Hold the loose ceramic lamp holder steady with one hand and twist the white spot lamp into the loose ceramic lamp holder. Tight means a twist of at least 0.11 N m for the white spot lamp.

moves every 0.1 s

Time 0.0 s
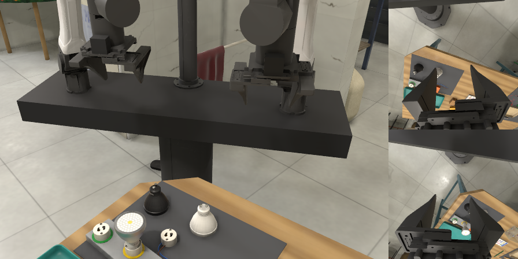C532 R462575421500600500598500481075 L531575392501600499598499479075

L500500500500500500475
L494502495500496500500
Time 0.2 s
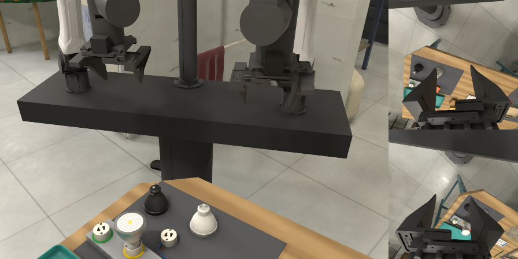C532 R462575421500600500598500481075 L531575392501600499598499479064

L485505487499489500500
L475510479499479501500
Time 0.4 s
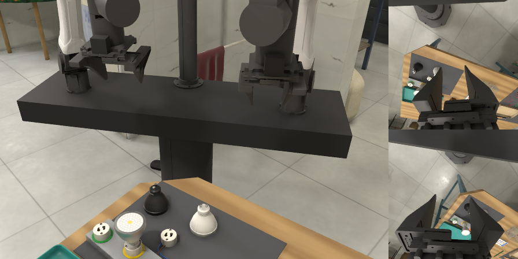C532 R462575421500600500598500481075 L530575392501600499598499482050

L465515471500470502500
L459519466500463502500
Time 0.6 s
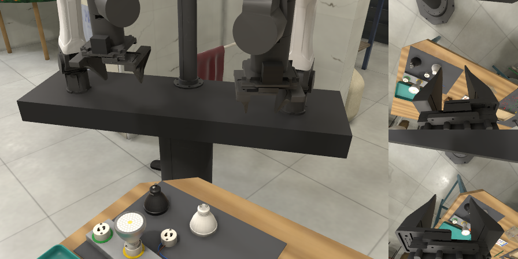C532 R462575421500600500598500481075 L526577388501600500600499494050

L456520463500458502500
L454521462499455502500
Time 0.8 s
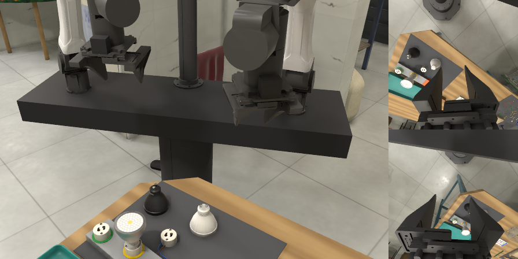C532 R462575421500600500598500481075 L521580383501600500599499512050

L453522462499454502500
L453525462500454502500
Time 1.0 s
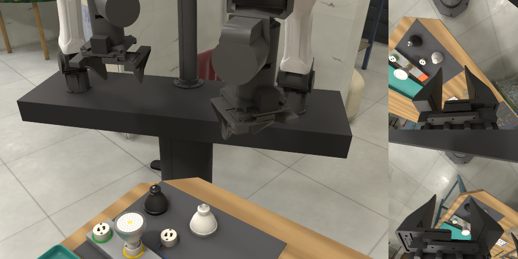C532 R462575421500600500598500481075 L516582379501600500596499527050

L453527462500454502500
L458537465501456502500
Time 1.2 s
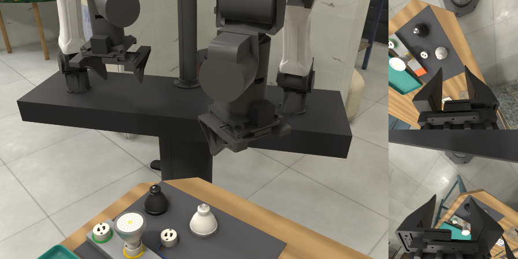C532 R462575421500600500598500481075 L509587372500600500587500550050

L464550471502461501500
L473555480503469500500
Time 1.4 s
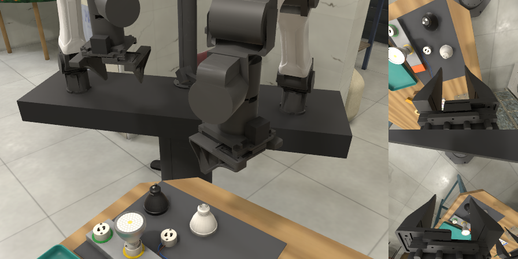C532 R462575421500600500598500481075 L505593368500600501577499564050

L481553488
L488543495
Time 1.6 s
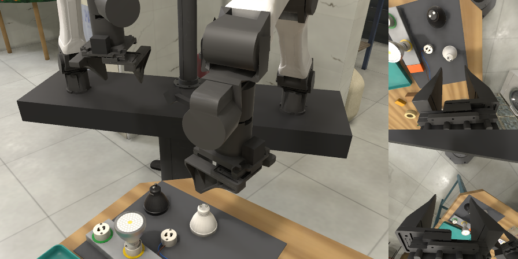C532 R462575421500600500598500481075 L503600366501600502570498571050

L492529499501492501500
hold
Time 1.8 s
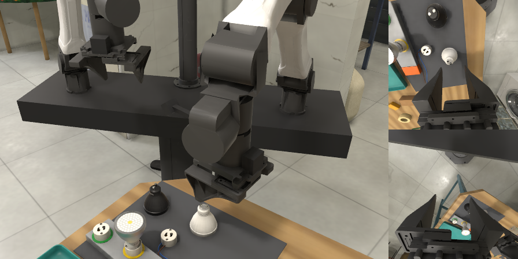C532 R462575421500600500598500481075 L503603366501600503568497573050

hold
L494509500501499501500
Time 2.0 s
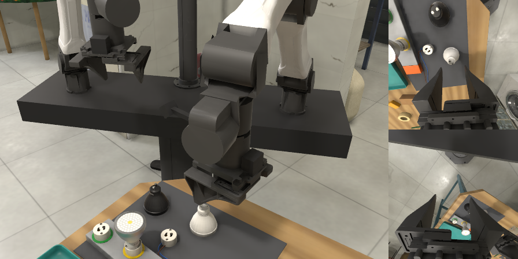C532 R462575421500600500598500481075 L502604365500600501567499575050

L494512502501504502500
L493518503501509502500
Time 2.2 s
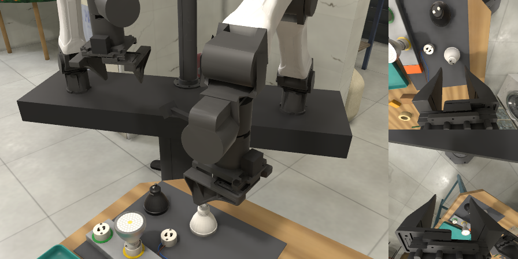C532 R462575421500600500598500481075 L501604364483598493554515582050

L492527503501512502500
L492535504501513502500
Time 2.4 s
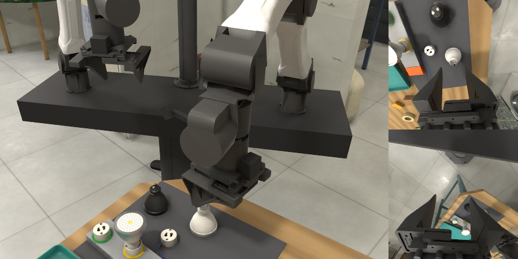C532 R462575421500600500598500481075 L501606365499600499570501571050

L493538504501511502500
L495536504
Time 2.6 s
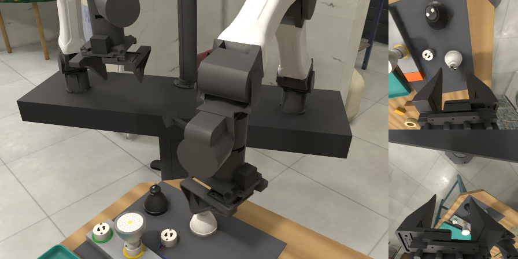C532 R462575421500600500598500481075 L499613363472595486550527582050

L496527503
hold
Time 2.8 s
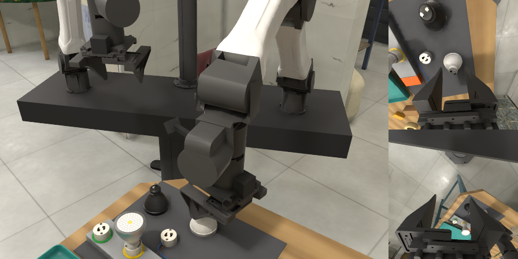C532 R462575421500600500598500481075 L501613366499600500574501567050

hold
hold
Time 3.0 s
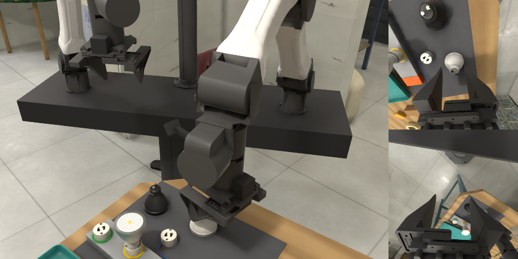C532 R462575421500600500598500481075 L500614365498600498575503566050

hold
hold
L498509506503501500466
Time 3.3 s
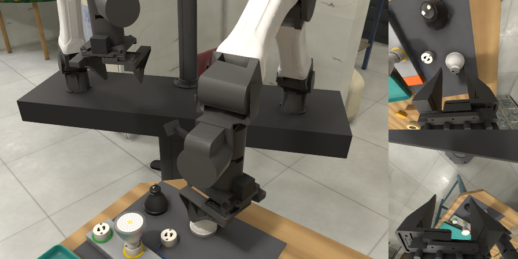C532 R462575421500600500598500481075 L500614364498600498575503566050

hold
hold
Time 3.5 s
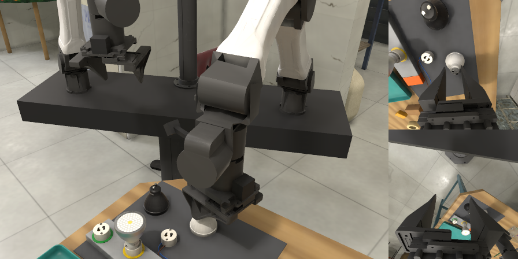C532 R462575421500600500598500481075 L500614365498600498575503566023

hold
R501500498500501499500
R506503489501506495500
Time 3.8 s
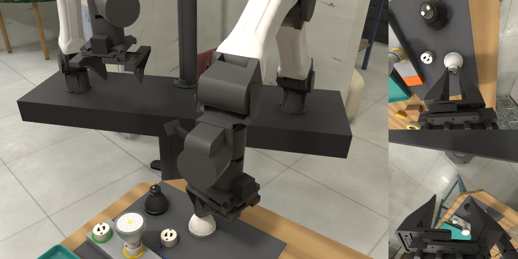C532 R462575421500600500598500481075 L500614365498600498575503566021

R512506478503513490500 L498509505502501500493
R515507465504522484500 L498509505502501500504
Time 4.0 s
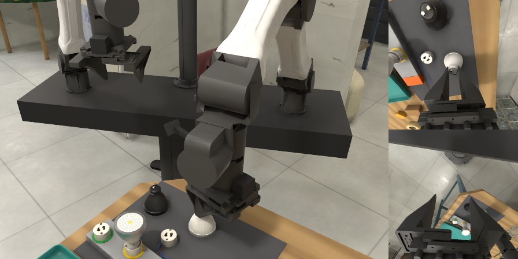C532 R462575420502600501598499479075 L500614365498600498575503566021

R517508453506528479500 L497505505
R514506445506532476500 L495482503500501501500
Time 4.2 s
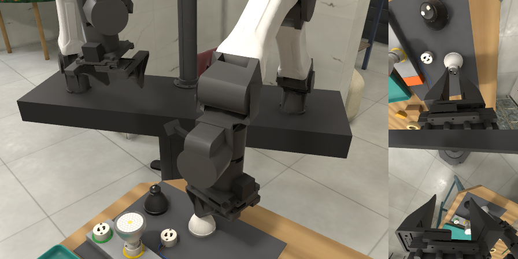C532 R463577415509600503594493467075 L500614365498600498575503566021

R512502442506533473500 L492455499498501504500
R507497440506533472500 L489433494496498510500
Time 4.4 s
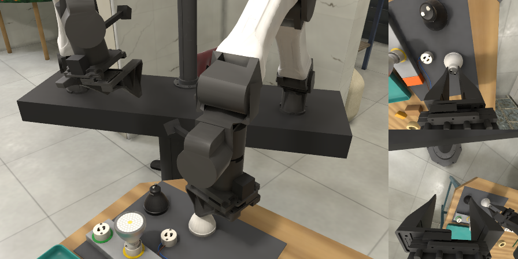C532 R463578407519598504587485453075 L500613365498600499575502566021

R503494439507533471500 L483414485493495519500
R499491438507533470500 L476405478490494530500
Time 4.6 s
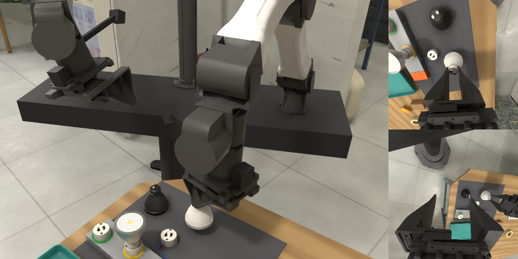C532 R462578399531595502576477439075 L499604363494600497574507567021

R495490437507532469500 L469405475488494538500
R489487438507531468500 L463416475488496541500
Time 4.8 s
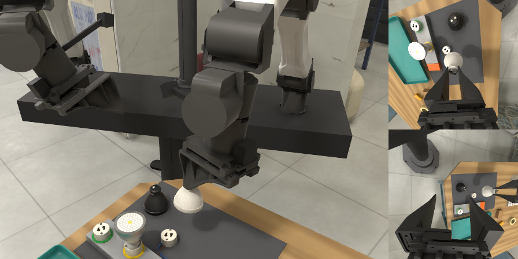C532 R460577390542591499562470428075 L496591359480598490570521568021

R482484437507530467500 L454432479490499543500
R474482437506530466500 L435457485492503542500
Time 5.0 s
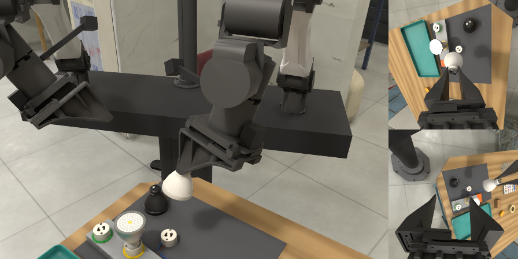C532 R458577384551586496551467421075 L493584357468594486565532568021

R465482437505529466500 L421478491494506541500
R456481440505528466500 L412489499495509540500
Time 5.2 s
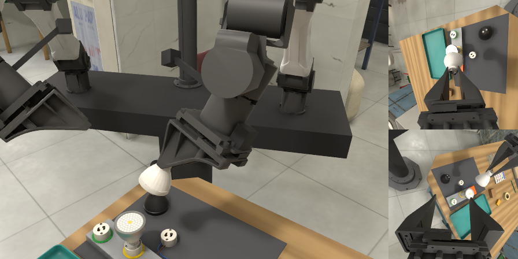C532 R452575374564576489529463412075 L484579354449584482557549566021

R452480444504525466500 L407490506495511540500
R457481453503521470500 L417490509496511536500
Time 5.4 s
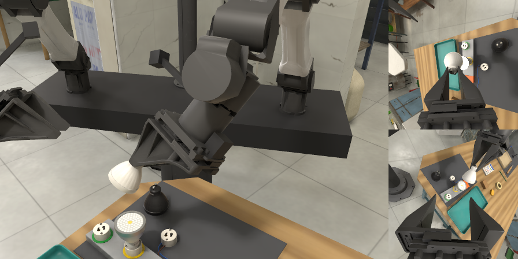C532 R444573366571567481512462408075 L472578354436575482552559562021

R467484465502515475500 L436490509498510530500
R483487477501509482500 L460490505499507522500
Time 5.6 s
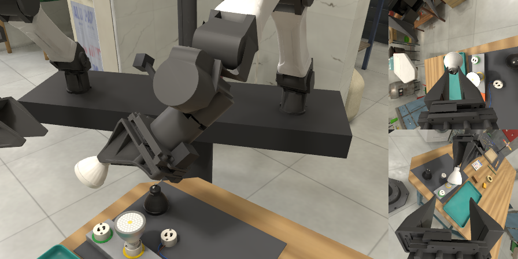C532 R438572360577559475498463407075 L461578357425564485546567559021

hold
R500492491 L488493500
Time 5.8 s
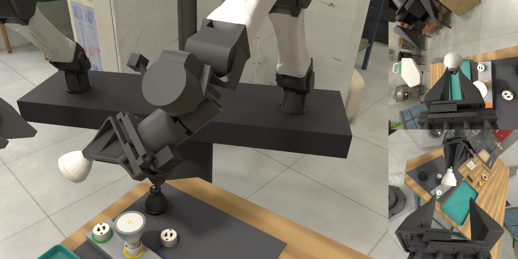C532 R436570358579555472493464407075 L457576357420558486542571557021

hold
hold
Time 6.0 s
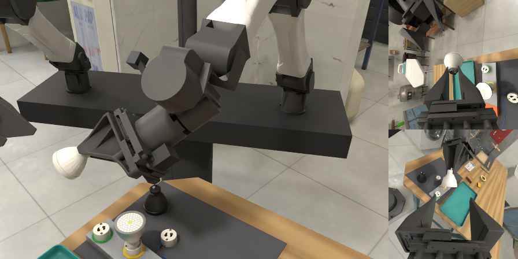C532 R436569357580553472492463407075 L456574356418555486540573555021

R510499499500500496500
R519501503500499495500 L498506502
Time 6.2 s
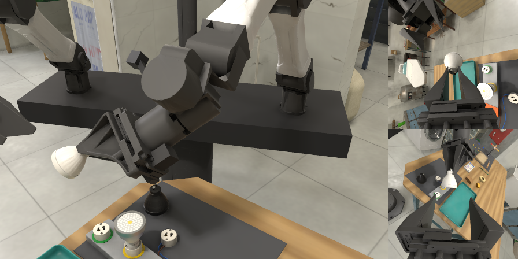C532 R436569357580553472492463407075 L456574356418555486539574555021

R529509504501499493500
R537515505503499493500
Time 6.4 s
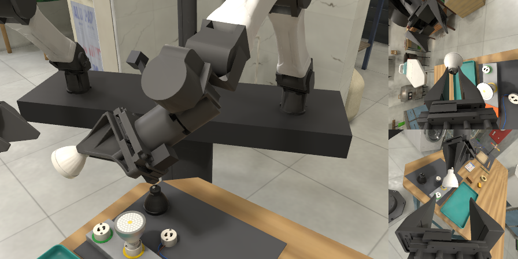C532 R438573358581552473491466406075 L456574356418555486539574555021

R542521497502499494500
R540526489501500497500
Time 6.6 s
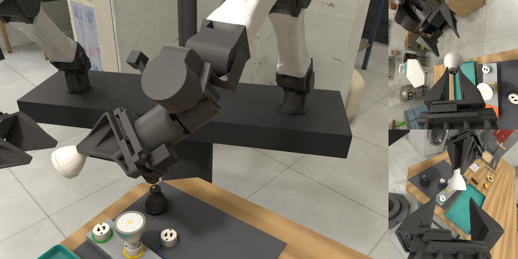C532 R444578359583551477491471405075 L456574356417555486539574555021

R533522485
R525519486499502499500
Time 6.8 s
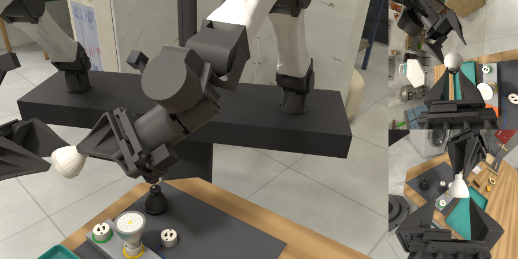C532 R450580358583550477492470405075 L456574356417555486539574555021

R515519489
hold
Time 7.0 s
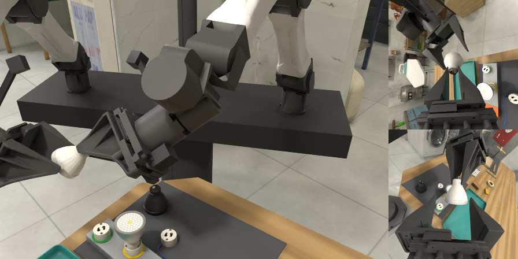C532 R452580357584549476491468406075 L456574356417555486539574555021

hold
hold
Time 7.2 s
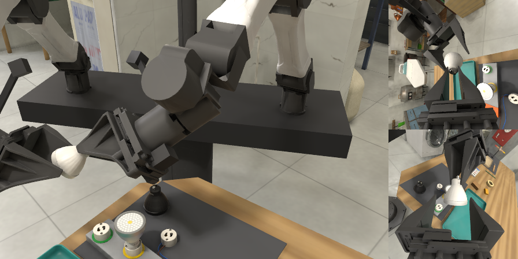C532 R453581356584549475490468406075 L456574356417555486539574555021

hold
hold
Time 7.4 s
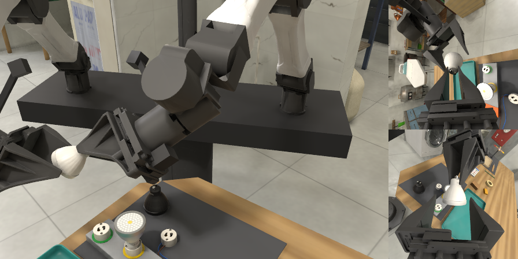C532 R453581356584548475490468406075 L456574356417555486539574555021

R501516499503501501469
hold
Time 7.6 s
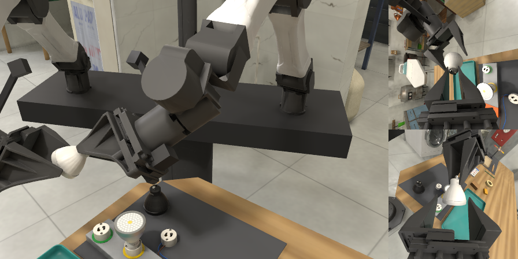C532 R453581355584548474490468406068 L456574356417555486539574555021

hold
hold
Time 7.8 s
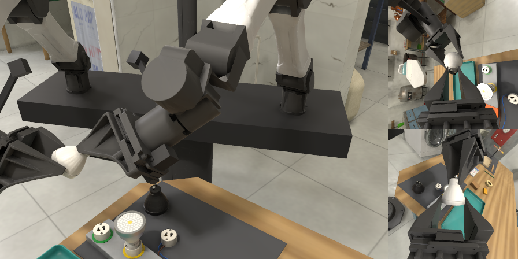C532 R453580355584548474490467406049 L456574357417555486539573555021

R501516501504501501491
hold
hold
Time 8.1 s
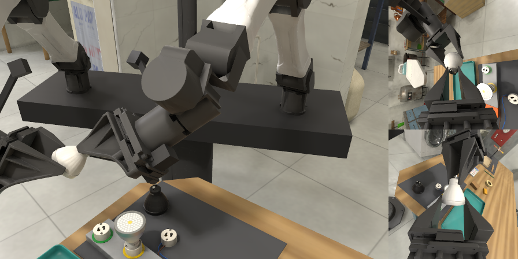C532 R453580355584548474490467406048 L456574357417555486539573556021

L498506501501501501530
hold
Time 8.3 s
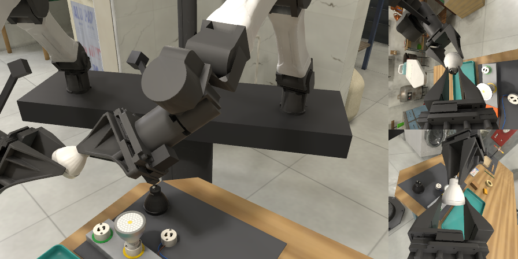C532 R453581355584548474490467406048 L456574357417555486539573555032

hold
L499506501502501501500
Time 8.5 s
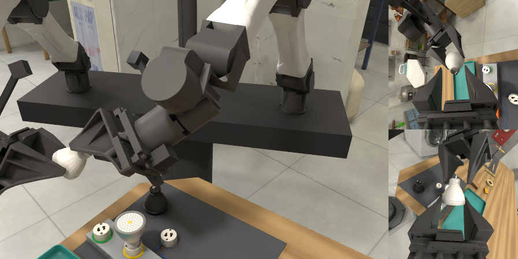C532 R453581355583549474490468406048 L456574356417554486539574555051

L507497503501501501500
L522481506500501502500
L537475507504499501500
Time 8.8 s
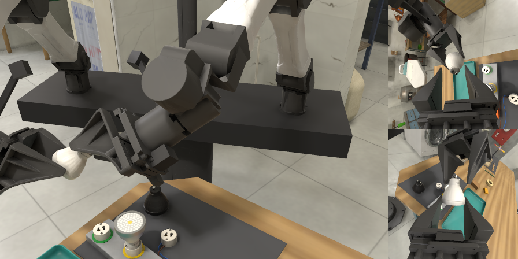C532 R453581355583549474490468406048 L456574356417554486539574555051

L552477506512494498500
R503507502498498502500 L555492502521489495500
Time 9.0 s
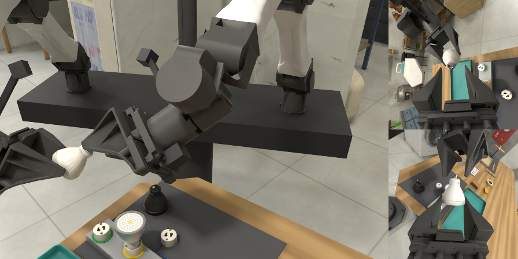C532 R453581355583549474490468406048 L462573357418556486538571559051

R505495507488494504500 L549525500530484489500
R508489513477488508500 L539556502539481485500
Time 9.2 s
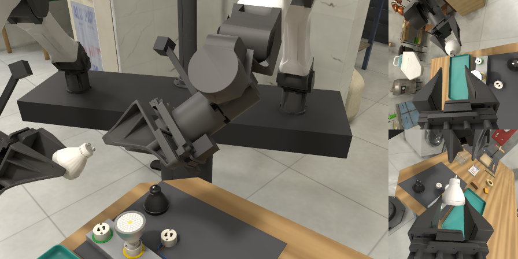C532 R453581355583549474490467406048 L469570355419557484536569563051

R513487520468482511500 L533572506544480483500
R516484524460478514500 L531577505545478482500
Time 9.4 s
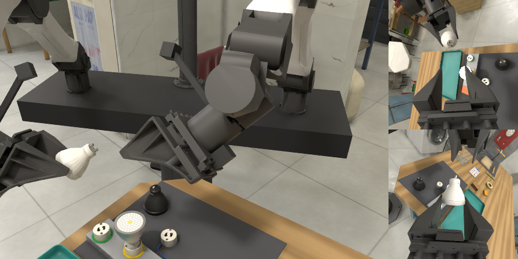C532 R454582357583549475497459409048 L475577355424564489533553579051

R518481526455475515500 L532576507545476481500
R517482526453473516500 L533575506541476482500
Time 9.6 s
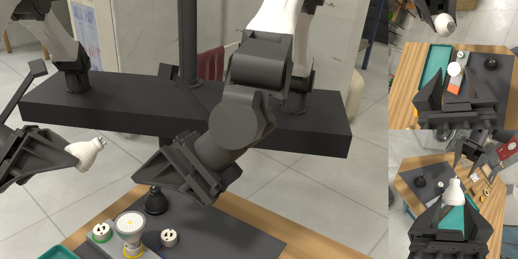C532 R456581361583550475508445417048 L478587355430571495528534590051

R514486525452473516500 L531576503534478484500
R511491524453473517500 L526574501526482487500
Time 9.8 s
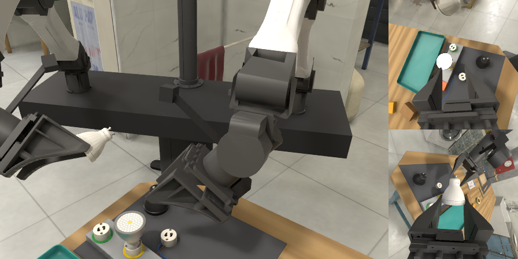C532 R458579364583550475518433428048 L481593355434575500522520595051

R508495524453473517500 L520570501518487490500
R507497521453473517500 L514555502
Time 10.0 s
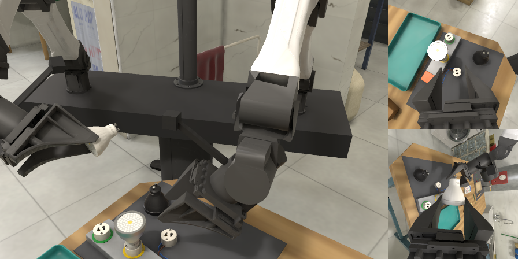C532 R460578368583550476533421449048 L485605356438578505514504599051

R506497519453473516500 L508535499
R505498517453472516500
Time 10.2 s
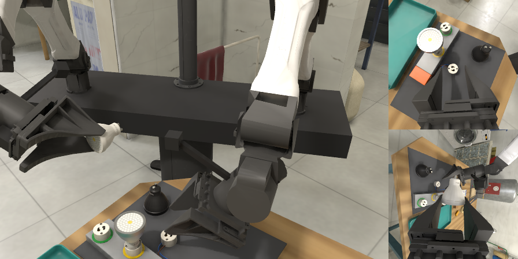C532 R461579371583551476543415469048 L487611357440580508512499599051

R504498515453472516500
R503497513453472516500
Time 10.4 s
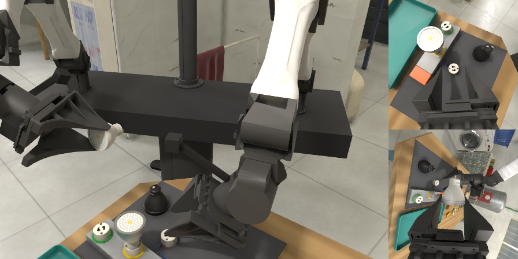C532 R462579373582551476549414485048 L486611356440580507511500599051

R502495512453472516500
R501494510453472515500
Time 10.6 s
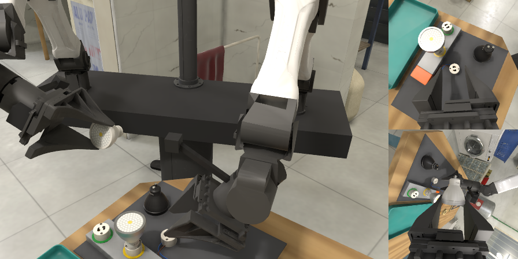C532 R462579375582552477555417508048 L486611356440579506511501599051

R500494508452472515500
R500494505453472515500
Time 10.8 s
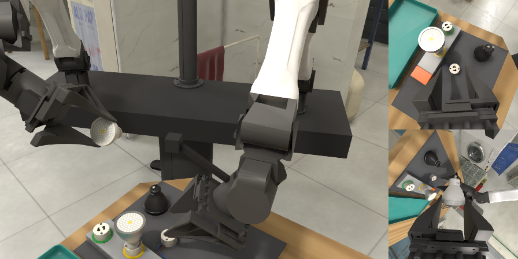C532 R463579377582552477557426536048 L486611356440579506511501599051

R500494503453472515500
R501494501456474514500
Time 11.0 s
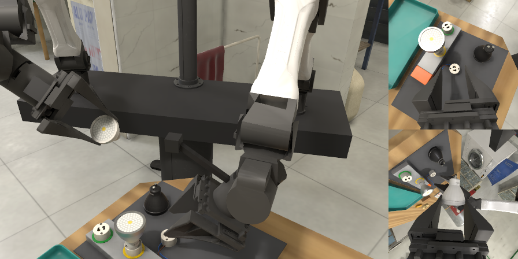C532 R463579378582553477556438556048 L486611356440579506511501599051

R500493500462478512500
R500493499471484509500
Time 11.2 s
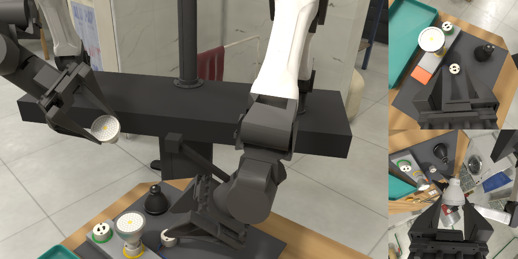C532 R463579378582553477552449568048 L486611356440579506511501599051

R500493498479489507500
hold
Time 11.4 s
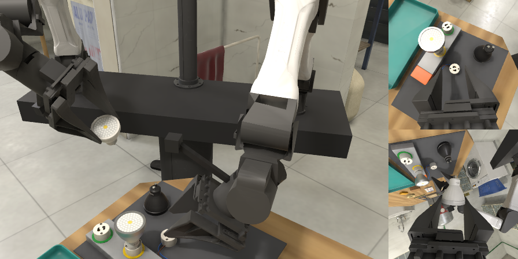C532 R463579378581553477548461578048 L486611356440579506511501599051

hold
hold
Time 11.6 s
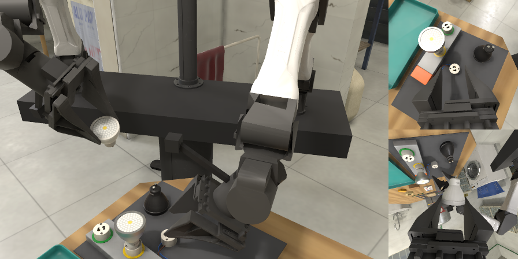C532 R463579378581553476547464581048 L486611356440579506511501599051

L502516500501499498500
R501493500 L500522502500500499500
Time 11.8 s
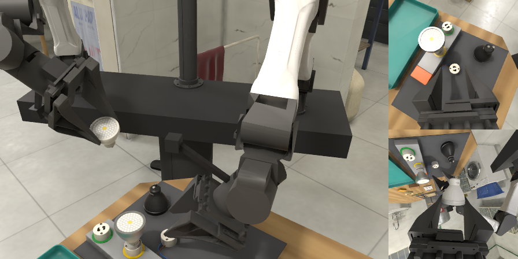C532 R463579378581554476547465581048 L486611356439579506511501599051

L499531502499500499500
L499540504499500499500
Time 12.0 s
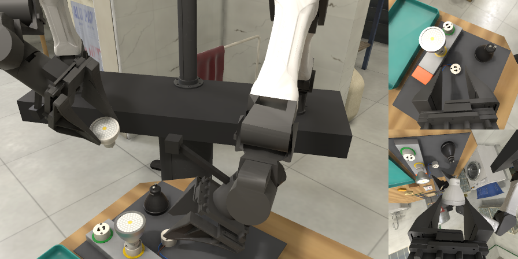C532 R463579378581554476547465581048 L486612356439579505511503599051

L500540504
L500535503
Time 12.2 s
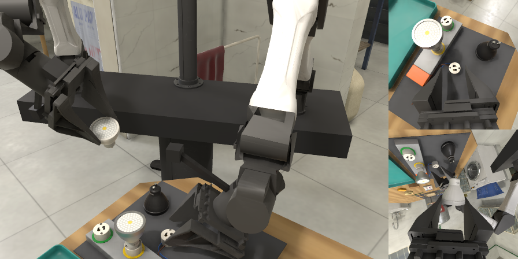C532 R463579378581554476547466582048 L486618357439579505512502599051

L500524501499499499500
hold
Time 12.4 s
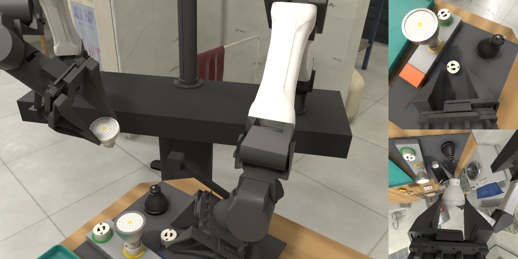C532 R463579378581554476547466582048 L486621357439579505512502599051

hold
L500511501
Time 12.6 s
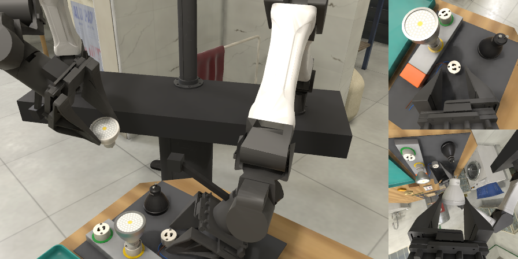C532 R463579378581554476547466582048 L486621356439579504511504599051

hold
hold
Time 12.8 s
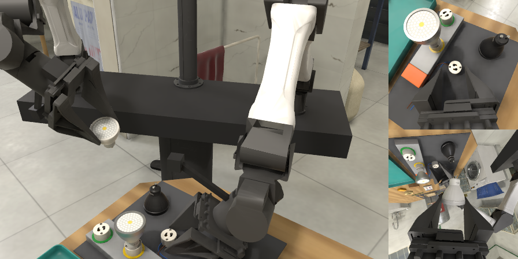C532 R463579378581554476547466582048 L485621356438579503511505599051

L501513504501500498500
L500512505
L499505504499500499500
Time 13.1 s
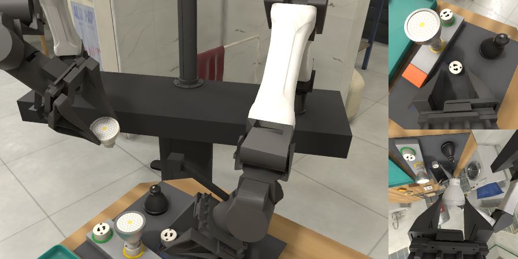C532 R463579378581554476547466582048 L485621356438579503511505599051

L498497503497501499500
L497495502496501500500
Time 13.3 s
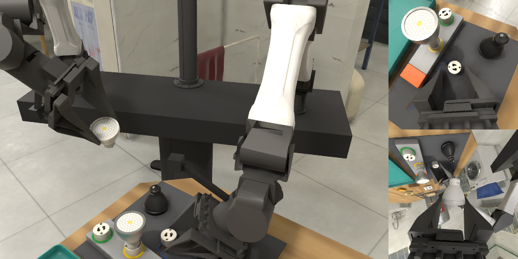C532 R463579378581554476547466582048 L485621356438579503511505599050

L497493500
hold
hold
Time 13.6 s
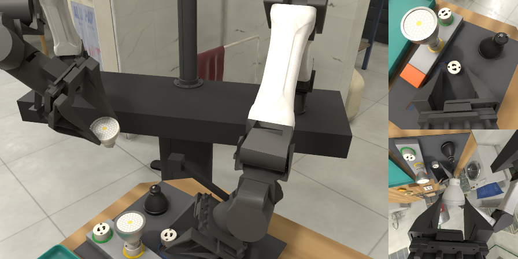C532 R463579378581554476547466582048 L485621356438579503511506599051

L497493500497500499470
hold
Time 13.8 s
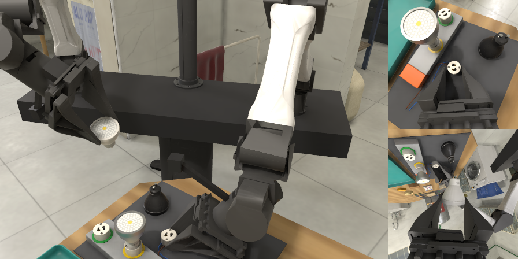C532 R463579378581554476547466582048 L485621356438579503512506599027

hold
hold
R502492500492497502500 L498485498
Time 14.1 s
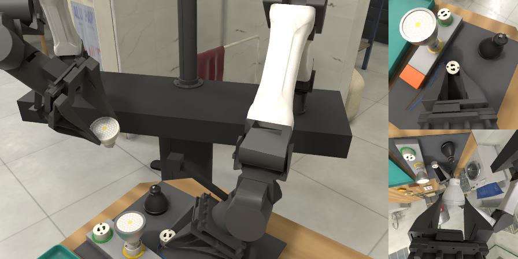C532 R463579378581554476546466582048 L485621357438579503512506599027

R503492500485492504500 L498470496
R505490500477487508500 L495452499495505501490
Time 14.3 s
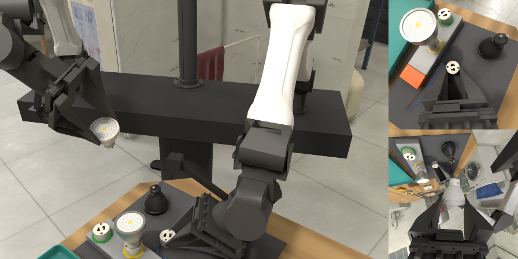C532 R463579378581554476546466582048 L485621357438579503512506599027

R509487500468481511500 L490435507490513505500
R513484499462477513500 L485426513485522509500
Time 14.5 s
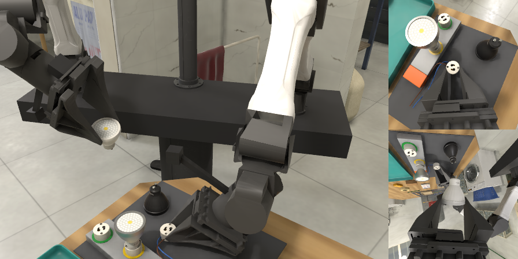C532 R463579378581554477541477588048 L485616357439579503514506599027

R514482498458474514500 L483428522481529511500
R519484494457473514500 L484435530480534512500
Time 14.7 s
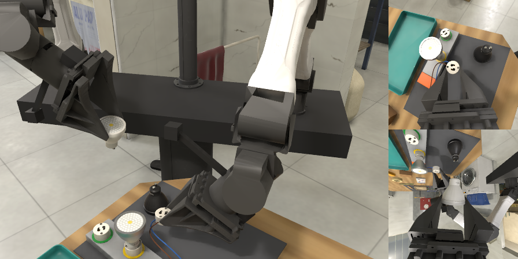C532 R466577379580555477531493595048 L483606358436577502523516596027

R525488487459474514500 L487443536480536512500
R532492483466479512500 L490450536481534511500
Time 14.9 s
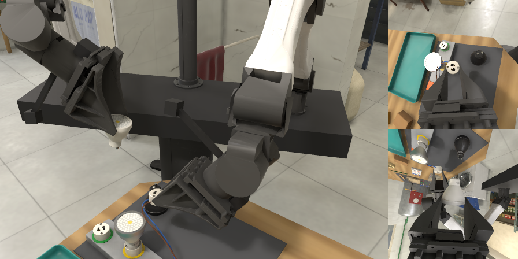C532 R469576379580555478519511597048 L481599361434575506536525590027

R535494482 L492456531484529510500
R531495481484493505500 L493463523487522509500
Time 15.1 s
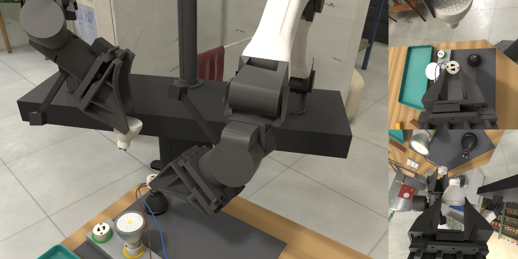C532 R474576379580557479509523597048 L480595366433573510548533582027

R521495481 L495470515
hold
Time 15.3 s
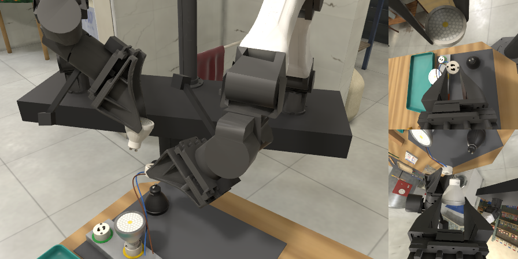C532 R478575377580556478506528596048 L479592368432572512553537576027

R504498487 L497481506
hold
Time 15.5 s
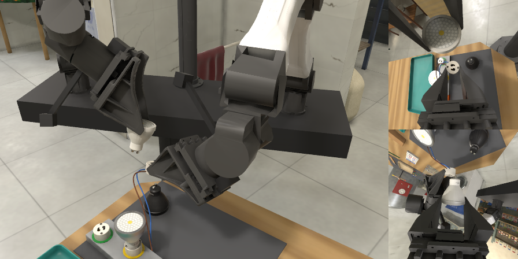C532 R479575376579557477506529595048 L480592369432572513555538575027

hold
hold
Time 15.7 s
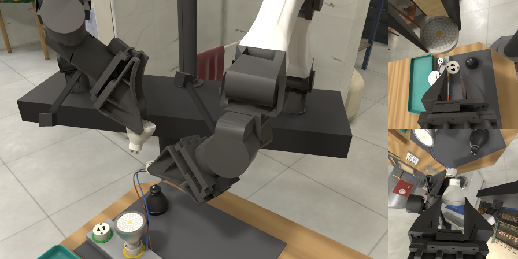C532 R479575376579557477506529595048 L480592369432572513555538574027

hold
R506497494499500500500
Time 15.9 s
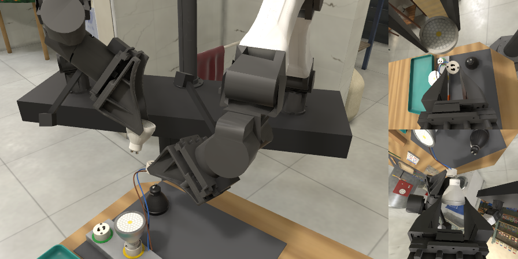C532 R479575376579557477507530595048 L480592369432572513555538574027

R509496495500499500500
R518494492500498498500
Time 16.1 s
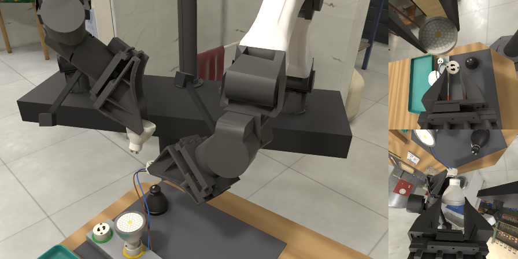C532 R479575376579557477507530595048 L480592369432572513555538574027

R526494490500497496500
R531498488500496496500
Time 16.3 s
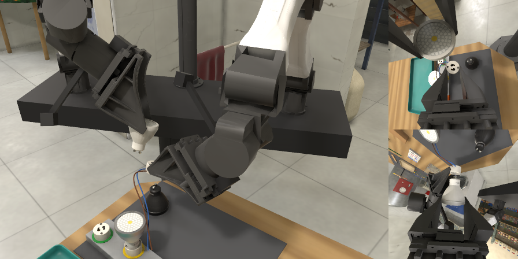C532 R481573374580556477506531595048 L480592369432572513555538574027

R531504488501496496500
R526506488501497496500
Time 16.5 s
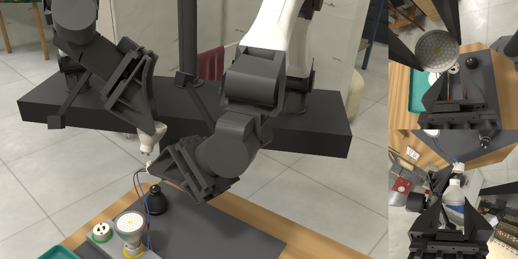C532 R485574373581555478505531595048 L480592369432572513555538574027

R519506490
R513503493
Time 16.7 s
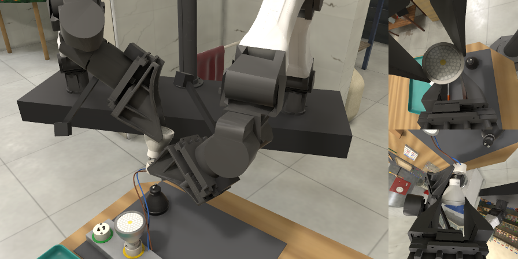C532 R487576372581555480504529596048 L480592369432572513555538574027

hold
hold
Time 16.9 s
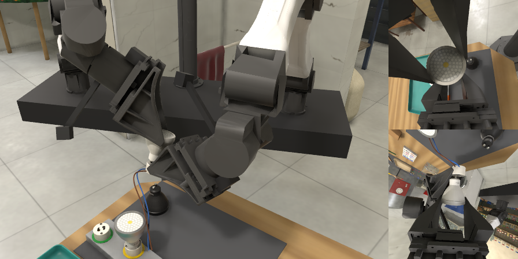C532 R487577371581555480505528596048 L480592369432572513555538574027

hold
R505494497502502497500 L497488501498502503500
R502494499505504497500 L498494501499501502500
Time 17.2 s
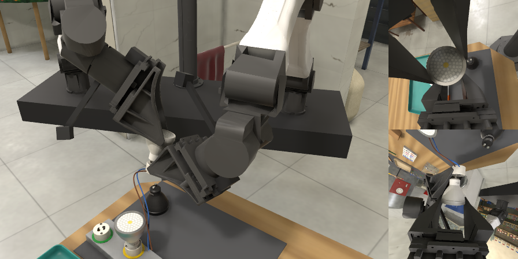C532 R487577371581555480505528596048 L480592369432572513555538574027

R501494499505505497500 L498495501
L498495501499501501500
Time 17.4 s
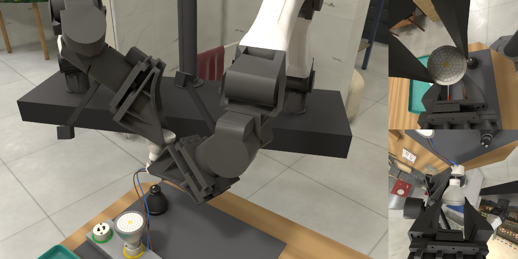C532 R487577372581555480507525597048 L480592369432572514555538574027

R502494498
L498495501
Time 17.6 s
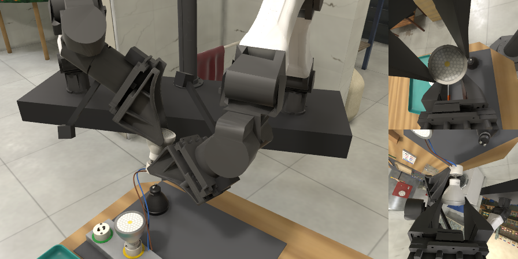C532 R487577372581555480508523597048 L480592369432572514555538574027

hold
hold
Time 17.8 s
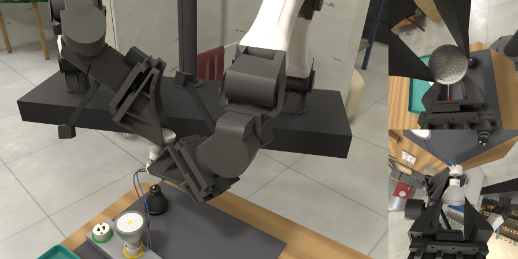C532 R487577372581555480509523597048 L480592369432572514555538574027

R502500495500500500500
R501506494500500501500 L498494502499501502500
R500510493501500502500 L497492503499502503500
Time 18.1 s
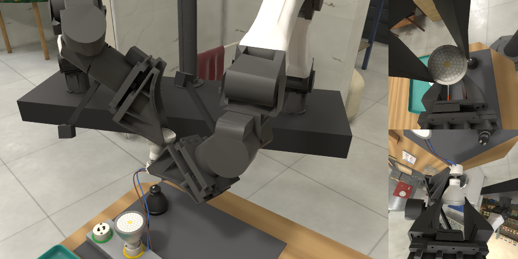C532 R487577372581555480509523597048 L480592369432572514555538574027

R499512494502501502500 L497489503
R497508498501501502500 L497489502
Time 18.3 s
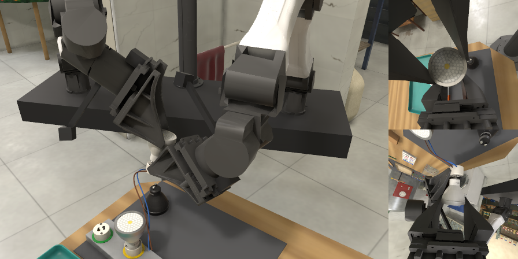C532 R487578371581555480509523597048 L480592369432572513555538574027

R496501501500501501500 L497488501499501504500
R496500503
R495500504499501501500
hold
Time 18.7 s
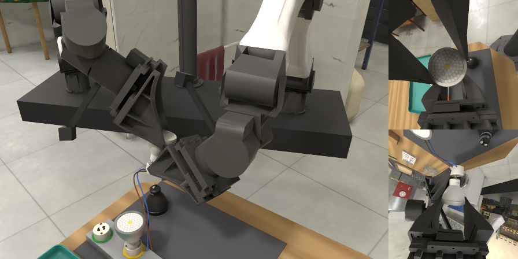C532 R487577371581555479509523597048 L480592369432572513555538574027

R495501505
R495501505
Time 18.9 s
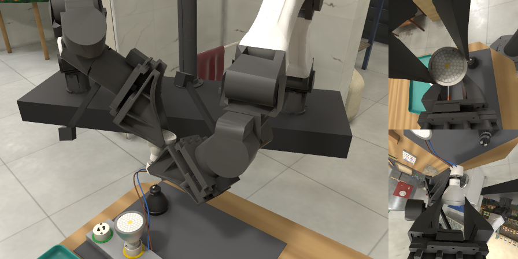C532 R487577371581555479509524597048 L480592369432572513555538574027

R495501506
R495501506
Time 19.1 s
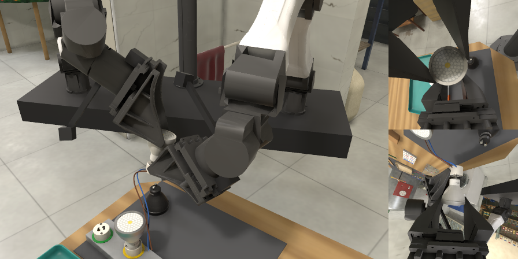C532 R487578372581555479509524597048 L480592369432572513555538574027

R495501507
L497489501
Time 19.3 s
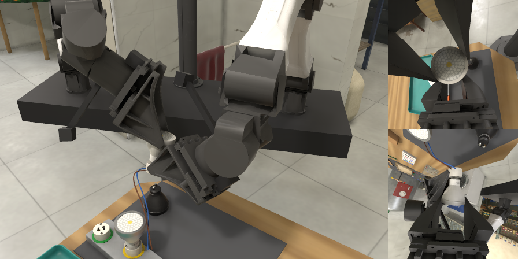C532 R487579372581555479509523597049 L480592369432572514555538574027

hold
hold
R497494501494499499500
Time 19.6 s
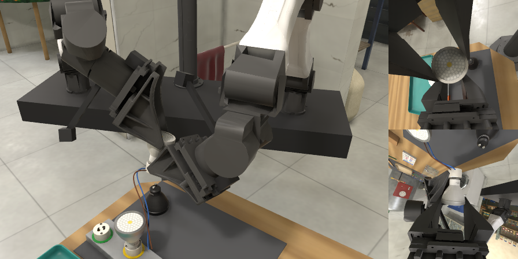C532 R487579372581555479509524597048 L480592369432572514555538574027

R497493498488497497500
R498492498487496496500
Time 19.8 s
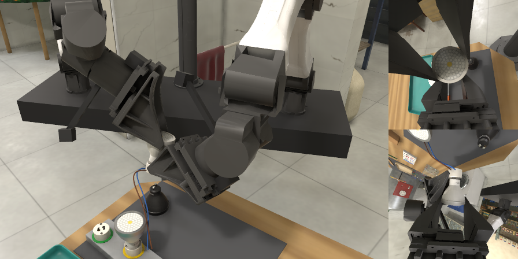C532 R487579372581554478509526596048 L480592369432572514555538574027

hold
hold
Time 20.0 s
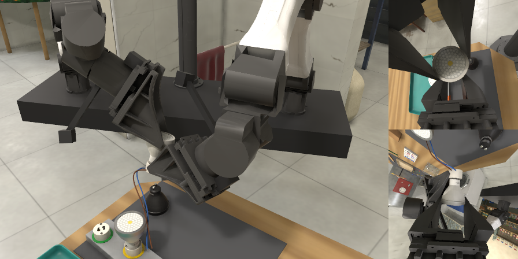C532 R486579372582552477508529595048 L480592369432572514556539573027

hold
hold
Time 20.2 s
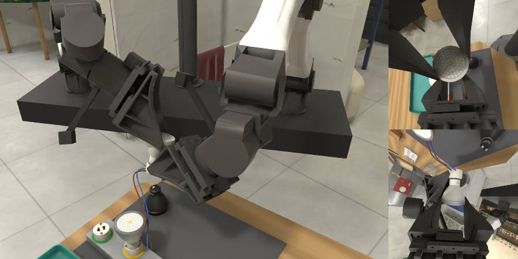C532 R486579372582552477508530595048 L480592369432572513556539573027

hold
R500490497494507496500
R500489496493516493500
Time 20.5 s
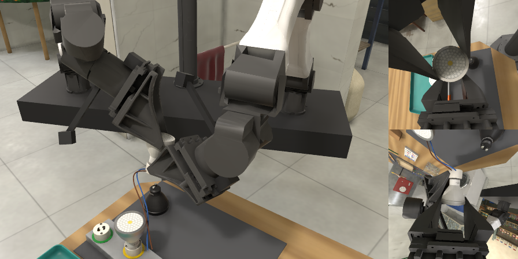C532 R486579372582552476509530595048 L480592369432572513556539573027

R500488496491528490500
R498488493490537488500
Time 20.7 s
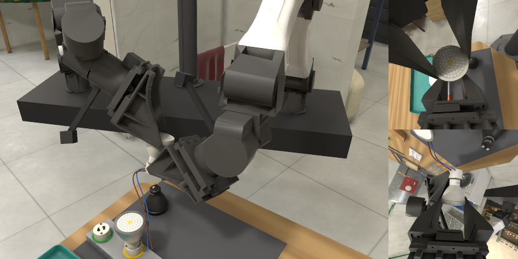C532 R487579373582549471514532594048 L480592369432572513556539573027

R498488492489543486500
R498490490489546485500
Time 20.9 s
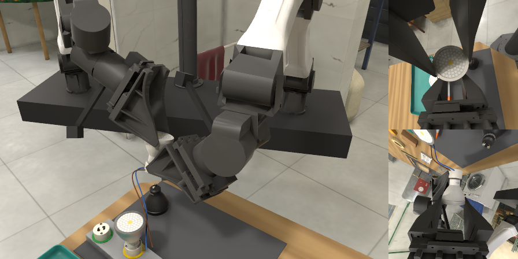C532 R487578373578543454533534588048 L480592369432572513557540572027

R498500489490547485500
R497510489492546487500
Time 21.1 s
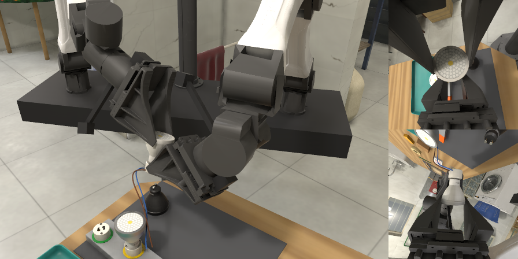C532 R487578373569536437552535578048 L480592369432572513557541572027

R496512491493543487500
R493512493494539489500 L496488502502499503500
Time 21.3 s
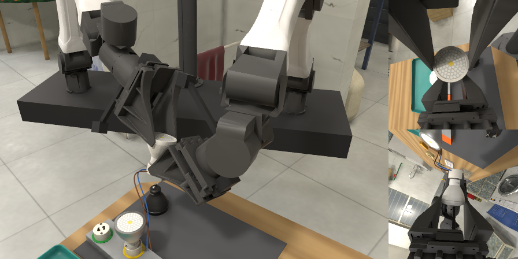C532 R488578372558529424568534565048 L480593368432572512556541572027

R493512495495533491500
R492512496497527493500
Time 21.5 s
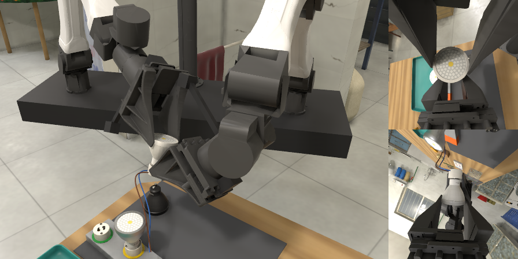C532 R488578371547524415579533552048 L481593368432572512556541572027

R492512497498520495500
hold
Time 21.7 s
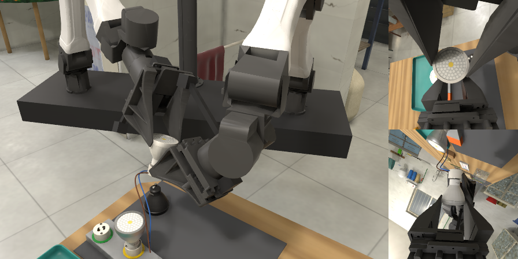C532 R487578371539521410584531544048 L481593368432572511556541572027

hold
hold
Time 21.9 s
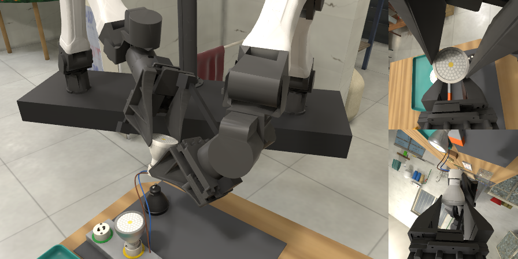C532 R487578371536520409586530541048 L481593368432572511556541572027

R500506496498509496500
R504499494495514493500
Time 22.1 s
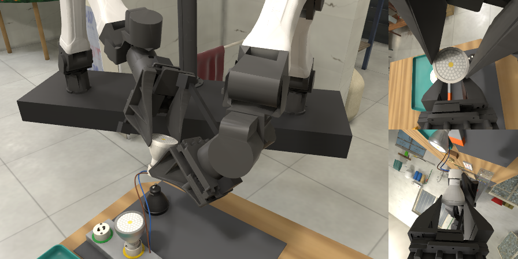C532 R487578370535519408587530539048 L480593367432572511555541573027

R505498494494516492500
R505497494495516492500
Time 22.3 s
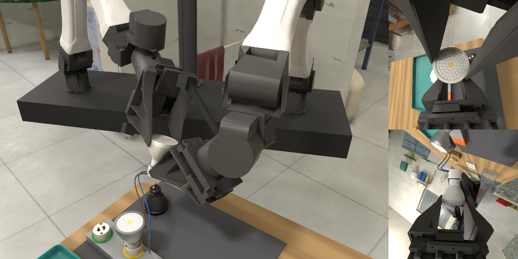C532 R487578370530517406590529533048 L481593367432573511556542572027

hold
R503494494496510492500
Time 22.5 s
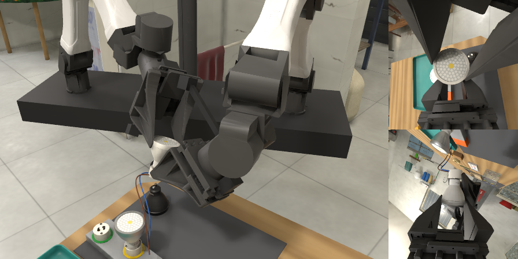C532 R488578370526516405590530530048 L481593367433573510557543570027

R502494494
hold
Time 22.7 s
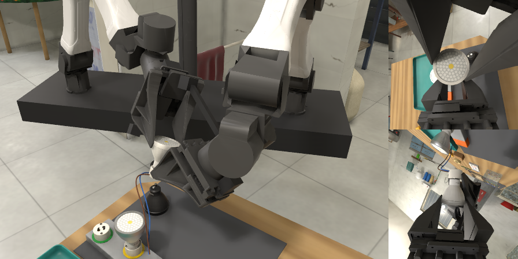C532 R488579371524516404591530528048 L481593367433574510558543569027

hold
R502491496498503495500 L495490505503499503500
R503488498498500498500 L498495503500501502500
R504484499498500499500 L498496502499501501500
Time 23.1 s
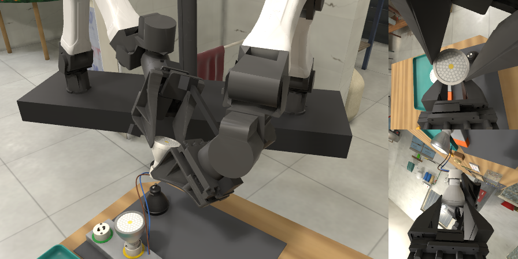C532 R488579371524515404591531528048 L481594367433574510558543569027

R505482500
R505481500
hold
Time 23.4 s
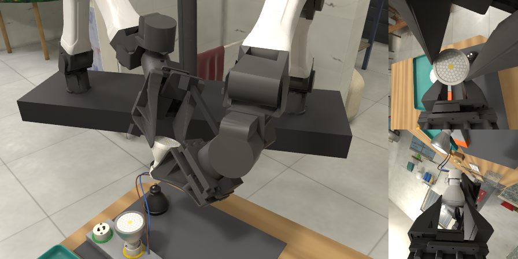C532 R488578371524516404591531528048 L481594367433574510558544569027

R504481500498500498500
hold
hold
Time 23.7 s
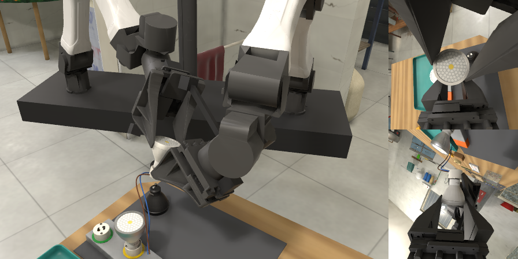C532 R488578371524516404591531528048 L481594367433574510558543569027

R504482500498500498524
hold
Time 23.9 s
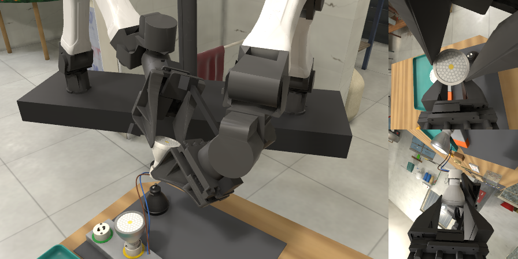C532 R488578371524516404591531528055 L481594367433574510558543569027

hold
hold
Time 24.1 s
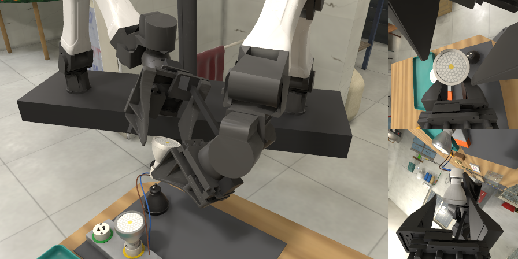C532 R488578370523516404591531527072 L482594367434574510559543568027

R505485502
R501489508499500498500
R498493515500500498500
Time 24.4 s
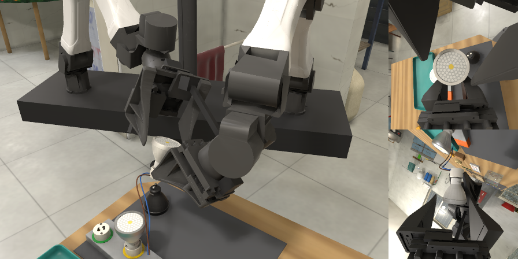C532 R488578370523516404591531527072 L482594367434574510559543568027

R495492524
R492491531500501498500
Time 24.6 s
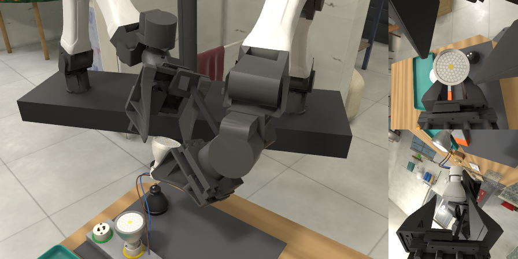C532 R488577373524516404591531528072 L482594367434574510559543568027

R490490534499501498500
R488487534 L498496502501500501500
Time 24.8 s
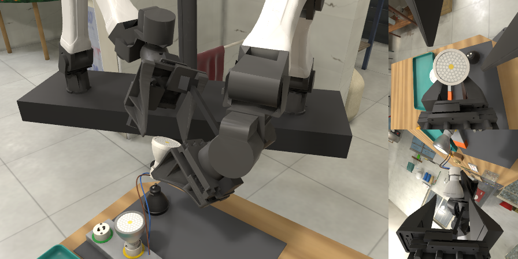C532 R487577377524517404591531529072 L482594367434574510559543568027

R484485531 L503501497504494499500
R481482527 L509507490508486497500
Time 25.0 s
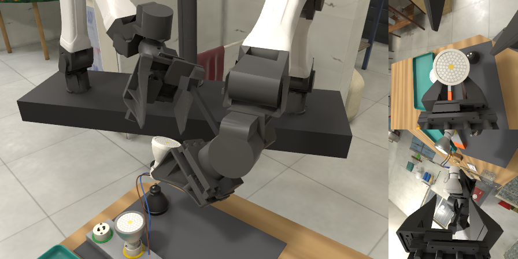C532 R485576382525517405590532529072 L482594367434574510558543569027

R479478520499501497500 L516509483513476495500
R478477516 L523510477517468493500
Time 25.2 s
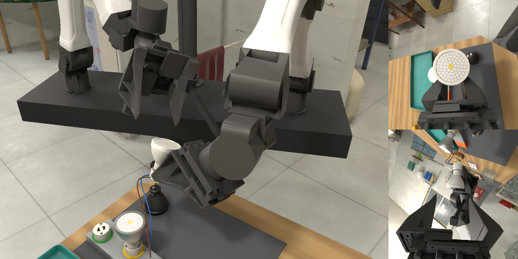C532 R483574385525516404591531528072 L482595367434574509556541572027

R475477513500500500500 L530511470520462492500
R473481511501499503500 L529514467521459492500
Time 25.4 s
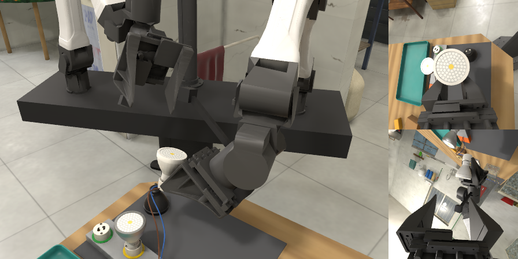C532 R480568387525513404592529527072 L487599364436577508543528586027

R470485511 L519531474520462492500
R469489511502499505500 L507550484519467493500
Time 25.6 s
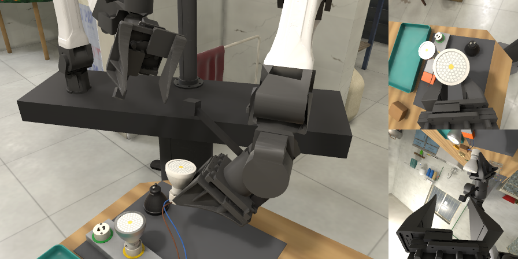C532 R476564388525512404592529527072 L491602360438578504528517595027

R474494511 L496557493515476494500
R480499510 L491556498
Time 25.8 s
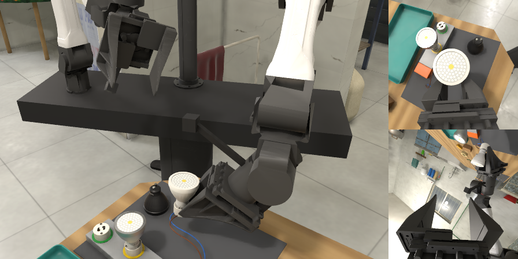C532 R473561389524512404592529526072 L492606359439579503518510598027

R487504508 L488548500
L487535501
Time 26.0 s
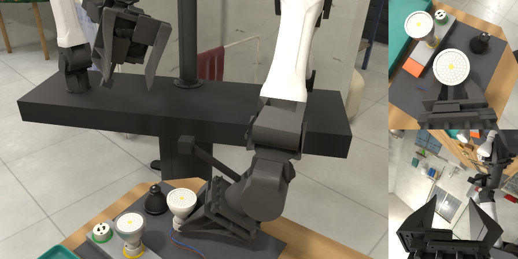C532 R470559390524512404592530527072 L490617360441581504510502599027

L490523497
L493518495
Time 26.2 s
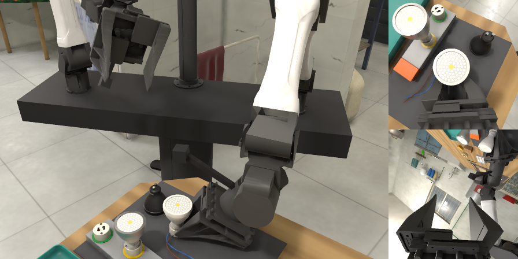C532 R470560390525513404591530527072 L489620361441581504509502600027

L497516496
L499515499
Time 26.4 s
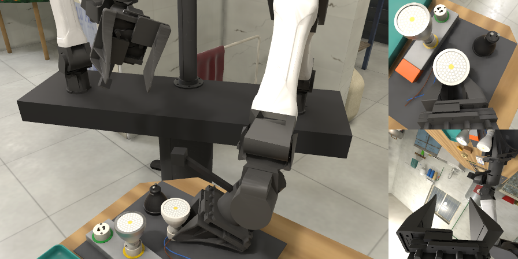C532 R470560390525513404591531528072 L488621359441581502509504600027

L500514502
hold
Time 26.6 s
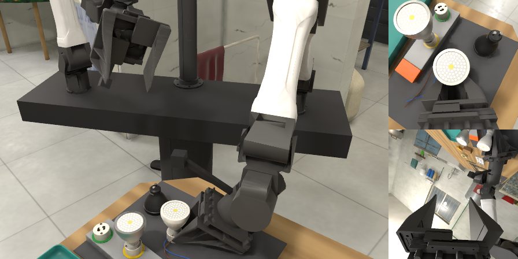C532 R470560390525513404591531528072 L488621359441581502508504600027

hold
L501511503501500499529
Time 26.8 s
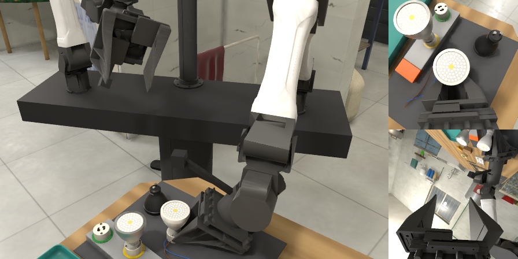C532 R470560390525513404591531528072 L488621359441580502508504600027

hold
hold
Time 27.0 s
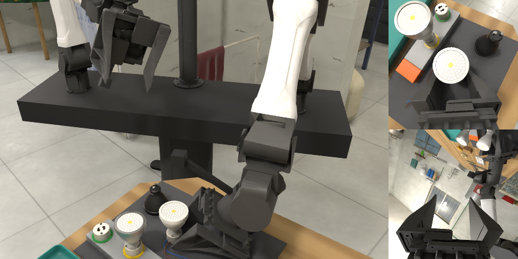C532 R470560390525513404591531528072 L488621359440580501508505600056

hold
L504499502500500500500
L511477497498501502500
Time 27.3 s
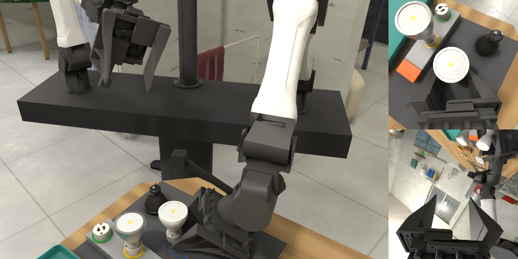C532 R470560390525513404591531528072 L488621358440580501508505600056

L519458496497502503500
L526442497
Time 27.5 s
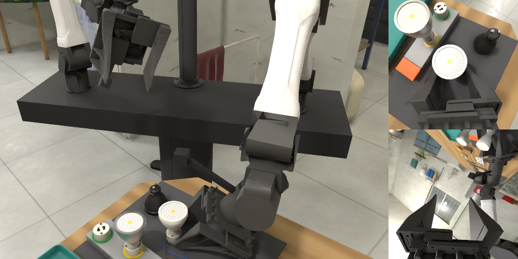C532 R470560390525513404591531528072 L491619359441581501508505600056

L529428497
L526422498
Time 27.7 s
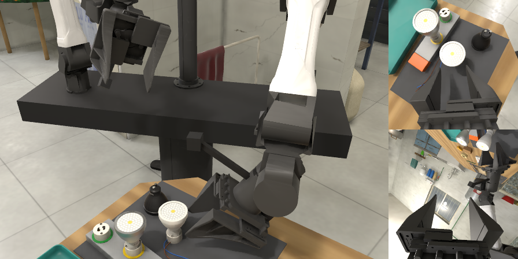C532 R470560390525513404591531528072 L496610357440580499508507599056

L520428502
L515442506
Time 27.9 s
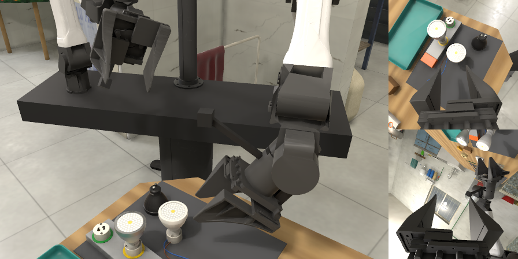C532 R470560390525513404591531528072 L499600356439580497508510599056

L510459509
L506475510502502501500
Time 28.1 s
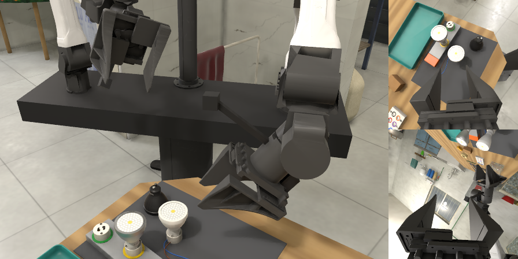C532 R470560390525513404591531528072 L500596356439579497508510599056

L503484508
hold
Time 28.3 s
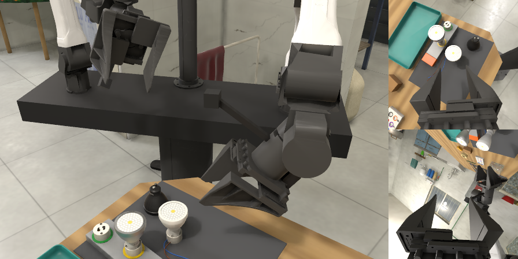C532 R470560390525513404591531528072 L501595358440580500509507599056

hold
L500486500
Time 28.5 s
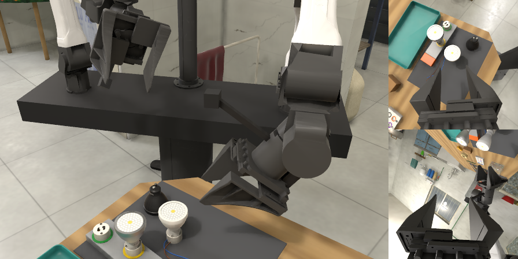C532 R470560390525513404591531528072 L501595358440580501509506599056

hold
hold
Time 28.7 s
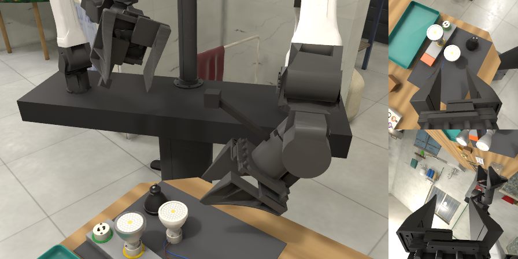C532 R470560390525513404591531528072 L501595359440580501509506599056

hold
hold
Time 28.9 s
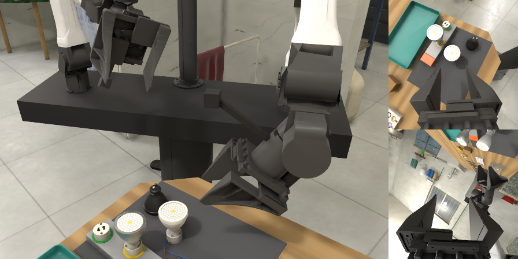C532 R470560390525513404591531528072 L501595359440580501509506599056

hold
hold
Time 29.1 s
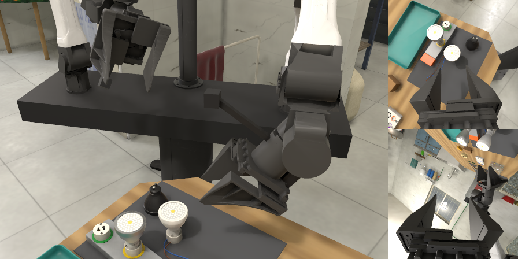C532 R470560390525513404591531528072 L501595359440580501509506599056

done
